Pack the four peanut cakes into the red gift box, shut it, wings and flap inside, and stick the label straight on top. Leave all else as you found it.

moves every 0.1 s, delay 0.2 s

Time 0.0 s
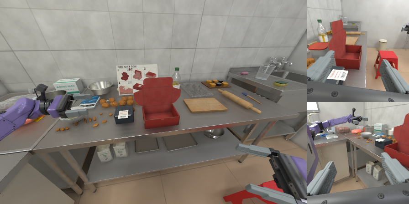C531 R561577290406507533532485594094e620611197 L425566352595507529527519406094e368576253 E504532

hold
E490506
E466520
E438537
E420548
E423547
E446532
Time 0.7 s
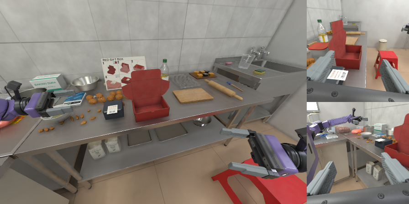C538 R548574301401507514513485598094e624609222 L403564335588507547545519413094e366574227 E493539

hold
hold
hold
hold
hold
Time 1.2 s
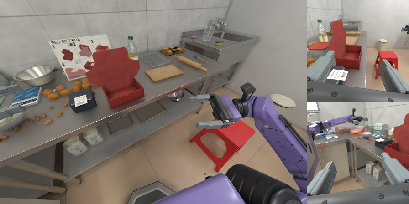C545 R534572310400507496495485599094e623606246 L385562316578507563561519423094e369572203 E482545

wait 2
R500496500e500496500 L500496500e500496500
R500490500e500490500 L500490500e500490500
R500481500e500481500 L500481500e500481500
R500473500e500475501 L500473500e500475500
R500466500e501470503 L500466500e500470501
R500466500e501469503 L500465500e500469501
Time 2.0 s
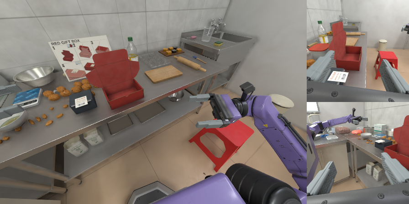C545 R534572310400507496495485599094e623606246 L385562316578507563561519423094e369572203 E482545

R500468500e501470501 L500468500e500470500
R500470500e500471500 L500470500e500471500
R500470500e500471500 L500471500e500471500
R500472500e500471499 L500472500e500471500
R500472500e500472499 L500472500e500471500
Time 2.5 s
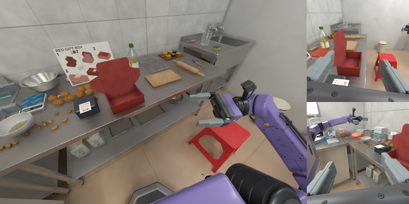C545 R534570310400507496495485599094e624607247 L385560316578507563561519423094e369573204 E482545

R500473500e500472499 L500472500e500472499
R500473500e500473499 L500473500e500472499
R500477500e499474497 L500477500e500474499
R500483500e499479496 L500483500e500479499
hold
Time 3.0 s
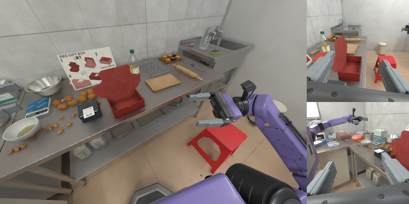C545 R534571310400507496495485599094e623606247 L385561316577507563561519423094e369572204 E482545

hold
hold
hold
R507511501499503499474 L503500513503497500460
R514524502497507499500 L507501527507493500460
R523541504495512498500 L516505544511489500460
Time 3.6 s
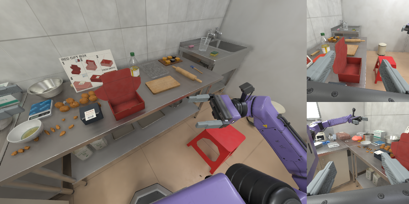C545 R534572310400507496495485599094e623607245 L385562316577507563561519423094e369572204 E482545

R528551506494515498500 L524508553513486500500
R531558508493517498500e482488441 L533512557514483500500
R532561509493519498500e491455444 L539515554513480500500
R532562512492520498500e501430455 L542517547509478501460
R531563515493522498500e504428472 L542517538504476503468
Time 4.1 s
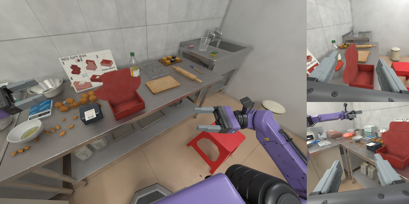C545 R543590313401509514513492599068e617605224 L393564335566496575572531438054e368566212 E482545

R529562520493523498500e506441489 L537517528498476505500
R527560524493524497500e507459502 L530517519492478508500e498509506
R522557529493524497500e510473513 L521516511487481510500
R518554534493523496500e513488521 L514513505484484511500
R513550540493523496500e514502526 L508509502483487512500
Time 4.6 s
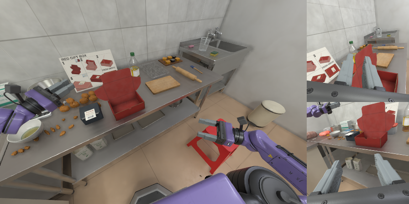C545 R555615320410513542543502590068e619582219 L408570349540497592586537464022e368568217 E482545

R508547546492523496500e513517530 L504506499482490512500
R504542553492523495500 L501504496480493512500
R501537559492523495500 L499503493479495512500
R499531564492522495500 L499502491478498511500
R499526567491522495500 L500501489478501511500
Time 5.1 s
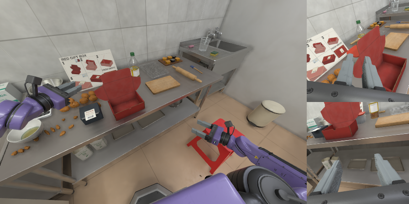C545 R560636338429523566569507572068e625588232 L410574349523526594585542468022e370558218 E482545

R500521569491521494500 L502500487477505510500
R502516571491520494500 L504499486478507509500
R505510572490519495500 L505498485478510508500
R511504572490519495500 L506497485479511506500
R519495570490519495500 L506495485479513505500
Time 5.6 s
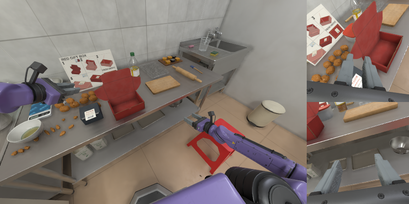C545 R560647365453537580588509547068e627596258 L411574344520556580577542452022e374548221 E482545

R527488566489518494500 L506495485480514504500
R535478559488518495500 L506493486480515503500
R542472550487517496500 L506492487481516502500
R548465537487516496500 L504491490482517501500
R552461526487514497500 L503491492482517501500
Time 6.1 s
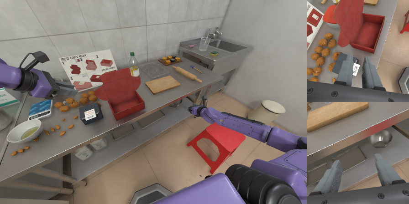C545 R570645392477553582597508522068e624583282 L413572338528578556563529428022e378541228 E482545

R555459516487513497500 L499490496482517500500
R556459509487512498500 L496490499483517500500
R557459504488512498500 L493490504485515499500
R557458500489512498500 L491492506488512500500
R557458498490513498500 L493494505492508500500
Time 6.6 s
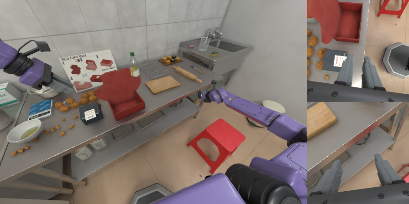C545 R592630401496568573600506501068e624581283 L413568336538589527544508410022e386536241 E482545

R556458496491513497500
R550463496492512497500
R542468496494510497500 L499500500
R527480498
R514489499
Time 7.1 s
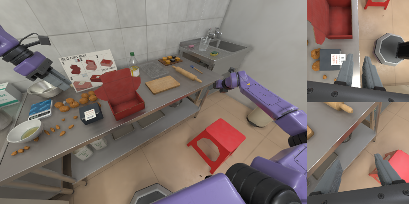C545 R614614400509578562599502484068e624579284 L411566338540591515535500406022e390535248 E482545

hold
hold
R500499500500501500500
hold
hold
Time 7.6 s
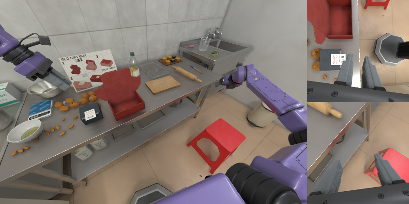C545 R619610400513579560598500480068e623579284 L411567338540591515535500406022e390535248 E482545

hold
B500500497
B500500489
B500500476
R502501499 L502500500 B500500462
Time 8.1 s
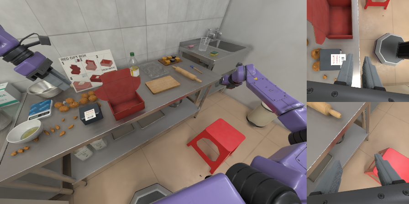C545 R619610400513579560598500479068e624578284 L411567338540591515535500406022e391535248 E482545

R503501499 B500500450
B500500441
R502500499 L502499500 B500500433
B500500426
R501499499 B500500422
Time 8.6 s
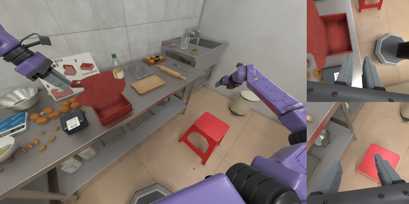C545 R620610399513579560598500479068e622579287 L411567338540591515535500406022e390535245 E482545

L501500501 B500500420
B500500421
L500500500 B500500422
B500500427
B500500434
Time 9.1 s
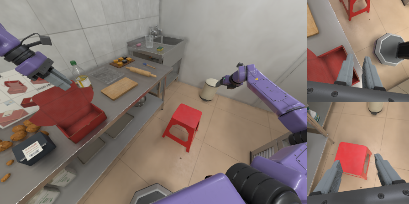C545 R620610399513579560598500479068e624579284 L411567338540591515535500406022e391535248 E482545

B500500443
B500500453
R498500500 L498500499 B500500464
R498500501 B500500477
B500500489
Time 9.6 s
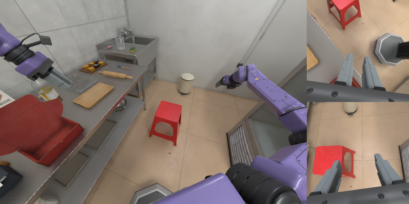C545 R620610399513579560598500479068e623579284 L411567338540591515535500406022e390535248 E482545

R497499501 L497500499 B503500498
L498500499 B510500501
B519500501
B527500501
B534500500
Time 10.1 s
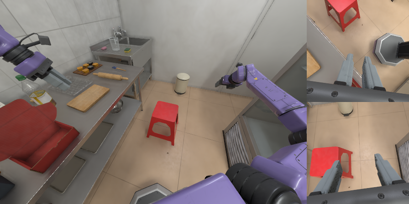C544 R619609400513579560598500479068e623579285 L411566338540591515535500406022e390535249 E482545

B541500500
B548500500
B554500501
B559500501
B564500500
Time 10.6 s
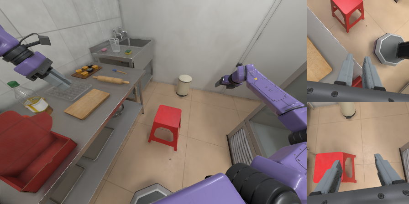C544 R619610400513579560598500479068e623579285 L411566338540591515535500406022e390535248 E482545

B568500500
B571500500
B573500501
B574500500
B574500500
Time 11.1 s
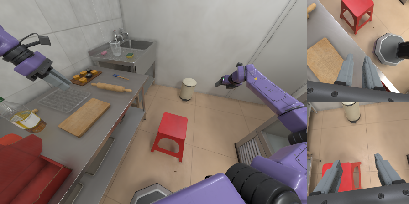C545 R619610400513579560598500479068e623579284 L411566338540591515535500406022e390535248 E482545

B573500500
B572500501
B570500501
B567500501
B562500500
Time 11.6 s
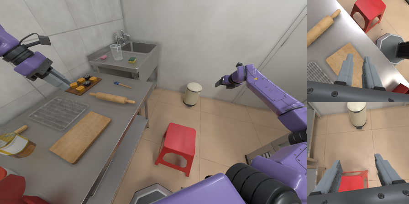C545 R619610400513579560598500479068e623579284 L411567338540591515535500406022e390535248 E482545

B557500500
B551500500
B545500500
B538500500
B531500500
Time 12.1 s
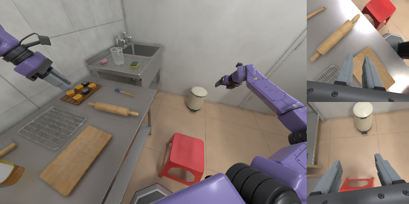C545 R619610400513579560598500479068e624578284 L411567338540591515535500406022e390535247 E482545

B523500500
B515500500
B507500501
B502500507
B500500520
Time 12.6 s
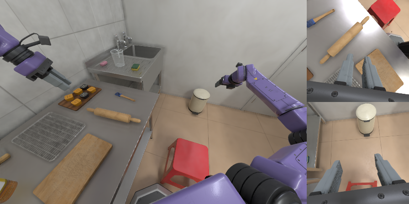C545 R619610399513579560598500479068e624578284 L411567338540591515535500406022e391535247 E482545

R499499500 L499500498 B500500537
R497499502 B500500553
R496499502 L496501500 B500500564
L497500499 B500500571
B500500572
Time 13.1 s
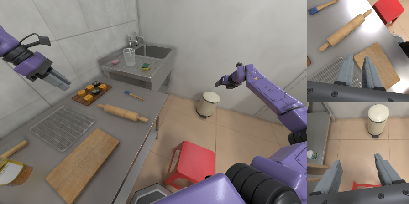C545 R619610400513579560598500479068e623578284 L410567338540591515535500406022e390535247 E482545

R500500499 B500500568
B500500560
B500500549
R501500500 B500500535
R502500499 B500500518
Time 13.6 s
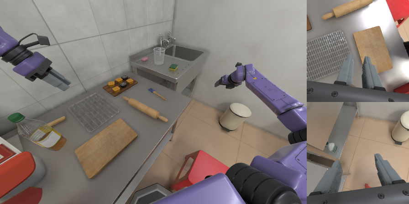C545 R619610400513579560598500479068e624578285 L410567338540590515535500406022e390535247 E482545

L502500500
R503500499 L503500501 B500500500
R502500499 B500500502
B500500505
B500500507
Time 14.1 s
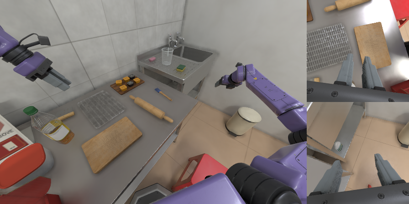C545 R619610400513579560598500479068e623578284 L411567338540591515535500406022e390535248 E482545

B500500509
R500500500 B500500510
B500500511
B500500512
B500500513
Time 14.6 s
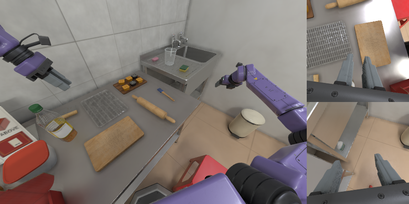C545 R619610400513579560598500479068e623579284 L411567338540591515535500406022e390535248 E482545

B500500514
B500500515
B500500516
B500500517
B500500518
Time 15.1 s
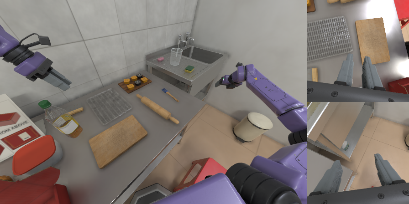C545 R619610400513579560598500479068e623579284 L411567338540591515535500406022e390535248 E482545

B500500518
B500500518
B500500518
B500500519
B500500519
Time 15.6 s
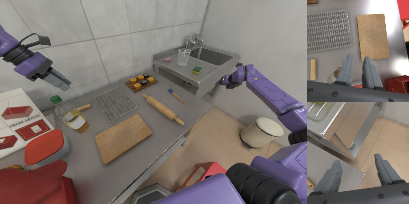C545 R619610400513579560598500479068e623579284 L411567338540591515535500406022e390535248 E482545

B500500518
B500500517
B500500517
B500500517
B500500516
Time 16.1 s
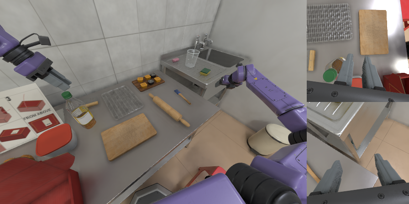C545 R619610400513579560598500479068e623579284 L411567338540591515535500406022e390535248 E482545

B500500515
B500500514
B500500512
B500500511
B500500510
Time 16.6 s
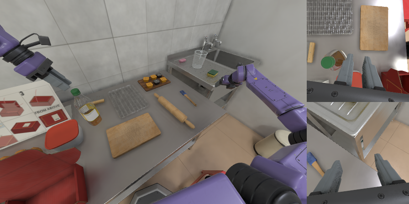C545 R619610400513579560598500479068e624579284 L411567338540591515535500406022e390535248 E482545

B500500509
B500500507
B500500506
B500500504
B500500502
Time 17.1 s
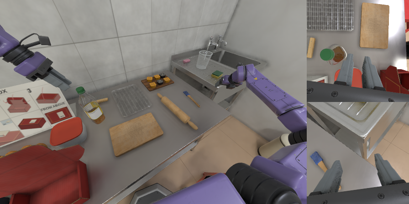C545 R619610400513579560598500479068e624579284 L411567338540591515535500406022e390535248 E482545

hold
hold
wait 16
B497500500
B490500500
B486500500
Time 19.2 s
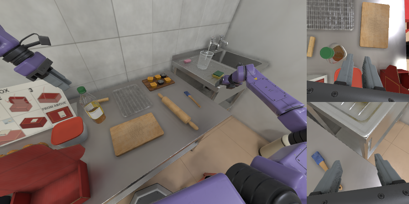C545 R619610400513579560598500479068e624579284 L411567338540591515535500406022e390535247 E482545

hold
B497500502
B500500505
B500500509
B501500512
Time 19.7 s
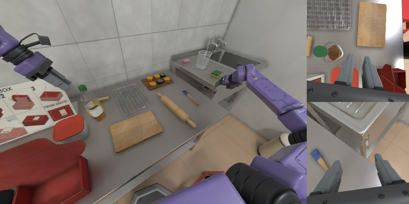C544 R619610400513579560598500479068e623579286 L411566338539591515535500406022e390535248 E482545

B500500515
B500500516
B500500517
B500500516
B500500515
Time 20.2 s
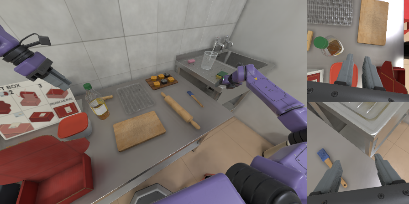C544 R619610400513579560598500479068e623579286 L411567338540591515535500406022e390535247 E482545

B500500512
B500500509
B500500505
hold
hold
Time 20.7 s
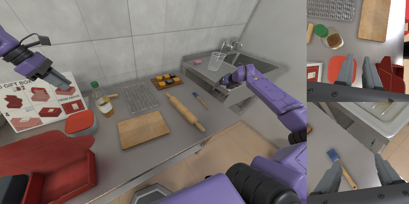C545 R619610400513579560598500479068e623578285 L411567338540591515535500406022e390535248 E482545

hold
hold
hold
hold
hold
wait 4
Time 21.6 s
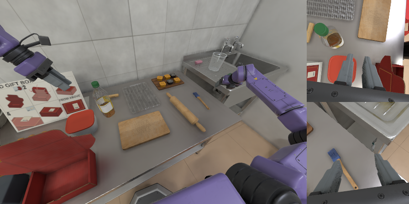C545 R619610400513579560598500479068e623579284 L411567338540591515535500406022e390535248 E482545

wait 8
B498500493
B495500477
R502500499 B491500458
R504500498 L504499499 B488501443
B486501436
R502500498 L503499500 B485501435
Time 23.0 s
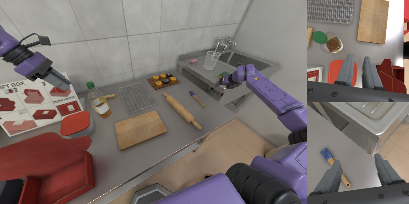C545 R620610400513579560598500479068e626578280 L411567338540590515535500406022e392535249 E482545

B487501441
B489501452
B493500469
R498500501 L498501500
R497499502 L497501500 B500500507
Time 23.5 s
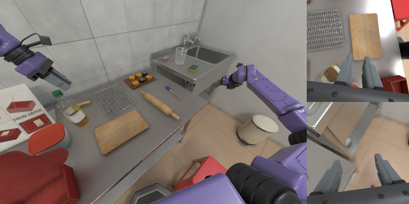C544 R620610399513579560598500479068e624579283 L411567338539591515535500406022e390535249 E482545

L496501500 B500500523
R496499502 B500500538
L497499498 B500500551
R498499500 L498499498 B500500562
R498500501 L498500499 B500500570
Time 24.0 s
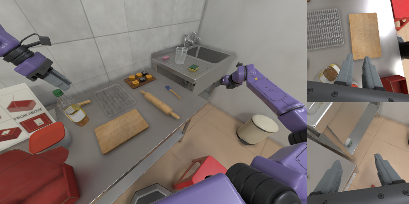C545 R619610400513579560598500479068e622578287 L411567338540591515535500406022e390535245 E482545

B500500575
L499500499 B500500577
B500500576
B500500572
B500500565
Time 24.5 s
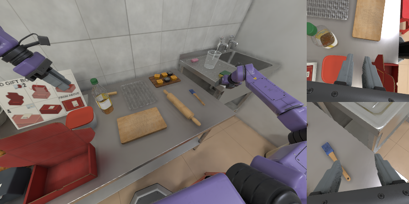C545 R619610400513579560598500479068e622578288 L410567337540591515535500406022e389535244 E482545

B500500555
R501500499 L501500500 B500500543
B500500529
R502500499 L502500501 B500500515
R502500499 B502500510
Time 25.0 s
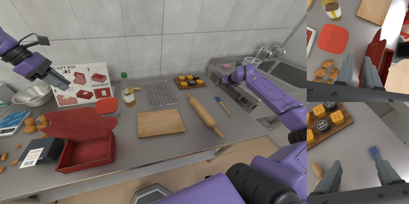C545 R619610400513579560598500479068e623578286 L410567337540590515535500406022e390535246 E482545

R503500499 L503500501 B506500521
R500500500 L500500501 B511500540
R497500502 B515501556
R495499502 L494502500 B517501563
R496499501 B517501562
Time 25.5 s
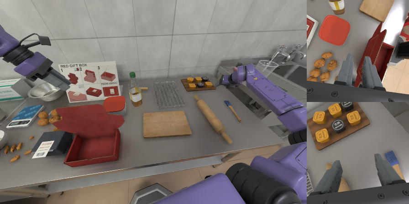C544 R619610400512579560598501479068e621579288 L410566338539591515535500406022e388535246 E482545

B515501552
B511500538
R503500499 L503498499 B505500519
R503500498 L503499500
R504500497
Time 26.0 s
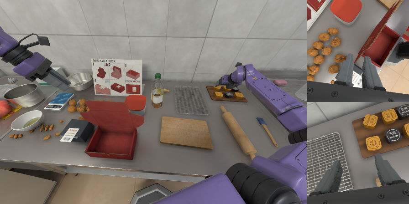C545 R619610400513579560598500479068e624578285 L410567337540590515535500406022e390535247 E482545

L502499500
hold
hold
hold
R500499500
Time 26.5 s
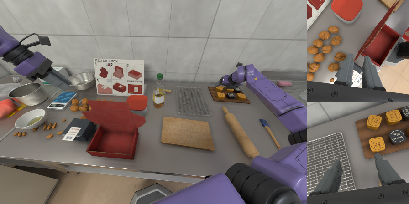C545 R619610400513579560598500479068e623579284 L411567338540591515535500406022e390535248 E482545

L501499499
hold
hold
hold
R507509503
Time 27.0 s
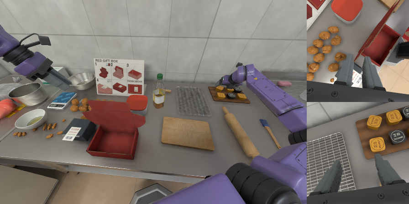C545 R619610400513579560598500479068e623579284 L411567338540591515535500406022e390535248 E482545

R515519506501500500500
R526533510502500500500
R533542514
R538548516503501499500
R539550517503501499500
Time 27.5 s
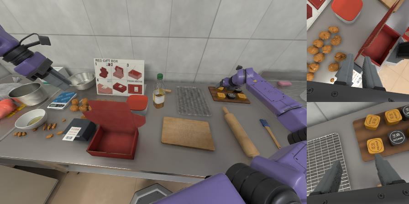C545 R626619403513578561598501479068e623578285 L411567338540591515535500406022e390535248 E482545

R537550519503501499500
R533547521503500499500
R524540521
R515532520
R507526517
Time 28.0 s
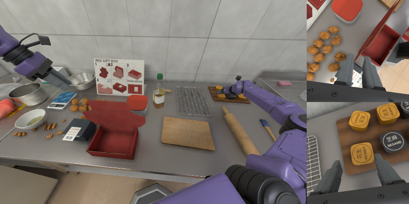C545 R640639411514576563598500479068e617575296 L411567338540591515535500406022e390535248 E482545

R503523513
R501522510
R500520507500501500500
R494514499497503501500
R486508488493505502500
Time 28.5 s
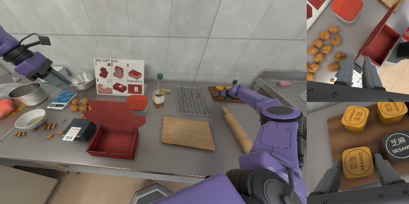C545 R642649416514576564598500478068e609579306 L411567338540591515535500406022e390535248 E482545

R479508478489507503500
R475508472487508504500
R474508469487509504500
R473508468486510505500
R475508469487509505500
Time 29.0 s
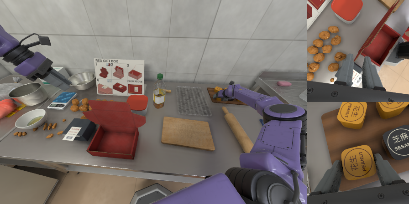C544 R635649410517583553595500470067e612574303 L411567338540591515535500406022e390535248 E482545

R477507472488508505500
R484502480491506504500
R491495487
R495484490
R495472490499501500500
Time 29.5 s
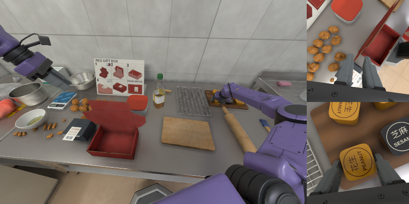C545 R627649400517590540592500460068e615571299 L411567338540591515535500406022e390535248 E482545

R494462490502503498500
R493456493506506496500
R494460501509510494500
R496467509512513492500
R498475514513514491500
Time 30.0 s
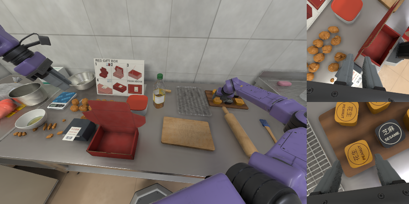C544 R624635397522588543589499455068e620572291 L411567338540591515535500406022e390535248 E482545

R499479516514514490500
R499481517514514490500
R499483516514514491500
R499486514512512492500
R499489511510509494500
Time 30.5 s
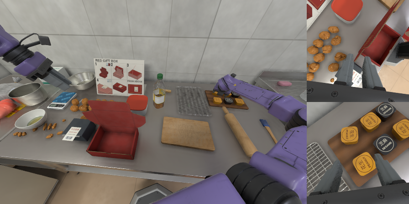C545 R624626403543574552578498438068e617567294 L411567338540591515535500406022e390535248 E482545

R500493507
R500496504503503498500
hold
hold
hold
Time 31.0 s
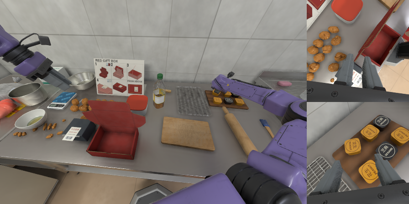C545 R624623406551567554573500431068e614565297 L411567338540591515535500406022e390535248 E482545

R503507506500499500500
R507515514500498500500
R513525524500497500500
R516532531500497500500
R519536536500497500500
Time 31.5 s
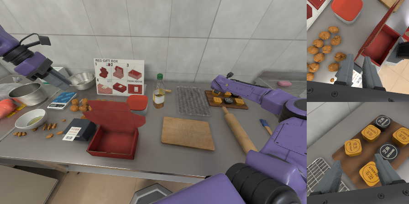C545 R626628411550567555574500432068e612565301 L411567338540591515535500406022e390535248 E482545

R519537536501497500500
R519533531
R517528525501498500500
R516522520
R513518516
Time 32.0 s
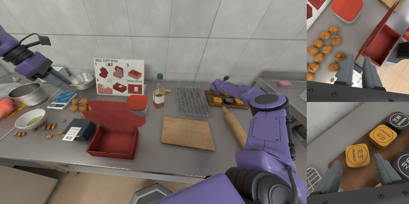C545 R633641423549567556576500434068e599573314 L411567338540591515535500406022e390535247 E482545

R509512510
hold
hold
hold
hold
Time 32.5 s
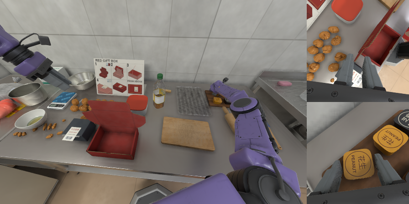C545 R637646427548567557576500435068e593582318 L411567338540591515535500406022e390535247 E482545

hold
R500500501500500500497
hold
R500500500500500500497
hold
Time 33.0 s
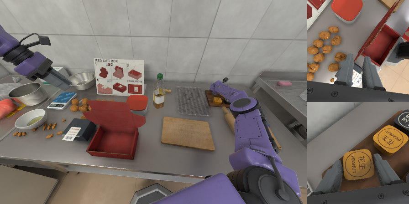C545 R637646427548567557576500435065e592582319 L411567338540591515535500406022e390535248 E482545

R500500499500500500497
hold
R500499500500500500497
hold
R500499500500500500497
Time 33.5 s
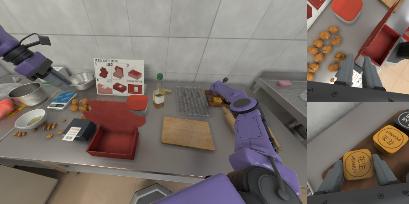C545 R637646427548567557576500435057e593582319 L411567338540591515535500406022e390535248 E482545

hold
R497493498500500500497
R493482494
R486468487500500500497
R478458479
R469454472499499501497
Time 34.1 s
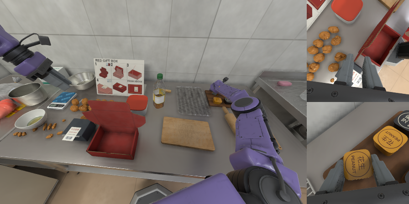C545 R636643426548567557576500435054e596576316 L411567338540591515535500406022e390535247 E482545

R461455467
R456459464
R452464461499499500500
R450468460499498500497
R448472458
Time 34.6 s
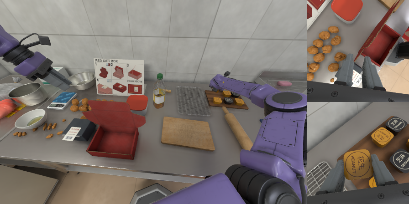C545 R620624413547568557577500436054e609562303 L411567338540591515535500406022e390535248 E482545

R447476458498498501500
R446479457498498501500
R445482457498498501500
R445483456498498501500
R445485455498498501500e504499493
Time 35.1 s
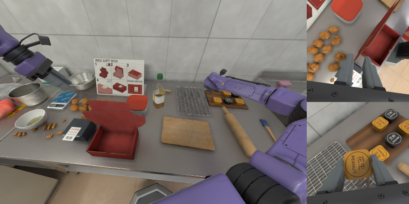C545 R601615397545569557579500438054e616560293 L411567338540591515535500406022e390535248 E482545

R445487455498498501500e502504498
R445489455498498501500e499500502
R445490456497497501500e493490506
R444492456497497501500
R443493455497496501500
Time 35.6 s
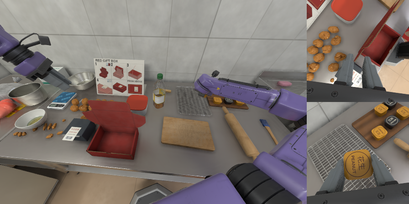C545 R578609379542570557581500441054e617559292 L411567338540591515535500406022e390535248 E482545

R443495454497496501500
R444497454496496501500
R444498454496495502500
R444498454495495502500
R443496453495494502500
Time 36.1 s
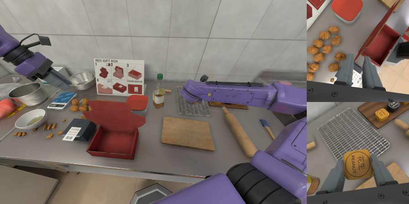C545 R555607361538573557584499445053e609549297 L411567338540591515535500406022e390535248 E482545

R443493453495494502500
R444490453495493502500
R445486454495493502500
R446483455495493502500
R445480456495494502500
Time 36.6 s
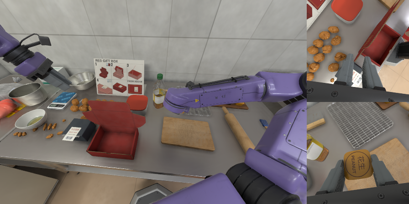C545 R533604342532577556588498452053e594539303 L411567338540591515535500406022e390535248 E482545

R444479457495494502500
R442479459495493502500
R440482461495493502500
R438484463496492502500
R435489467496492502500
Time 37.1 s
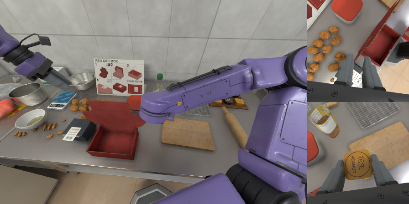C545 R511596325525580554592497460054e575530307 L411567338540591515535500406022e390535248 E482545

R432494471495492502500
R430501476495491502500
R429508481495491502500
R429514485496491502500
R429519489496491502500
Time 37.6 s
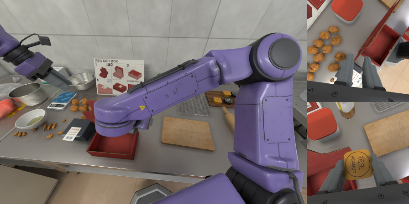C545 R484593313518584552596497471054e550528308 L411567338540591515535500406022e390535248 E482545

R430523492496491503500
R431527494496490503500
R433532496496491503500
R436536498497491502500
R444538499497493502500
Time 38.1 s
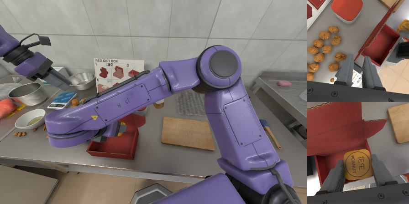C545 R456601309510587549598498483054e527536307 L411567338540591515535500406022e390535248 E482545

R456538500498494502500
R471531500
R485519500499497502500
R494509499
hold
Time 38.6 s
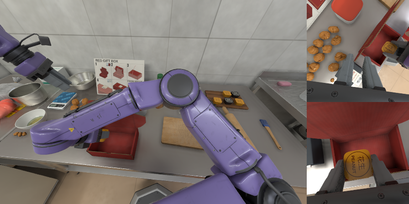C545 R437615309505588547600499491054e513547304 L411567338540591515535500406022e391535248 E482545

hold
hold
R499510500499500500500
R499521499497500500500
R500537499495500500500
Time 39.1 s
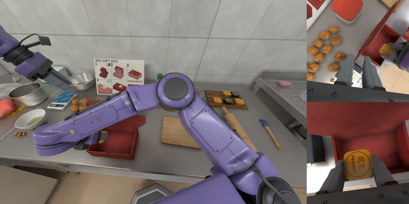C545 R436618309504589546600500492054e513548305 L411567338540591515535500406022e390535248 E482545

R500547499494499501500
R500553500494499501500
R500553499
R500546500497500500500
R500538499
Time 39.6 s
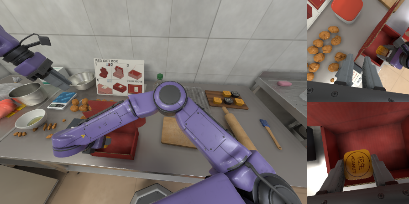C545 R436635309503592540600500493054e511559309 L411567338540591515535500406022e390535247 E482545

R500529499
R500523499
R500514500
hold
hold
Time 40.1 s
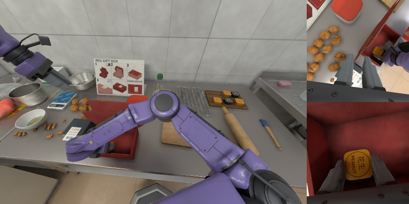C545 R436648309503592539600500492054e509567309 L411567338540591515535500406022e390535248 E482545

hold
hold
hold
R501501500500500500514
hold
hold
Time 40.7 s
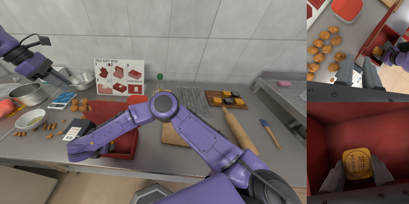C545 R436648309503592539600500492056e509567309 L411567338540591515535500406022e390535248 E482545

hold
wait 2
R500486499
R500472498
R502453497e508470498
R507443497e513463498
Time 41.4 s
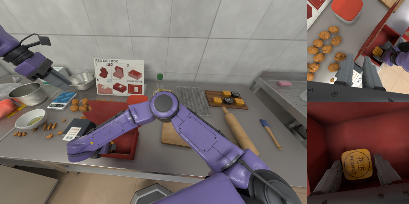C545 R436645308503592539600500492067e510565309 L411567338540591515535500406022e390535248 E482545

R518438500501501500500
R530440504502501500500
R542446508502501500500
R551452511502501500500
R557459514502502500500
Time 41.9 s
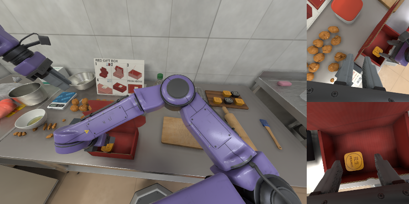C545 R444621309503591540600501492067e520549311 L411567338540591515535500406022e391535248 E482545

R560464515503502500500
R563468517503503499500
R564472518503503499500
R566475520503503499500
R566479521
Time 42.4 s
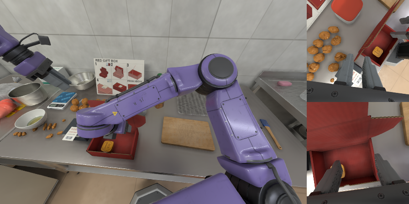C545 R468606315503590544599502489067e545538315 L411567338540591515535500406022e390535248 E482545

R567482523503502499500
R567485525503502499500
R567488527503503499500
R567490529503503499500
R566494530503503499500
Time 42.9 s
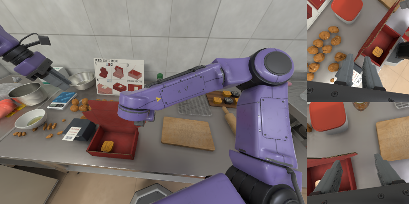C545 R495598325504588547599502487067e574537312 L411566338540591515535500406022e390535248 E482545

R566496531
R565499532503502499500
R565501533503503499500
R565504534503503498500
R565506534503503498500
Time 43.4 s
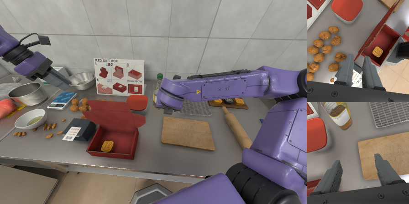C545 R521597338506586551599503484067e601546303 L411566338540591515535500406022e390535248 E482545

R564508534503503498500
R564510534503503499500
R564512534503503499500
R565513534503503498500
R565514533503503498500
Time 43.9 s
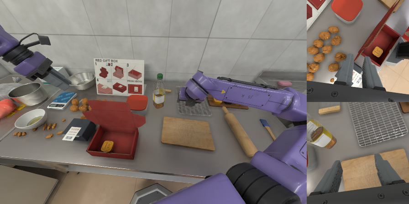C545 R547599352508584554598503481067e619565290 L411566338540591515535500406022e390535248 E482545

R565515531503503498500
R566516529503503498500
R567517527504503498500
R569518525504503498500
R569518523504504498500
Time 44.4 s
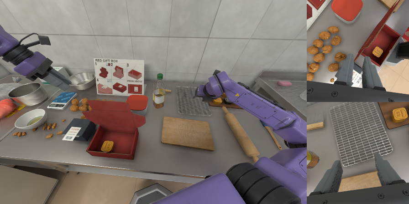C545 R573605365511581557597502478067e625587279 L411566338540591515535500406022e390535248 E482545

R570518520503504498500
R571518517503504498500
R571518514503504498500
R572517512503504498500
R572517511503504497500
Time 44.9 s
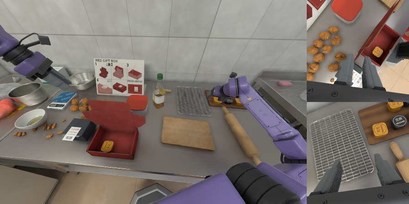C545 R601611374515578560596502473067e625600270 L411566338540591515535500406022e390535248 E482545

R572517510503503497500
R572518508503503498500
R572518507503504498500
R572519507503504498500
R572519507503504498500
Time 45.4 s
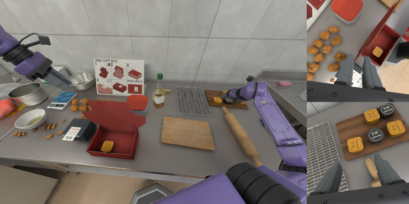C545 R629618378519575563595501469067e623606265 L411566338540591515535500406022e390535248 E482545

R571521508503503498500
R568522509502503498500e501493508
R558523511502503498500e504486510
R546521511e505481511
R529515508501502498500e504485508
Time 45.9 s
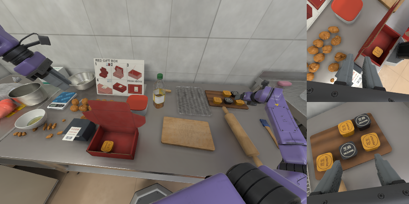C545 R657626382523573565594501466067e623606268 L411567338540591515535500406022e390535248 E482545

R515508504
hold
hold
hold
hold
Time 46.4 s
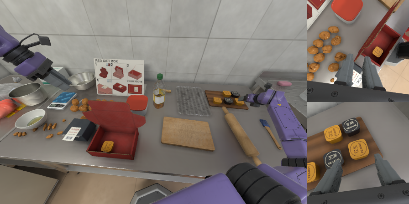C545 R664630384525572565593500464067e624602269 L411567338540591515535500406022e390535248 E482545

Re502496499
Re504490497
Re506484497
Re507479497
Re506479496
Re506478498
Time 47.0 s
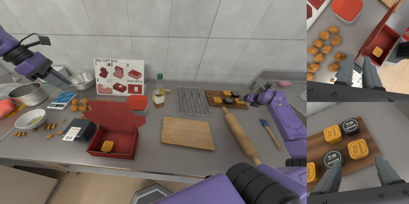C545 R664630384525572565593500464067e626598268 L411567338540591515535500406022e390535248 E482545

Re505479499
Re504481500
R501504504500499500500
R504512511500497500500
R508522519500495501500
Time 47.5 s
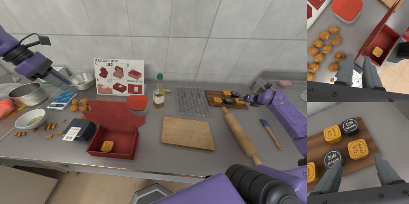C545 R664630384525572565593500464067e628590268 L411567338540591515535500406022e390535248 E482545

R511530526500494501500
R512531527500495500500
R511526523
R510521518
R508518513
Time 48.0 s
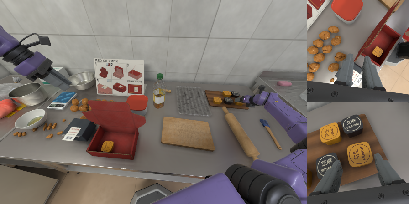C545 R667642394519572566596501471067e624583282 L411567338540591515535500406022e390535247 E482545

R506518510
R504518509
R502516505
R499511496
R498507487
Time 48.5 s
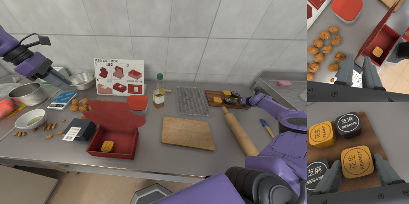C545 R670649398520572566596500471067e618580294 L411567338540591515535500406022e390535248 E482545

R497508481
R497505482
R497500487
R498495493
R500492501
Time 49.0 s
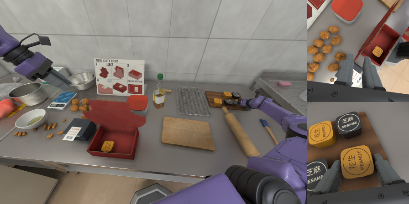C544 R669649394521571567596500471067e623581286 L411567338540591515535500406022e390536248 E482545

R500491505500500500500
hold
hold
hold
hold
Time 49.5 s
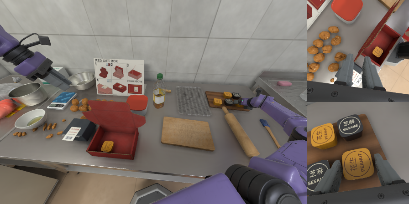C545 R669646394521572567596500471067e623581285 L411567338540591515535500406022e390535248 E482545

R500499500500500500497
hold
R500499500500500500497
hold
R500500500500500500497
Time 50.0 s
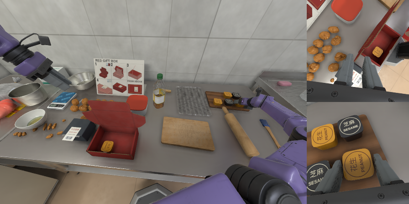C545 R669646394520572567596500471061e623581285 L411567338540591515535500406022e390535248 E482545

hold
R499500500500500500497
hold
R500500500500500500497
hold
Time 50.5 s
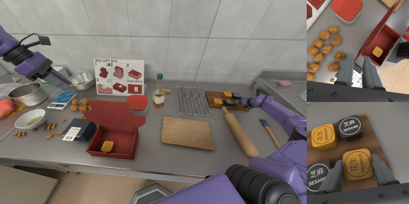C545 R669646394520572567596500471056e623581285 L411567338540591515535500406022e390535248 E482545

R499494499500500500497
R495483497
R488468495499499501497e509511477
R479454493e509513471
R469447492498499500500e508509473
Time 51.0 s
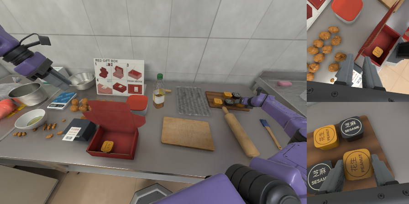C545 R667642393520572566596500471054e624583281 L411567338540591515535500406022e390535247 E482545

R457448492498499500497
R447455492497498500500
R440464492497498500500
R435471492497497500500
R432477491497497501500
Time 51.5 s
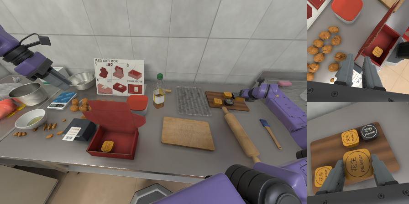C545 R650623390518574564596500473054e627587272 L411567338540591515535500406022e390535248 E482545

R429481490496497501500
R428484488496497501500
R428485486496497501500
R429486484496497501500
R430486481496497501500
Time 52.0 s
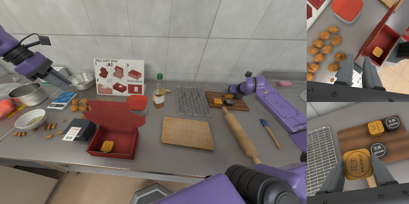C545 R622615386516577562597499476054e627587270 L411567338540591515535500406022e390535248 E482545

R430487479496497501500
R431487477497497501500
R431487475497497501500
R432486473497498501500
R433487470496498501500
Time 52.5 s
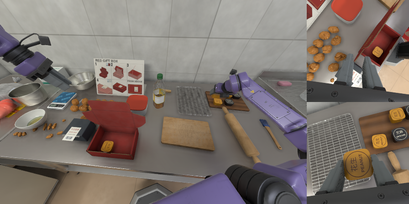C545 R595609377513579559598499480054e627585273 L411567338540591515535500406022e390535248 E482545

R434487469496498501500
R434487468496497501500
R435487467
R435487466497498501500
R436488465497498501500
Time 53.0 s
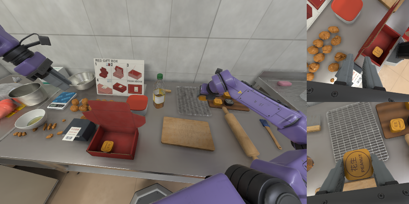C545 R568603365511582556598499482054e625579282 L411567338540591515535500406022e390535248 E482545

R436488464497498501500
R437488464497498500500
R437488463497498500500e471468539
R437489463497498500500
R436491462497497501500
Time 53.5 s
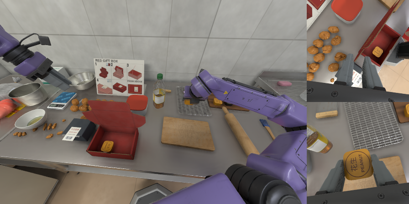C545 R543597351510583555599499484054e616567296 L411567338540591515535500406022e390535248 E482545

R436492463497498501500
R437492463497498501500
R437494463497498500500
R436497463497498500500
R436500463497498500500
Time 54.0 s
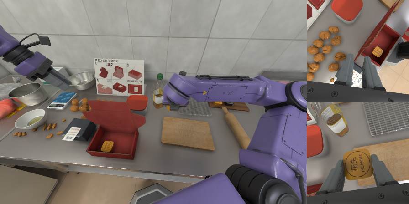C545 R518593336508585552599500486054e597553311 L411567338540591515535500406022e390535248 E482545

R435503464497498500500
R436508465497498500500
R435513466497497501500
R437520468
R438526471498497501500
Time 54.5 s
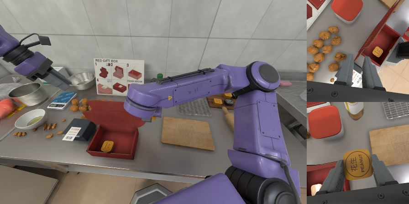C545 R492594322507586550599499488054e568546320 L411567338540591515535500406022e390535248 E482545

R440533474498498501500e431518505
R442540477498498501500
R446546480498498501500
R452552484498498500500
R461553487498498500500
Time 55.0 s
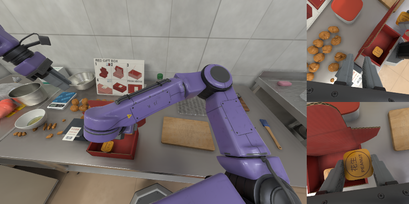C545 R468607312505587548600500490054e541552321 L411567338540591515535500406022e390535248 E482545

R471551491
R482541494
R491526496
hold
hold
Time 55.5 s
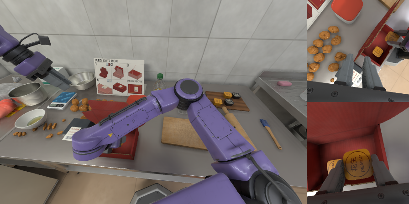C545 R456625308504588547600500492054e527563320 L411567338540591515535500406022e391535248 E482545

hold
hold
R500511499497499501500
R500522498495500501500
R500536498494500501500
R500542498495500500500
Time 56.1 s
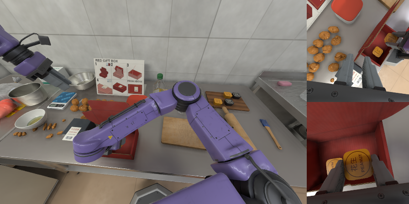C545 R456628308503589546600500493054e528566321 L411567338540591515535500406022e390535248 E482545

R499541498
R500536498
R500529499
R500523500
R500514500
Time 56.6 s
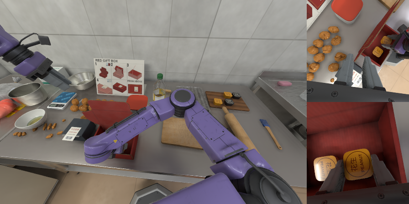C545 R455643307503591541600500493054e527576322 L411567338540591515535500406022e390535248 E482545

hold
hold
hold
hold
R501501500499500500514
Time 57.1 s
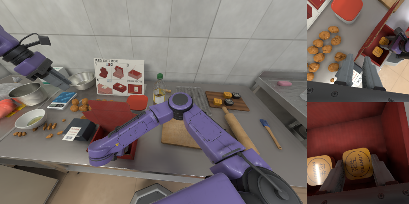C545 R455648307503591541600500493054e526578322 L411567338540591515535500406022e390535248 E482545

hold
hold
hold
R500492499
R499480498
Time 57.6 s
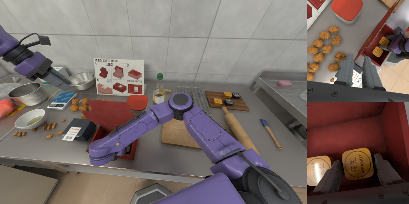C545 R455648307503591540600500493068e527579322 L411567338540591515535500406022e390535248 E482545

R501463497
R503448498
R511439501501501500500
R521437506501501499500
R533441512501502499500
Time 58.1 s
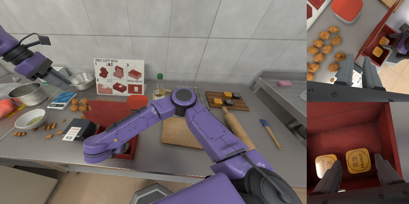C545 R457633307503591541600500493068e529570322 L411567338540591515535500406022e390535248 E482545

R543446516501502498500
R550452520502502498500
R555458522502503498500
R558463524502503498500
R560467526502503498500
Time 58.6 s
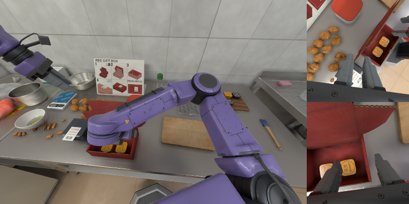C545 R473611313505590542600499490068e547556324 L411567338540591515535500406022e390535248 E482545

R562472527503503498500
R563476529503503498500
R564482531503503498500
R565487532503503497500
R565493534503503497500
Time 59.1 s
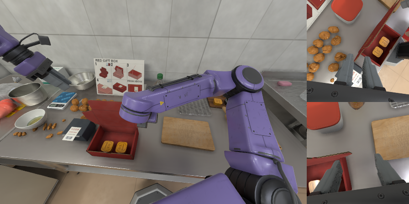C545 R498600324508589546599498487068e575551320 L411567338540591515535500406022e390535248 E482545

R565497535504503498500
R564502536504503498500
R564507537504503499500
R563510537504503499500
R563513537504503499500
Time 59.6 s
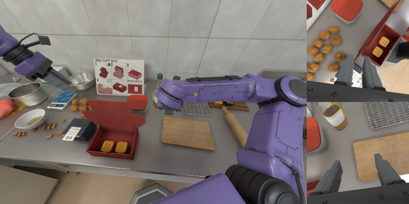C545 R524599339512586549598496483068e601556309 L411567338540591515535500406022e390535248 E482545

R562514537504502498500
R563515536504502498500
R563515536504502498500
R564515536504502499500
R564515535504502499500
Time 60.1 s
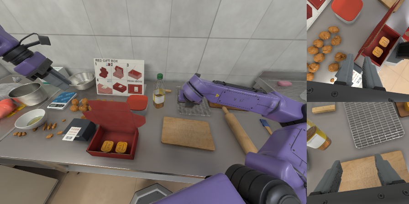C545 R549604354514583553598496480068e618570294 L411567338540591515535500406022e390535248 E482545

R564515535504502499500
R565514534504502499500
R565514533505502499500
R566514532505501499500
R566515531505501499500e506513477
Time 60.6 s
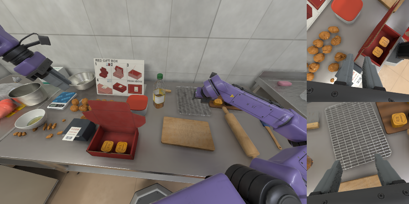C545 R574609368516580557597497477068e625581280 L411567338540591515535500406022e390535248 E482545

R567515530505502499500
R567515530505502498500
R567515529505502498500
R568515527506502498500
R568516525506502499500
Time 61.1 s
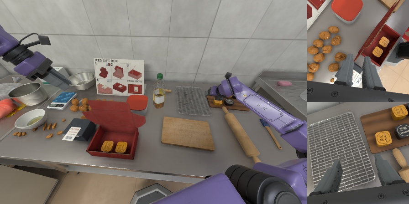C545 R603615382518576563597498475068e627586272 L411566338540591515535500406022e390535248 E482545

R569517524507502499500
R569518522508502498500
R569519521508502498500
R568521520509502498500
R567524520509502498500
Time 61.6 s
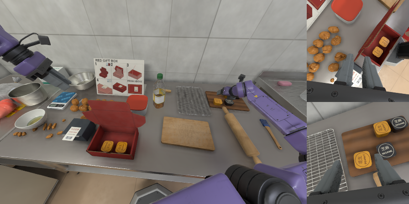C545 R628621391520570569596499473068e627588270 L411566338540591515535500406022e390535248 E482545

R559525521508502498500
R547525522506501498500
R533520519504501498500
hold
R509505505
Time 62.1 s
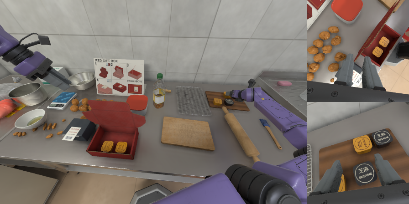C545 R649631400522563575596500471068e626586276 L411566338540591515535500406022e390535248 E482545

hold
R502500500501500500500
hold
R500500500
R500502501
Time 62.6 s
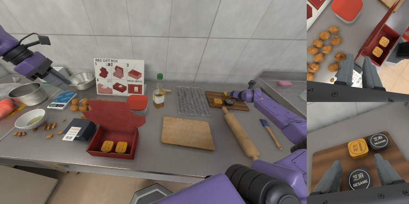C545 R652632402523561575596500471068e625585278 L411566338540591515535500406022e390535248 E482545

R501507506500496500500
R503512513499493500500
R505517520499492500500
R507518524500493500500
R507517524
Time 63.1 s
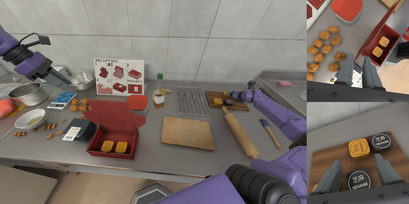C545 R652635405518562576597500477068e624582284 L411566338540591515535500406022e390535248 E482545

R506514521501498499500
R504511517
R503510514
R503509513
R502510512
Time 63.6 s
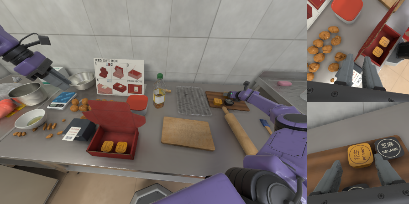C545 R655641413516562577598499481068e616579298 L411566338540591515535500406022e390535248 E482545

R502509513
R502509512
R501508509
hold
hold
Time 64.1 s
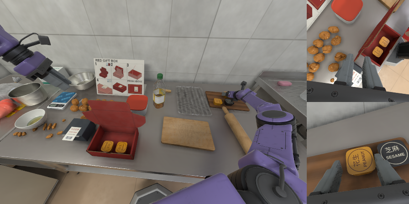C545 R656645418516562577598500480068e609585305 L411566338540591515535500406022e390535248 E482545

hold
hold
hold
R500500500500500500497
hold
R500500500500500500497
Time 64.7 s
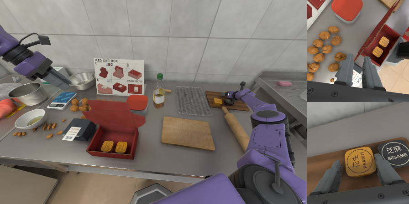C545 R656646418516562577598500480067e608586306 L411566338540591515535500406022e390535248 E482545

hold
R500500500500500500497
hold
R500500500500500500497
hold
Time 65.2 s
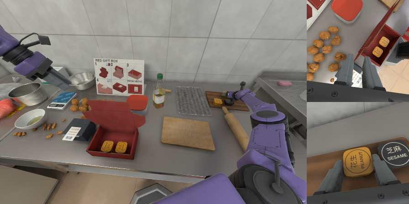C545 R656646419516562577598500480059e608586306 L411566338540591515535500406022e390535248 E482545

R500500500500500500497
hold
R500500500500500500497
hold
R500500500500500500497
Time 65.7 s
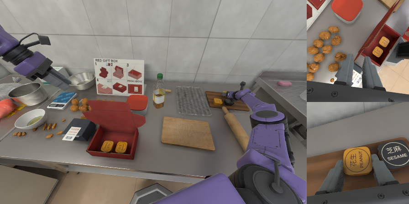C545 R656646419516562577598500480054e608586306 L411566338540591515535500406022e390535248 E482545

hold
R500500500500500500497
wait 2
R497491498
R494479495500500500497
R487466491e526471473
R480460488500500501500
R472458487500499501500
R462459486499499501500
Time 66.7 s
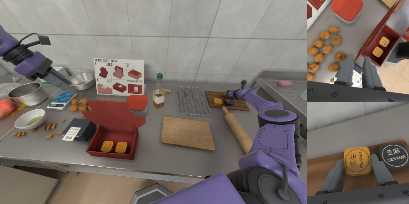C545 R653639417516562577598500480053e615578299 L411567338540591515535500406022e390535247 E482545

R451461485498499500500
R443463484
R438466483499500500500
R436469482499500500500
R435474481498499500500
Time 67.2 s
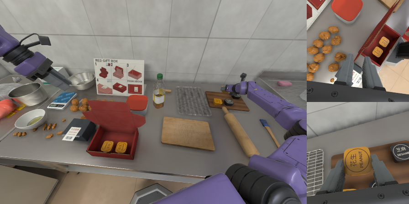C545 R636624411514563576598500482053e623580285 L411567338540591515535500406022e390535248 E482545

R434478480
R433481479498499500500
R433483478498499500500
R433484476498499500500
R433485474497499500500
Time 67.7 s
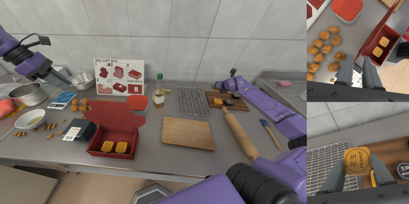C545 R609614403514565575598500482053e625583281 L411567338540591515535500406022e390535248 E482545

R434486471
R435487469497499500500
R436488466
R437489464497498500500
R438489463
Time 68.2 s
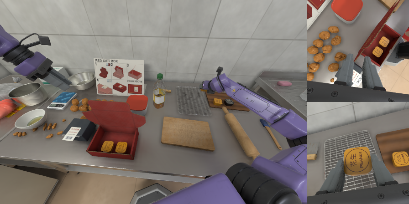C545 R582608392513566574599499483053e624579284 L411567338540591515535500406022e390535248 E482545

R439489461497498501500
R439490460
R440490458497499500500
R441491456497499500500
R443490455
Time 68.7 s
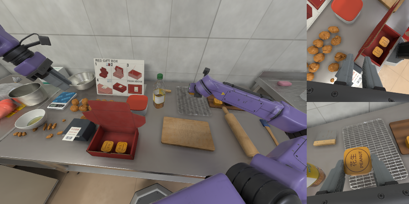C545 R557603376511568572599500485053e620570291 L411567338540591515535500406022e390535248 E482545

R443491454497499500500
R444491453
R444492453497499500500
R444492452e456463526
R444492452497498500500e451465525
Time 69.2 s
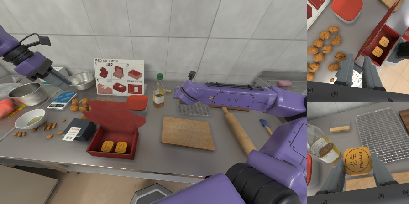C545 R534599358511570571599499486053e608553301 L411567338540591515535500406022e390535248 E482545

R444492451
R444493452497498500500
R443494452497499500500
R442495453496499500500
R441497454
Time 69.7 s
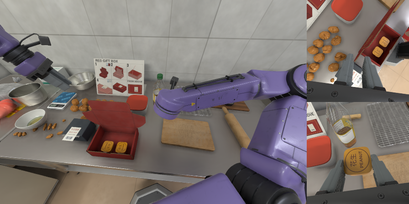C545 R512595339509571570599499487053e586539309 L411567338540591515535500406022e390535248 E482545

R439499456496498500500
R437503459
R435507463496498501500
R433513469496498501500
R432518477496498501500
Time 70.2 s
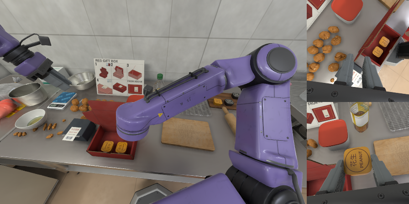C545 R488594322509573568599499488053e556532312 L411567338540591515535500406022e390535248 E482545

R433525486496498501500
R434531494496498501500
R436537502496498501500
R439541508496498501500
R444546513e455543499
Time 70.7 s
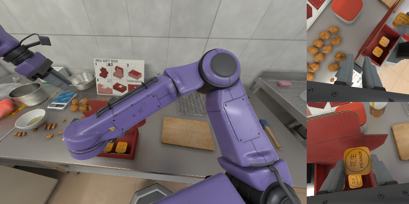C545 R461602315507576565599500490053e530539310 L411567338540591515535500406022e390535248 E482545

R451548516497498500500
R462548514497498500500
R472543511
R484530505
hold
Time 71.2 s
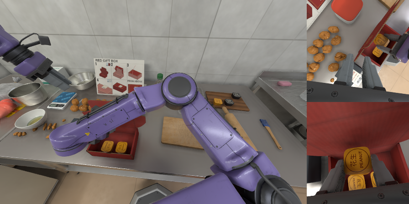C545 R441620321506578562600499491053e514555309 L411567338540591515535500406022e391535248 E482545

hold
hold
R500501499
hold
R500506501498500501500
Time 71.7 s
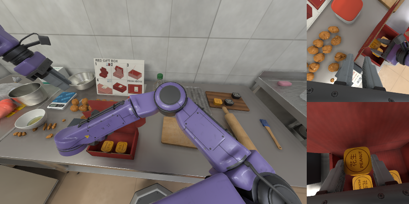C545 R438625322505578562600500492053e512558309 L411566338540591515535500406022e390535248 E482545

R500516502495500501500
R500529503493500501500
R501540503493500500500
R501543502495500500500
R501540500
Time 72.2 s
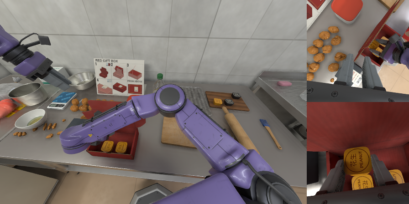C545 R437633323504582557600500492053e513563311 L411566338540591515535500406022e390535248 E482545

R500533500
R500526499
R500518499
R500510499
R500505500
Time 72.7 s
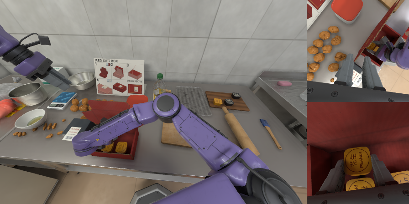C545 R438647323504584555600500492054e512572312 L411566338540591515535500406022e390535248 E482545

hold
R500502500499499500500
hold
hold
R500500500500500500514
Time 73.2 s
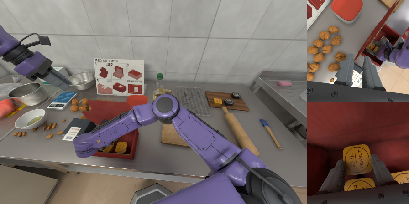C545 R438648323504584555600500493054e512573312 L411567338540591515535500406022e390535248 E482545

hold
hold
hold
R501497500
R501486499
R501472497
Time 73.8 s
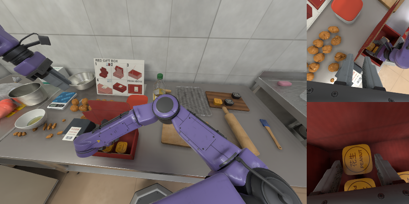C545 R438648323504584555600500493068e512572312 L411567338540591515535500406022e390535248 E482545

R502456495
R507445492
R520445486499501499500
R534452479498501498500
R548465473497501497500
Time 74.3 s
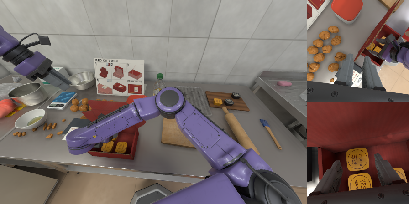C545 R440631320504584555600500493068e515562313 L411567338540591515535500406022e390535248 E482545

R558476471497501497500
R564486472497501496500
R568493477497502496500
R570497485497503496500
R571499494496503497500
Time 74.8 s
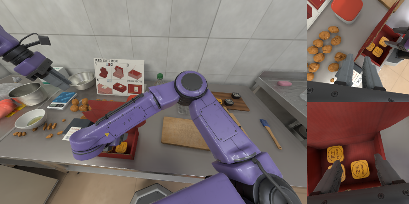C545 R462621310507585551600496492068e530552318 L411566338540591515535500406022e390535248 E482545

R570499506496503497500
R569499517496503498500
R566498528497503498500
R562498535497503498500
R559498540497503499500
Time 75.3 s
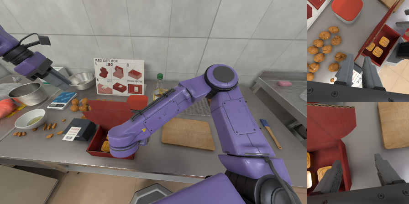C545 R490620313511588547599493489068e557550322 L411567338540591515535500406022e390535248 E482545

R557497542498503499500
R557497544498503500500
R557497544498503499500
R557497543498503500500
R558497543499503500500
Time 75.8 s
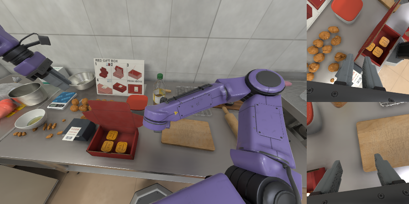C545 R513619330513589543599493485068e588553316 L411567338540591515535500406022e390535248 E482545

R558497542
R559498542499502500500
R559498541499502500500
R560498540499502500500
R561498539500502500500
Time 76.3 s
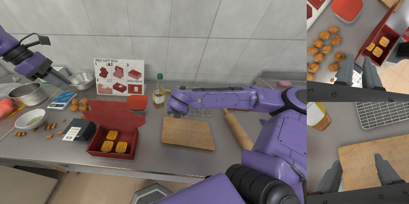C545 R536617347514590541598493483068e610562303 L411566338540591515535500406022e390535248 E482545

R562499538500502500500
R563499537500502500500
R563499536500502500500
R564500534500502500500
R565501533500502500500
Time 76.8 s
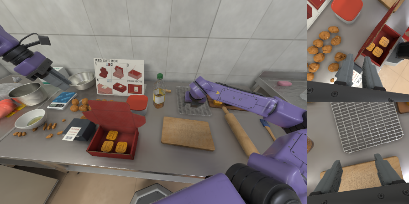C545 R561616363514590540598494480068e620572290 L411566338540591515535500406022e390535248 E482545

R566502531500502501500
R567503529500502501500
R567504527501502501500
R568505525501502501500
R568507523502502501500
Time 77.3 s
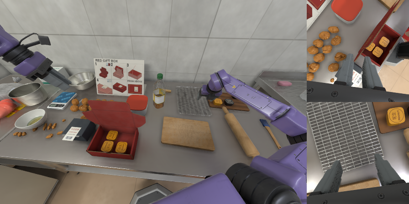C545 R587617376513591540597496478068e624579283 L411566338540591515535500406022e390535248 E482545

R568509522502502501500
R567513520502502502500
R565517519502502502500
R554522518
R541523516
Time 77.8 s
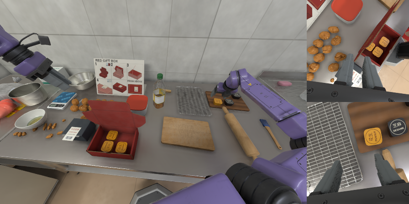C545 R614621385511590541597499476068e625582281 L411566338540591515535500406022e390535248 E482545

R525518511501501500500
hold
hold
hold
hold
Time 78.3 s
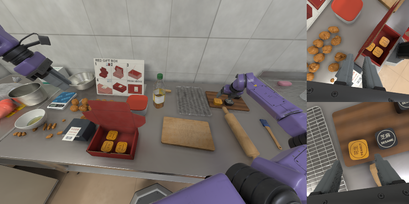C545 R625627389511590542597501475068e624581282 L411566338540591515535500406022e390535248 E482545

hold
R501511505
R503522510
R505535516
R506541519
R505538517
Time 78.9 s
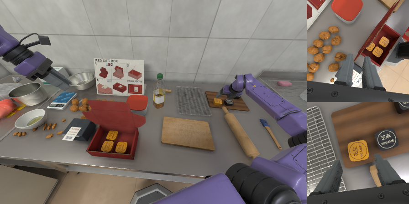C545 R625631391511590542597500475068e623579285 L411566338540591515535500406022e390535248 E482545

R504532514
R502525509
R502523507
R501521505
R503520506501499499500
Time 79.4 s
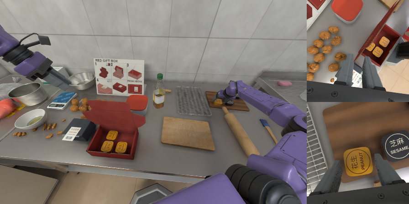C545 R627645397511590542597500474068e619575293 L411567338540591515535500406022e390535248 E482545

R507514511504499499500
R513507517506499498500
R519507522508499498500
R523507526510499498500
R524507528511499497500
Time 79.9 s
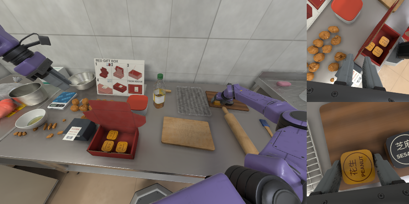C544 R629649402512588546597500475067e617575299 L411566338540590515535500406022e391536249 E482545

R525507527511499497500
R525507527511499497500
R525506528510499498500
R524506528510499498500
R522506525509499498500
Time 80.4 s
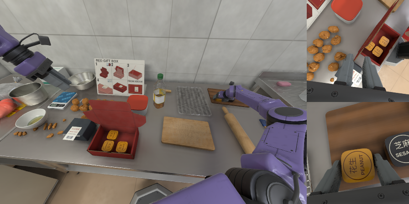C544 R638649413514579560597500477067e612578305 L411567338540590515535500406022e391535249 E482545

R515501517507499498500
R508496508
R501493498
R495491491
R493492489500500500500
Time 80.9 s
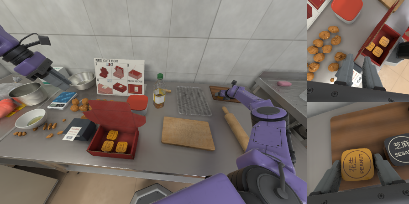C545 R643648419515572567598500478068e608582307 L411566338540591515535500406022e390535247 E482545

hold
hold
hold
hold
hold
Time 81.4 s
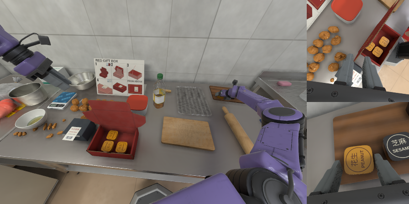C545 R642646417515572567598500478068e612579303 L411566338540591515535500406022e390535248 E482545

R502498504
R503499507
R503500508
hold
hold
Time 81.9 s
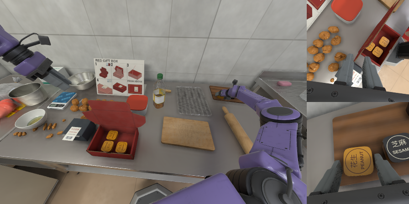C545 R643646418515572567598500478068e610580306 L411566338540591515535500406022e390535248 E482545

hold
hold
hold
R500500500500500500497
hold
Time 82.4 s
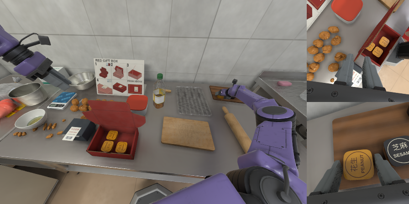C545 R643646419515572567598500478068e609580306 L411566338540591515535500406022e390535248 E482545

R500500500500500500497
hold
R500500500500500500497
hold
R500500500500500500497
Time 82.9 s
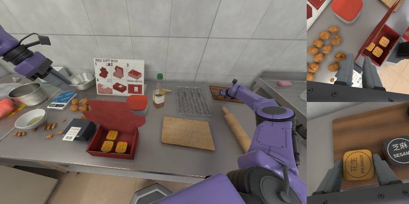C545 R643646419515572567598500478059e609580306 L411566338540591515535500406022e390535248 E482545

hold
R500500499500500500497
hold
R498493498500500500497
R495481496
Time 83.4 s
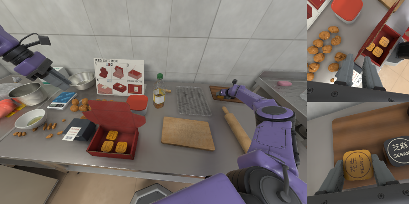C545 R643646419515572567598500478055e609580306 L411566338540591515535500406022e390535248 E482545

R488466492500500500497
R479455486
R469450480499500500497
R460451476
R453455474
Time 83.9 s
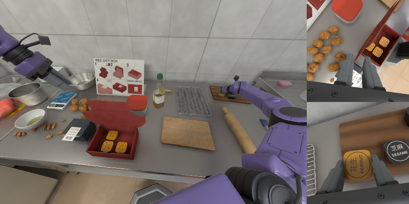C545 R637634415515573567598500478054e616574297 L411567338540591515535500406022e390535248 E482545

R449460472
R446463471
R445466469499500500497
R443470468
R442473468
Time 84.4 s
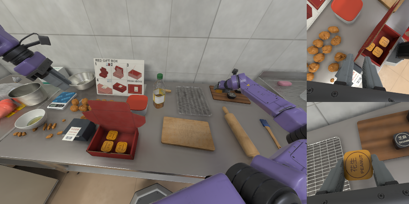C545 R617617403515573567598500478054e624580284 L411566338540591515535500406022e390535248 E482545

R441476467499500501500
R441478467
R440480466498500500500
R439481465498500500500
R439483465
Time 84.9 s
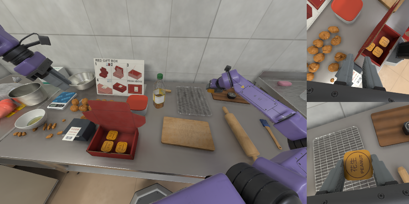C545 R593607390515574566598500478054e625583281 L411566338540591515535500406022e390535248 E482545

R439484465
R439485464498499500500
R439486464
R439488463
R440489462498499500500
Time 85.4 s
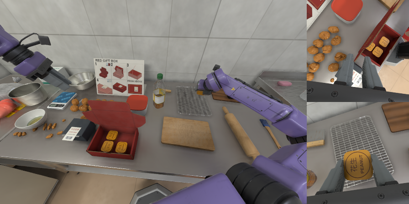C545 R569601375515575565598499478054e623576286 L411566338540591515535500406022e390535248 E482545

R440489461e482465524
R440490461498499500500
R440492460
R440494460498499501500
R440495458498498501500
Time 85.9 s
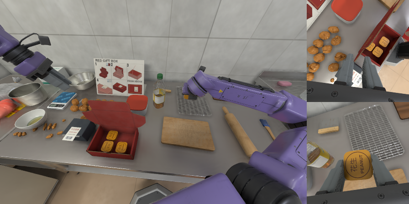C545 R545596360515575564598499479054e615561295 L411567338540591515535500406022e390535248 E482545

R441497457
R442498455498498500500
R443501454498498500500
R444502453498498500500
R446505451498498500500
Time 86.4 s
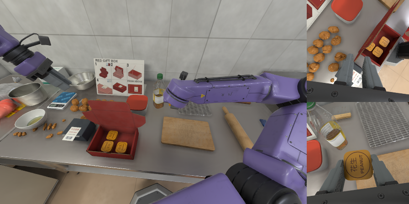C545 R521594343513576563598499480054e598545306 L411567338540591515535500406022e390535248 E482545

R447508450498497500500
R448511449497497500500
R447515452497497501500
R445519455497497501500
R442524464498496501500
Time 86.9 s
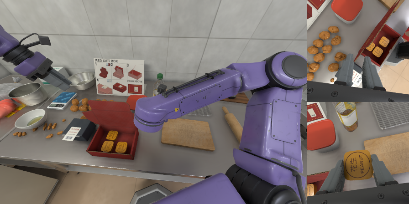C545 R500597323512577562599499483054e572537313 L411567338540591515535500406022e390535248 E482545

R439528474498495500500
R437532488498495500500
R437534500499496501500
R439537509499496501500
R442539515499496501500
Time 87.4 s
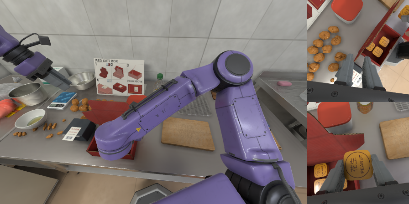C545 R476608314508578562599499488054e543540316 L411567338540591515535500406022e390535248 E482545

R451540516499496501500
R462539514
R476532509
R487520504
hold
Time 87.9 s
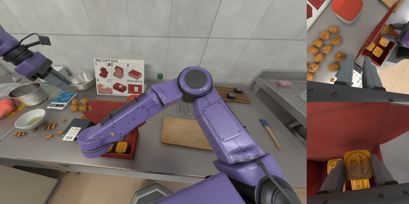C545 R458623320506578562600499492054e527551316 L411567338540591515535500406022e391535248 E482545

hold
R499501499
hold
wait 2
R501510503499499500500
R501521507498500501500
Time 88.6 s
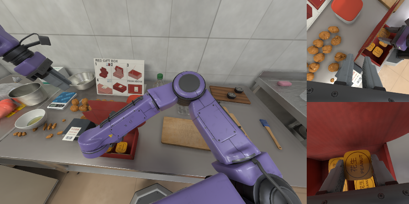C545 R456626320505579561600500492054e526553316 L411567338540591515535500406022e390535248 E482545

R501535509497500501500
R501543509
R501543506498500500500
R501538502
R500530500
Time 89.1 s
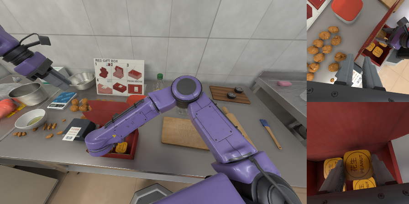C545 R456637323504580559600500492054e526561319 L411567338540591515535500406022e390535247 E482545

R500523499
R500515500
hold
R500502500
hold
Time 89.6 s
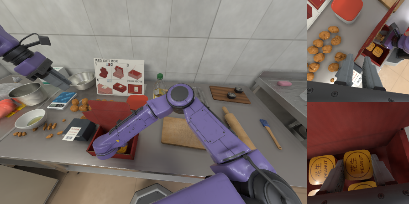C545 R456648323504581559600500492054e524567319 L411567338540591515535500406022e390535248 E482545

hold
R500501500500500500514
hold
hold
hold
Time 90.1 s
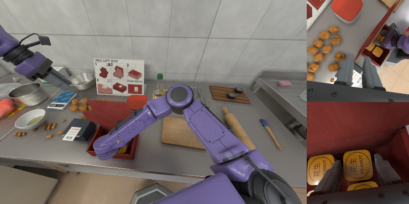C545 R456648323505581559600500492068e524567319 L411567338540591515535500406022e390535248 E482545

R500492499
R500480498
R500464496500499500500
R500449494
R500442488500495500500
R500442480500490499500
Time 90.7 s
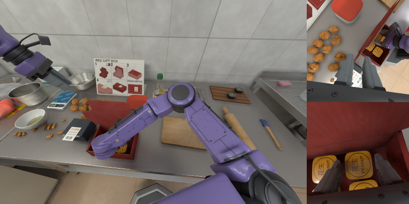C545 R456641323504581559600500493068e526561319 L411567338540591515535500406022e390535248 E482545

R500450472499484498500
R501461467499480498500
R502473466499478498500
R503481467500477499500
R505486471500476499500
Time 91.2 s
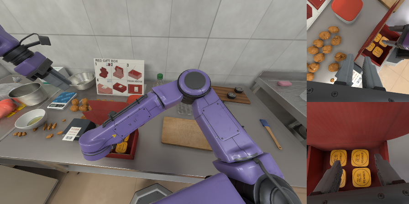C545 R456620313494581558599499511068e531550317 L411567338540591515535500406022e390535248 E482545

R507488474499476499500
R510489479499476498500
R513488485499476498500
R516485493499476499500
R520483500499477499500
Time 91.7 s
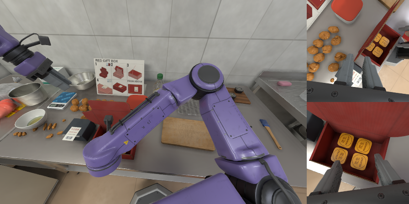C545 R459614302477582553590497544068e540547319 L411567338540591515535500406022e390535248 E482545

R523481507498477499500
R526479514498477498500
R528477521498476498500
R529475526499476498500
R529475531499476499500
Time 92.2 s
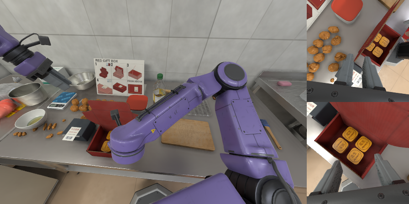C545 R467607303462583541570497571068e564549322 L411567338540591515535500406022e390535248 E482545

R528475534498476499500
R525475537498476498500
R522476538498476498500
R519477539499477498500
R516479540499477498500
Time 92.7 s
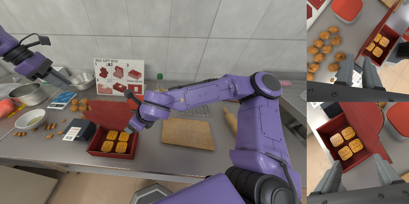C545 R479597317453585524542498591068e588557317 L411567338540591515535500406022e390535248 E482545

R515481540499476497500
R513483541499476497500
R513486542499476497500
R513489544499476496500
R514492545500476496500
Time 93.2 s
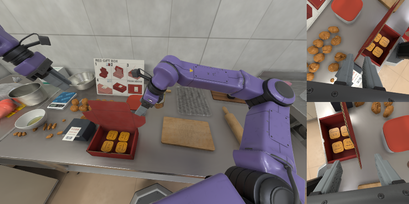C545 R485588333451587506510499600068e592559316 L411567338540591515535500406022e390535248 E482545

R516496546500477495500
R516500543500478496500
R514502537500481496500
R510503527501486498500
R506502515501492499500
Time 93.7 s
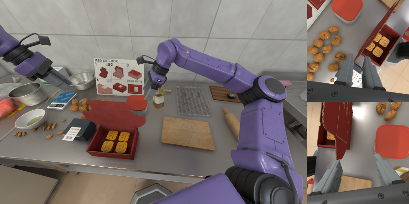C545 R491586351457590489477501597068e585557319 L411567338540591515535500406022e390535248 E482545

hold
hold
hold
R500500500
hold
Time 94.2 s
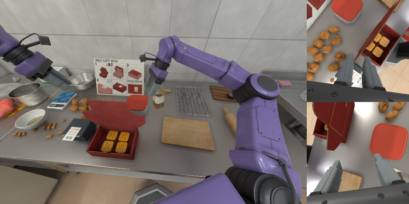C545 R493587357460590486468500595068e583557320 L411567338540591515535500406022e390535248 E482545

B499500497
B498500491
B497500483
B496500476
R502500500 L502500501 B494500470
B492500463
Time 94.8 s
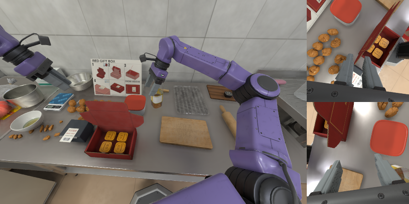C545 R493587357460591486468500595068e584557320 L411567338540591515535500406022e390535248 E482545

B491500457
B490500451
R501499500 B489501446
L501500500 B488501440
B487501436
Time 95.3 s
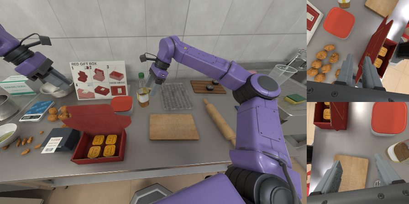C545 R493587357460591486468500595068e584557319 L411567338540591515535500406022e391535248 E482545

B487501432
R501500499 B486501428
L501499500 B485501423
B483501420
B483501417
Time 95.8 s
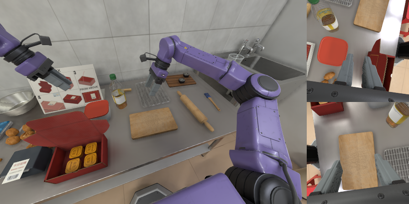C545 R494587357460590486468500595068e584557319 L411567338540591515535500406022e391535248 E482545

R501499499 B483501415
B483502413
B482502412
B482502411
B482502412
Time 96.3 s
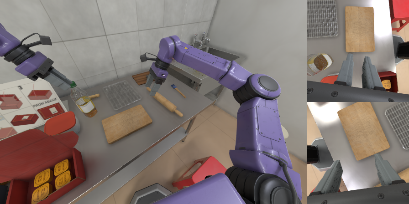C545 R494587357460590486468500595068e584557319 L411567338540591515535500406022e391535248 E482545

B482502412
B482502414
B483502415
B484502418
B484502420
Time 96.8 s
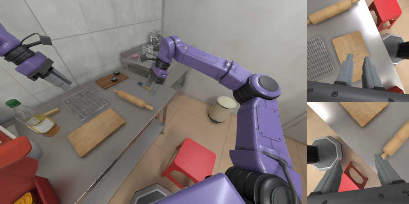C545 R494587357460590486468500595068e584557319 L411567338540591515535500406022e390535248 E482545

B484502423
B485501427
B486501431
B487501435
B488501438
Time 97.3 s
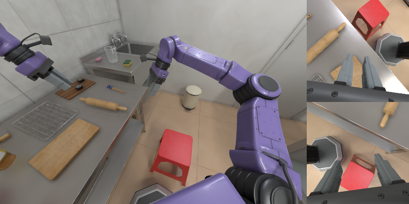C545 R494587357460590486468500595068e581557322 L411567338540591515535500406022e390535246 E482545

R499500500 L499500500 B489501444
L499500499 B490501449
B491501456
B492501462
B494501468
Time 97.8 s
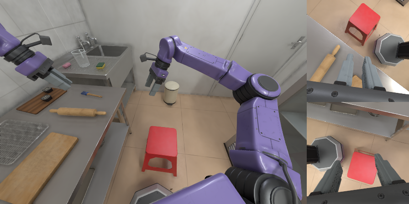C545 R494587357460590486468500595068e583557319 L411567338540591515535500406022e390535248 E482545

R499500500 L499500500 B495501474
L499500500 B497501481
R499500500 B498501488
R498500499 L498500499 B499501494
B492501498
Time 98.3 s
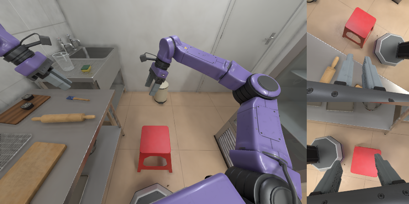C545 R493587357460590486468500595068e583557319 L411567338540591515535500406022e390535248 E482545

B479501500
R501499498 B463501502
B451500507
B443500508
B441499507
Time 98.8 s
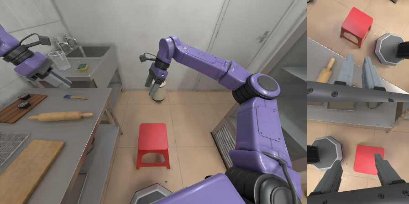C545 R493587357460590486468501595068e583557318 L411567338540591514535500406022e390535247 E482545

B445499505
B455499505
B469499503
B485499503
B496499504
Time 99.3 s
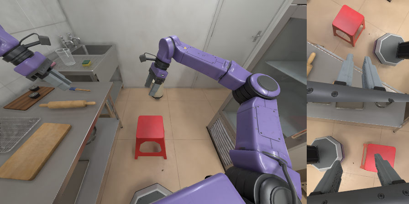C544 R493586357460590487468500595068e583557321 L410566338539591515535501406022e390536249 E482545

B501499508
B501499516
B500499525
R500498497 L500498496 B500499534
B500499543
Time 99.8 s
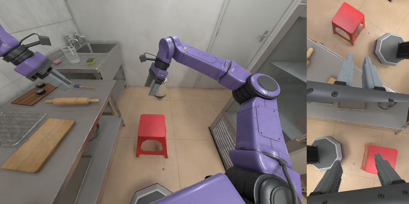C545 R493587357460590486468501595068e583557319 L411567338540591515535500406022e390535247 E482545

R498500500 L498501500 B500499551
R498501501 L498501501 B500499557
B500499563
R499499499 L499499498 B500500569
B500500574
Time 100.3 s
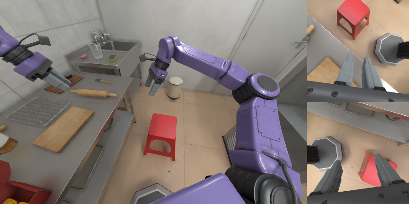C545 R493587357460590486468500595068e583557319 L410567338540591515535500406022e390535247 E482545

B500500578
B500500582
B500500584
B500500586
B500500586
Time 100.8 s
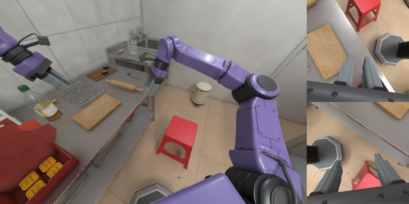C545 R493587357460590486468501595068e583557319 L410567337540591515535500406022e390535247 E482545

B500500587
L500500499 B500500586
B500500584
B500500580
B500500577
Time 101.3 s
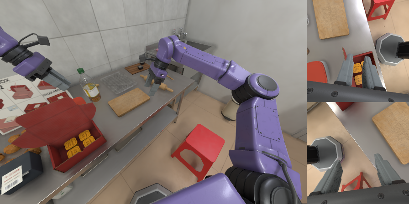C545 R493587357460591486468500595068e583557320 L410567337540591515535500406022e390536247 E482545

B500500573
B500500568
B500500562
B500500555
L501499501 B500500548
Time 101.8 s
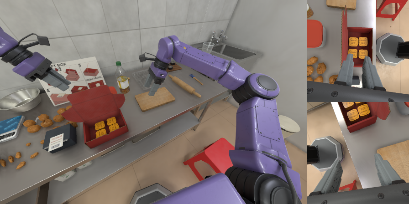C545 R493587357460591486468500595068e583556320 L410567337540591515535500406022e390536247 E482545

L502500501 B500500540
R502500500 L502500501 B500500533
B500500525
B500500516
R502500500 L502499501 B500500507
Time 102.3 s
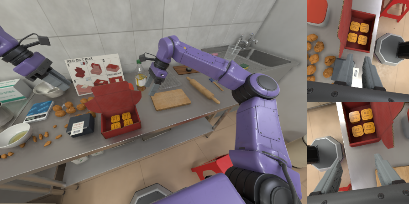C545 R493587357460591486468500595068e583557320 L410567338540591515535500406022e390536247 E482545

hold
hold
L500500500
hold
hold
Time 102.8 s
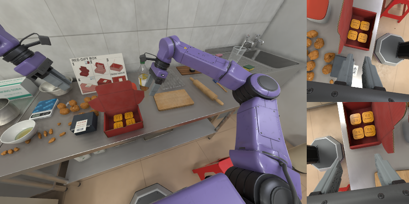C545 R493587357460590486468500595068e583557319 L411567338540591515535500406022e390535248 E482545

hold
hold
R496506511500500500460 L498511504501500497500
R491512524500500500460 L494523508502501494500
R484520540500500500462 L490539514503501490500
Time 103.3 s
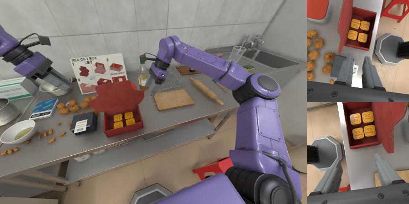C545 R493587358460590486468500595060e583557320 L410567338540590515535500406022e390536248 E482545

R479525550 L487549519505501487500
R478529554 L485555521505501485500
R479530550501501500500 L485557522506501484500
R481532534 L484557521506501483500
R482533517 L484557521506501483500
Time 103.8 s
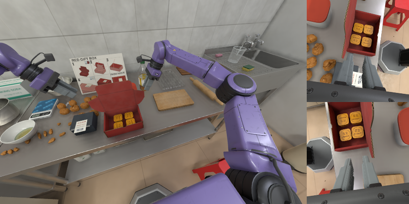C545 R486597376460590485468501595022e566560325 L406586345556581519533499406022e384548251 E482545

R484533504 L489555520506501484500
R486530498 L496551519505501486500
R491521497 L507543515504501491500
L516533512
L522525509
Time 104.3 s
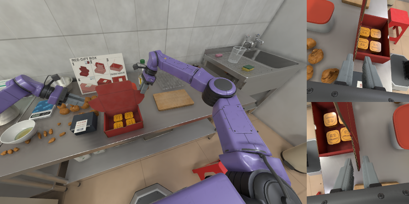C545 R479610379460591486468500595022e560566327 L402608353572566523532499405022e382565259 E482545

L523520507
L516514505
hold
hold
hold
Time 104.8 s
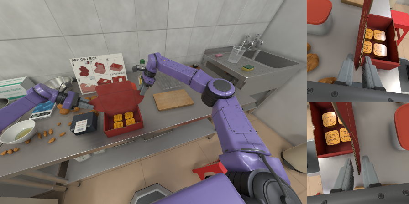C545 R479610379460591487469500595022e560566327 L409616356572565524531500405022e383569261 E482545

hold
R500500500500500500492 L500499500500500500492
hold
R500500500500500500494 L500500500500500500494
hold
R500500500500500500497 L500500500500500500497
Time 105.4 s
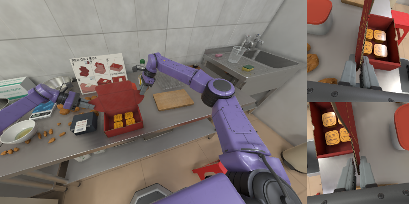C545 R479610379460591487469500595005e560566327 L409616356572565524531500405007e383569261 E482545

hold
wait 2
R500500500500500500497
hold
Le498506498
R500500499500501500500 L501500499500498500500
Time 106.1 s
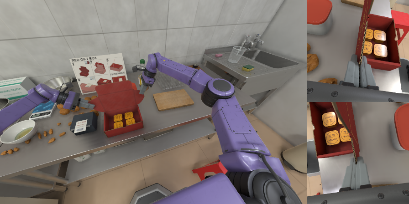C545 R479610379460591486469500595002e559566327 L409616356573565524531500405006e383569261 E482545

R500500498500505500500 L501500498500494500500e489508486
R500500496500510500500 L502500496500488500500
R501500494501516500500 L503500494500483500500
R501500493500520500500 L504500493500479500500
R500500492500523500500 L505500492500477499500
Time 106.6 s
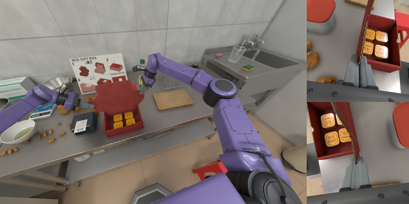C545 R479610379459591490477500597002e563566327 L410616355569565532542500409006e379571255 E482545

R500500491500524500500 L506501492500476499500
R499500491500525500500 L507501492501476500500
R499500491499525500500 L507501493500476500500
R498500491499525500500 L508501493500476500500
R498500491499525500500 L509501494500475499500
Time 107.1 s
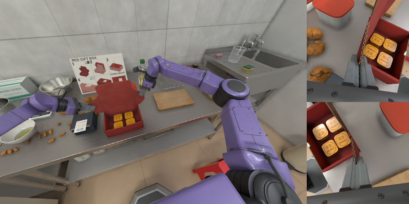C545 R479610375457590505511499599002e572565325 L412616352555565553569501428006e372568241 E482545

R497500491499525500500 L509501495500475500500
R497500491499524499500 L510501495500476500500
R496500492499524499500 L510501496500476500500
R495500492499524500500 L510501496500476500500
R494500493500525500500 L510501496500476500500
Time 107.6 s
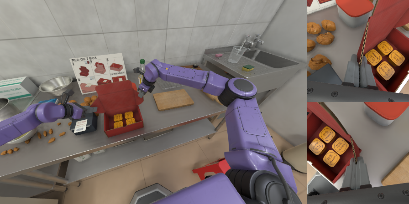C545 R478610372462590519545500589002e575563324 L415616350533564569590500456006e372560235 E482545

R494500493500525500500 L510502497499476500500
R493500493499525500500 L509501499500476500500
R493500494499524500500 L508501500500475500500
R492500494499524500500 L508501501500475500500
R492500494499524500500 L509501502501475500500
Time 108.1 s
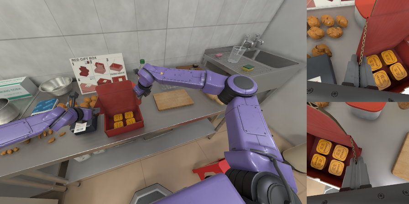C545 R476610369471590532573500568002e571559324 L419616348509564576599500489006e376551238 E482545

R492500494500524500500 L509501502502475501500
R493501493502524501500 L509502501503475501500
R493503491505523503500 L509504500506476502500
R495505489509520504500e491498501 L508506497510478503500
R497507486513516506500 L508509495515482504500
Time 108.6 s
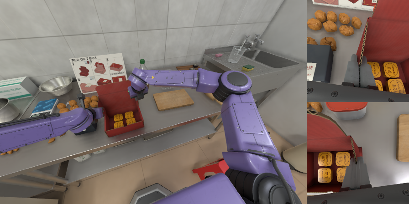C545 R473610366482589543592500539002e565556324 L423616348482562577597500523006e382548249 E482545

R499510484516512507500 L507511493518487505500
R501512483519508508500 L506513491521491506500
R502513483521504508500 L504514491522494507500
R503515484522502507500 L503515491523497507500
R504516485522500507500 L503516491524499507500
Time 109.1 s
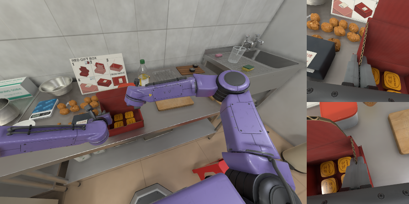C545 R473615360483574565598503522002e564556324 L426621345464539585592497540006e391548261 E482545

R504517486523500507500 L502516492524500508500
R503517487522499507500 L502516493523500507500
R502515489519499506500 L502514494520500506500e543516534
R501511491514499505500 L502511496515500505500
R501507494 L502506498509499503500
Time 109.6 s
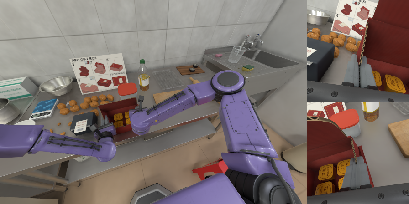C545 R475622354477547585597506523002e560557325 L428627341462507592592493539006e405553275 E482545

R500503497 L501503499
R499500499501500500500 L500501500502499501500
L499500500
hold
R500499500500500500540
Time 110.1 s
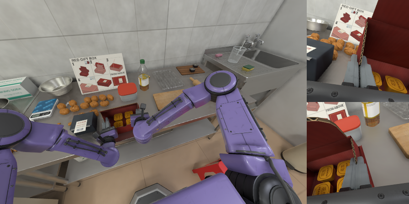C545 R475623353475540588597507524002e557557325 L428628341461499592592492538006e411555279 E482545

R500500500499500500540
R500500500499500499531
hold
R500500500
R502495492500499499500 L499500500500501501500
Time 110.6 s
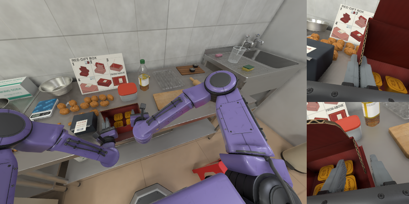C545 R475623353476541588597507524050e557557325 L428628341461499592592493538006e411555279 E482545

R505488481500498499500 L498500500499502502500
R506478470500495495500 L498500500499503504500
R506469463499492491500 L497500499499504504500
R503464466499489487500 L497500500499505504500
R500464472498487484500 L498500500499505504500
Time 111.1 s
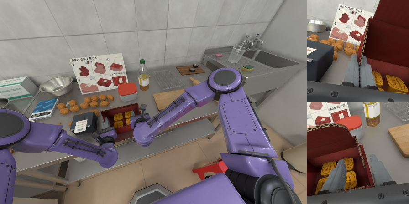C545 R477617345473542587596503528050e559552323 L427628341464498593593496536006e410554279 E482545

R497466480498485483500 L498500500
R495468486498484483500
R494470491498484483500
R494472495498484483500
R493474497498484483500
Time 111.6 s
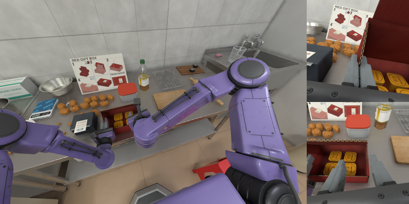C545 R476603336467551579586482547050e567543318 L427628340469498595595500531006e410553278 E482545

R492476498498484483500
R491478500498484483500
R491480502497484483500
R490482504497484483500
R489484506497484484500
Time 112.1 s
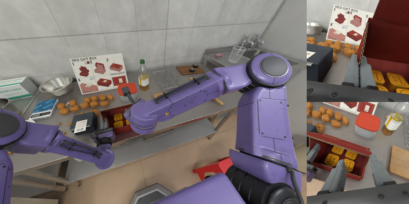C545 R473594336464562570567465566050e572539315 L427628340469498595595500531006e410553278 E482545

R488486507498484484500
R487488509498484484500
R486491511498484483500
R486492512497484483500
R486494513497484483500
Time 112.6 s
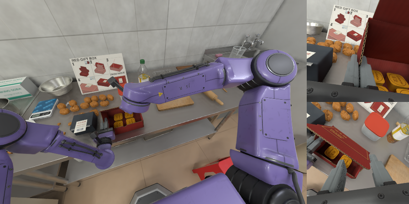C545 R468588339466573560541454579050e570537314 L427628340469498595595500531006e410553278 E482545

R487495513497484483500
R488497513498484483500
R489497513498484483500
R489498514498484483500
R490499514497484483500
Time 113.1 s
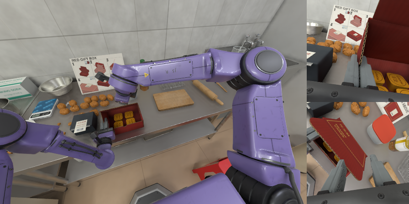C545 R463586344473582550510451587050e561535314 L427628340468498595595500532006e410553278 E482545

R491503513497484483500
R492506513498485483500
R493513511498487486500
R494520509499490489500
R496518506499493493500
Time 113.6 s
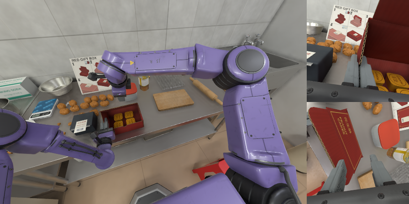C545 R459588349483589542479456587050e551535314 L427628340469498595595500531006e410553278 E482545

R498511503
hold
hold
hold
R504508495
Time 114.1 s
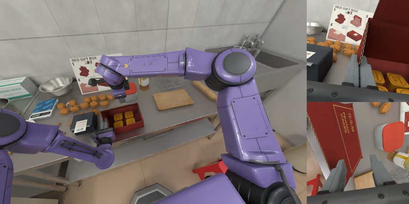C545 R458592351487591540471458586050e548537314 L427628340469498595595500531006e410553278 E482545

R507516489500499500500
R509524485
R507528485
R505532489
R503536495
R500534502497500498500
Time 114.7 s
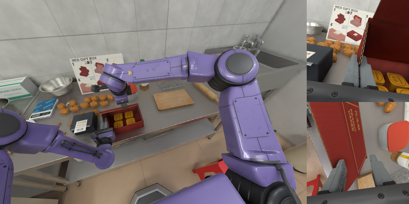C544 R460599346486591540471457586050e551538316 L427628341469498595595500531006e410554278 E482545

R499529507494500497500
R498523509489500496500
R497519509486500495500
R497517511487500496500
R497515512491500497500
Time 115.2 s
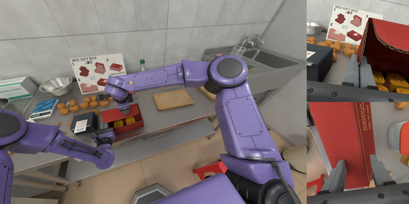C544 R460610347489594532470466589050e548544319 L427628341469498595595500531006e410554278 E482545

R498511510
hold
hold
hold
R500503502502500500486
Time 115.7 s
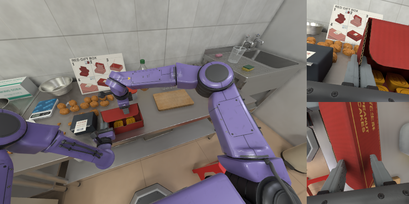C545 R459614350492597522469477592050e545547320 L427628341469498595595500532006e410554278 E482545

R500504503504500500500
R499504503505500501500
R500505502505500501500
hold
R500504501502500500497
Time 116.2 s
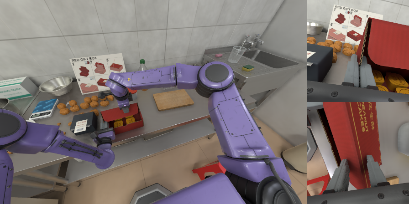C544 R459614350491596525469473591037e545547320 L427628341468498595595500532006e410554278 E482545

R500504501500500500509
hold
hold
hold
R500504501500501500500
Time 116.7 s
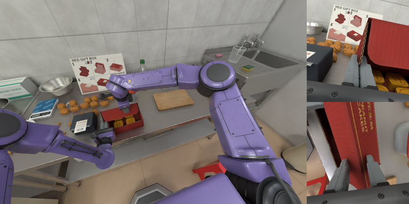C545 R459615350490596528469471590037e546547320 L427628341468498595595500532006e410554278 E482545

hold
hold
hold
L500500500500500500509
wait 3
L500501499
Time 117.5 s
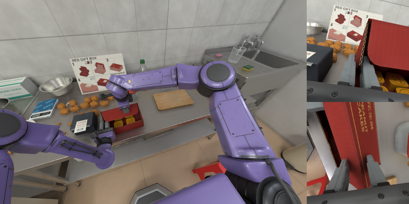C544 R459615350490596528469470590038e546547320 L427628341468498595595500532015e410554278 E482545

L503501489
L508501476
L513501460
R500503502500500500500 L515502450499500501500
R500505502503500501500 L509507452496502505500
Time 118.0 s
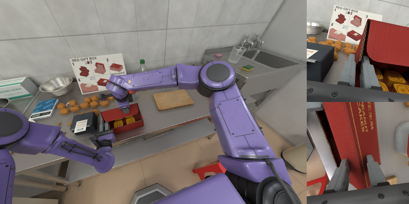C544 R459615350490596528469471590038e546547320 L429628334469498595595500531015e413553279 E482545

R500508501507499502500 L499513462493504510500e528498508
R501513499511499504500 L489519477490506514500e515500505
R502516497514498505500 L482521488488507516500
R503518494517499506500 L479520496486507517500
R503520493518499506500 L478519499486507518500
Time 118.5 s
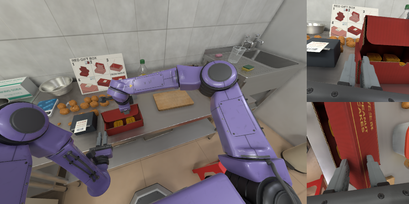C544 R459618349487592537469460586037e548546320 L429633320474504597596515525015e422552282 E482545

R503520493518500507500 L478516502486507518500
R502519493518500506500 L480514502486507517500
R502517495516500506500 L483510504488507515500
R501514496513500504500 L486507503490505512500
R501509497508500503500 L491503502493504507500
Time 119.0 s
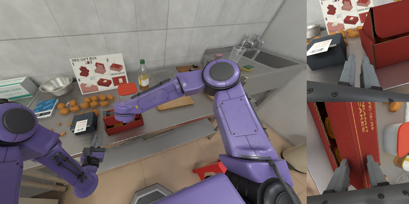C545 R461625346479578559473437573038e547545319 L420640320482517597590542510015e417549279 E482545

hold
R500502499
L500500500500500500500
hold
hold
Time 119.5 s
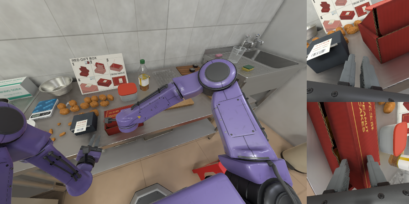C545 R461627346477573564475432569038e546545319 L418641320484522596588548504015e416546277 E482545

hold
R500502499496500499508 L497501502497501504509
R501503499491500497500 L493501503494503507500
R501504499485500495500 L489500505491505512500
R502506499481500493500 L486499506489507514500e507479489
R502506497478500492500 L485498507487508516500
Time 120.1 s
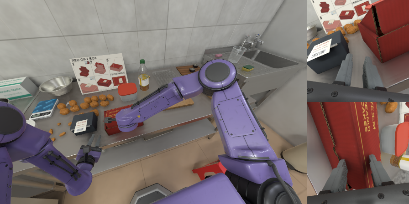C544 R461628345478577560474436572046e547546320 L417641321484524596585552501024e416544276 E482545

R502507496477500492500 L484496507486508517500
R502507495476500492500 L485494506485507517500
R502508495476500492500 L485493504485507518500
R502509495476500492500 L485492502485507518500
R501511496477500492500 L484492501485508518500
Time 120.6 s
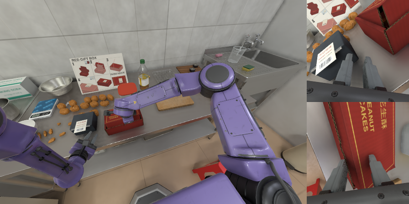C545 R462630344488593534468464588046e547550322 L411639323487539591570568481024e421533270 E482545

R501512497480500493500 L484491500486508517500e522478486
R500512497484500494500 L484490498486507517500
R500509498490500496500 L484489496486507517500
R500504499 L484489494485507517500
R500491500 L484489492485507517500
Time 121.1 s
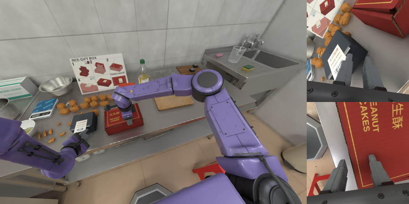C545 R462634342498600506466494594046e542556323 L405636323485554583549577459024e430524264 E482545

R499479503499500500500 L483489490486507517500
R493467513 L486490491488506515500
R488462525499500500500 L488492492490505513500
R482461534498500499500 L492495495493503508500
R479463538
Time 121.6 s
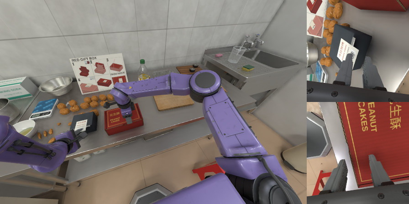C545 R461628344499600503466497594046e540554322 L398632320479565573526576440024e438519259 E482545

R480469535498500499500
R484475529
R491485519
R496492510
hold
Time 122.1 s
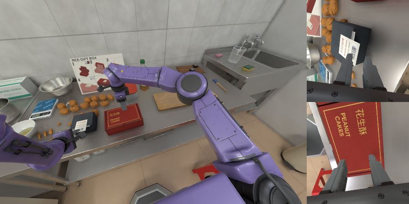C545 R454615358500600500466500594046e527555317 L397631319477567570521574436024e440519258 E482545

hold
hold
R500500500500500500460 L498507508
R500500500500500500460 L497512515
R500500500500500500468 L495512521
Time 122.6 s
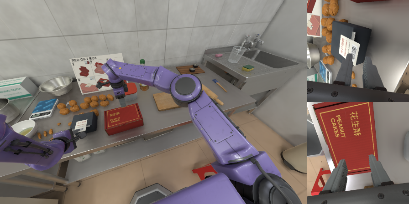C545 R453613359500600500466500594045e526555317 L397631319477567571521574436024e439519258 E482545

L494506522
L494498517
L496492511
L498491506
hold
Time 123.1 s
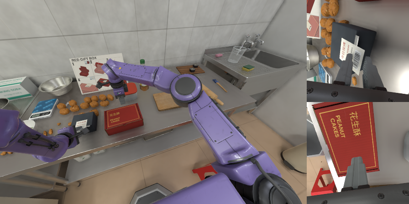C545 R453614359500600500466500594000e526555317 L395634326477567570521574436025e436522262 E482545

hold
hold
hold
hold
R500501501
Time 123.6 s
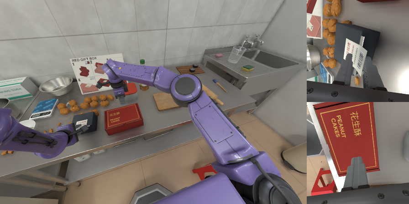C544 R453613360500600500466500594000e525555317 L394632327477568570521574436025e436521261 E482545

hold
hold
L499500502501500501475
hold
L499500503
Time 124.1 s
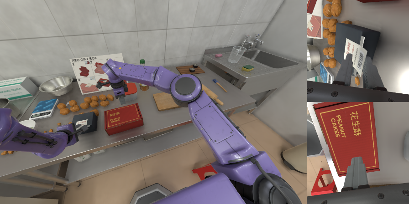C544 R453613360500600500466500594000e525556317 L394632327477568570521574436024e436521261 E482545

L500502502500500500500
L500501500e489498496
Le471495489
Le456494482
R499500501 Le449495478
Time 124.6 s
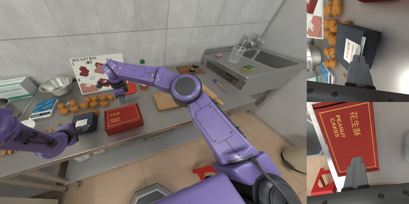C544 R453613360500600500466500594000e525556317 L394632328477567571520575437000e433521260 E482545

Le448499477
Le449503477
Le450507476
Le451510476
Le452514475
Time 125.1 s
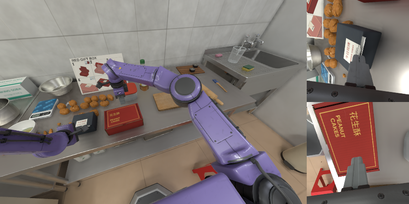C545 R453613360500600500466500594000e525556317 L394632328477567571520575437000e413520251 E482545

Le452518475
Le452522474
Le453527473
L500498500e459526474
L501490499e476513477
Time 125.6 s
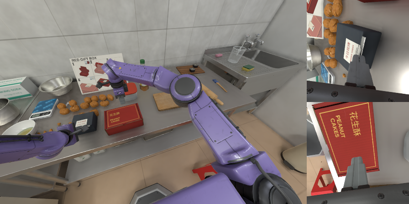C545 R453613360500600500466500594000e525556317 L394632328477567571520575437000e394527241 E482545

L502482498
L505476498501500500500
L511474500503500501500
L522476506507499502500
L533478513511499504500
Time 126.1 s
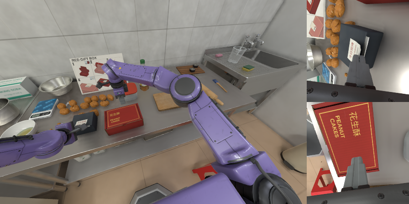C545 R453614360500600500466500594000e525556317 L395626327477567571520575437000e390528233 E482545

L545482518514499505500
L553486521515499505500
L559492523514499505500
L561499523513499504500
L561504523512500503500
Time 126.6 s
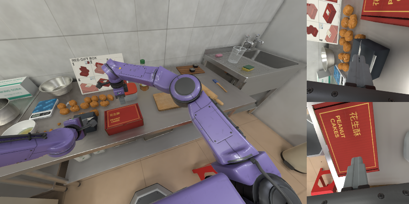C545 R453614360500600500466500594000e525556317 L411618333472553580517585450000e396528244 E482545

L561507522511500503500
L561508522510500503500
L562508521510500503500
L561508521510500503500e560518540
L556507519509500503500e558519533
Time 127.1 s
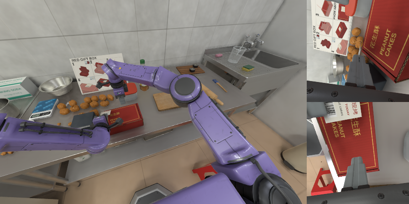C545 R453614360500600500466500594000e525556317 L435620343469538587512592464000e415532267 E482545

L547506516508499502500
L536505512506500502500
L522503507
hold
hold
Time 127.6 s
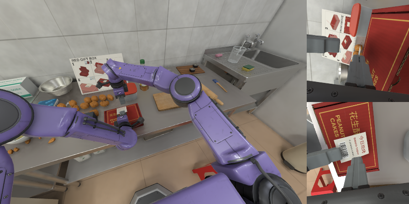C545 R453614360500600500466500594000e525556317 L456623350467526591509597475000e434539277 E482545

hold
hold
R500512501 L500508501
R500525502 L500517502
R499539503 L499524503
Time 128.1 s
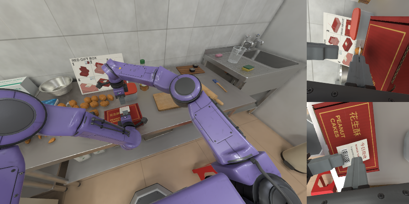C545 R453614360500600500466500594000e525556317 L457623351467526591508597476000e434539278 E482545

R499545504 L499525503
R499542504 L500518502
R499534502
R499526501
R500520500
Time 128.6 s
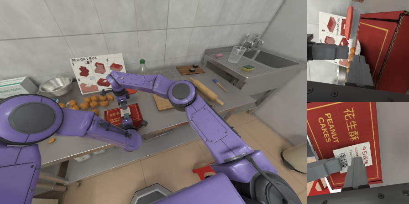C545 R453630361500600500466500594000e524564319 L457631351467526591508597476000e437545281 E482545

R500512500
hold
hold
L500499500501499500500
hold
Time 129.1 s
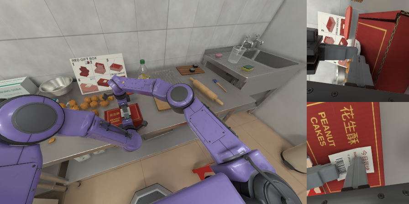C544 R452634361500600500466500594000e524566320 L456632352467526591509596475000e436546281 E482545

hold
hold
R500505500 L499498500501500500510
L499498500500500500509
hold
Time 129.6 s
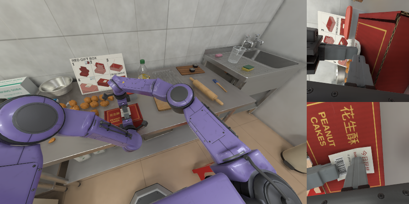C544 R452634361500600500466500594000e524566320 L457632352467526591509596475002e436546281 E482545

hold
L501500496
L504497490
L506494483
L508492479
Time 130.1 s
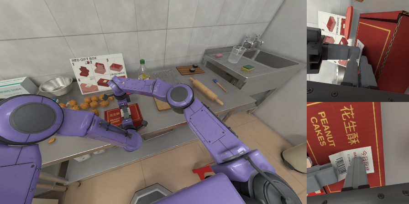C544 R452635361500600500466500594000e524567320 L457631350467526591509596475009e436545281 E482545

R500499501 L509490474
R500494501 L512487468
R502492495 L512485465
R505493485 L512485466
R507499480 L509488473
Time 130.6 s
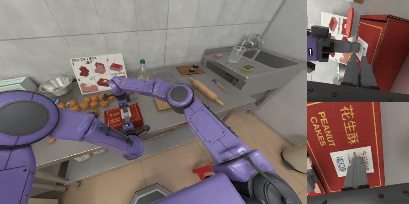C545 R453634361500600500466500594000e525566319 L461627339467527591509596475009e440539277 E482545

R505507485 L506493484
R503511493
L500500499
R500501500
R500494500
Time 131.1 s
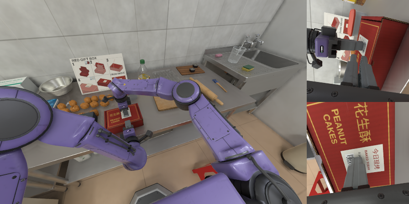C545 R454635356500600500466500594000e529564321 L463624332467526591509596475009e441536275 E482545

R502492495
R506492484
R508499479
R506507484
R503511492
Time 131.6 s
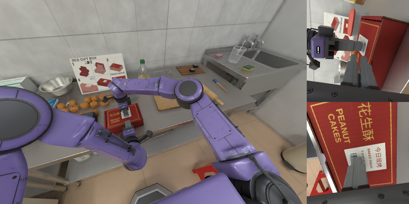C545 R456633352500600500466500594000e532561322 L463624332467526591509596475009e442536275 E482545

hold
R500497500
R500482500
R500475500
R500479500
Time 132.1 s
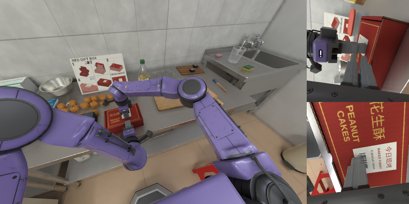C545 R457634350500600500466500594000e534561322 L463624332467526591509596475009e442536275 E482545

hold
hold
hold
hold
hold
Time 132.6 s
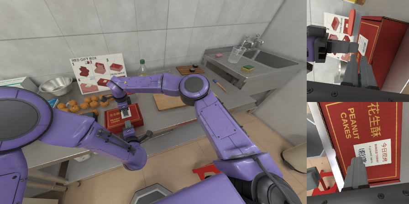C545 R457629350500600500466500594000e534558321 L463624332467526591509596475009e442536275 E482545

hold
R500499499
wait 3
R506492502500500500540 L496492498501500500540
R512483504500500500540 L492483497500500500540
R521471507500500500540 L486471495500500500537
R527463508500500500527 L482463493
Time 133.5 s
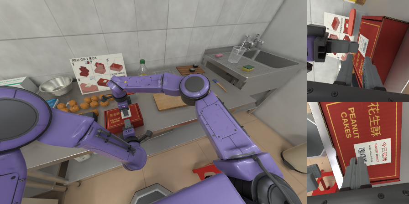C545 R458627351500600500466500594033e535557321 L462622332467526591509597476049e440534274 E482545

R530458510 L479458492
R531458510 L478458492
R527463510 L480462493
R523470508 L484470494
R514481505 L490481496
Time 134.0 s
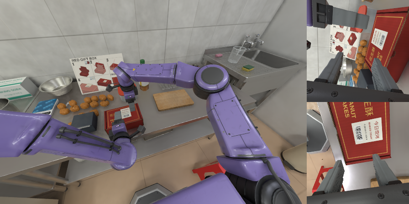C545 R469611355500600501466499594060e546548321 L454606329467526591509596475060e427523262 E482545

R507490502
hold
L499499500
hold
hold
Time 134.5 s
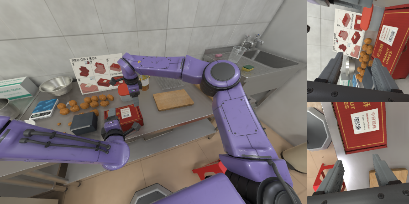C545 R473606356500600500466500594060e549546320 L452601328467526591509596475060e422521257 E482545

R491507503500500500460
R482515508500500500460
R469525514500500500460
R461531517500500500475
R456536519
R456538519
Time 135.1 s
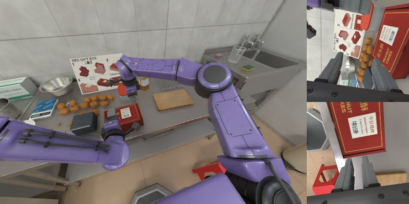C545 R467611359500600500466500594002e539551321 L452601328467526591509596475060e422521257 E482545

R464538515
R474538510
R486534506
R494529503 L501500500
R498524502
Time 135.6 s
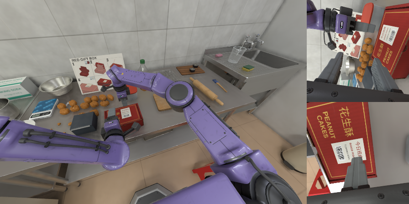C545 R452626365501600499466501594000e520566317 L452601328467526591509596475060e423521257 E482545

R500520501
R500514500
R500505500
R500491500
R500482500
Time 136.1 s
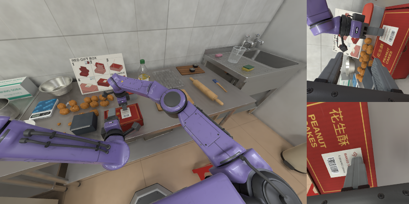C545 R451635365500600500466500594000e519570317 L452601328467526591509597475060e422521257 E482545

R500481500
hold
hold
hold
hold
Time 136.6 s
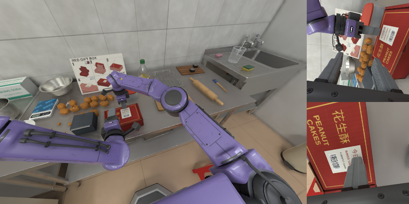C545 R451630365500600500466500594000e519568317 L452601328467526591509597475060e422521257 E482545

R505491500500500500540
R512481500500500500540
R520469500500500500540
R526461500500500500521
R529456500
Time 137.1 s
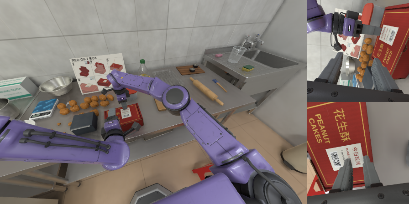C545 R453626365500600500466500594048e523564318 L452601328467526591509596475060e423521257 E482545

R530455500
R527461500
R522468500
R514480500
hold
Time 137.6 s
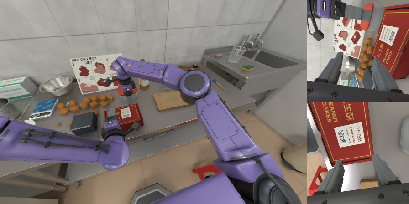C545 R464610366500600501466499594060e536552320 L452601328467526591509597475060e422521257 E482545

hold
hold
hold
hold
hold
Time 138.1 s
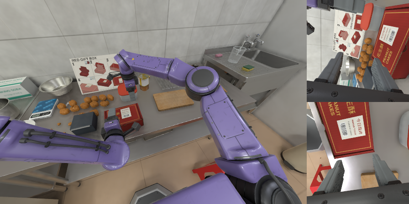C545 R467606366500600500466500594060e537551320 L452601328467526591509596475060e422521257 E482545

hold
hold
hold
hold
hold
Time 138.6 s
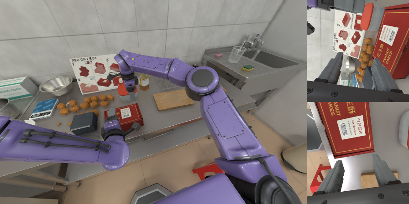C545 R467606366500600500466500594060e537551320 L452601328467526591509596475060e422521257 E482545

done
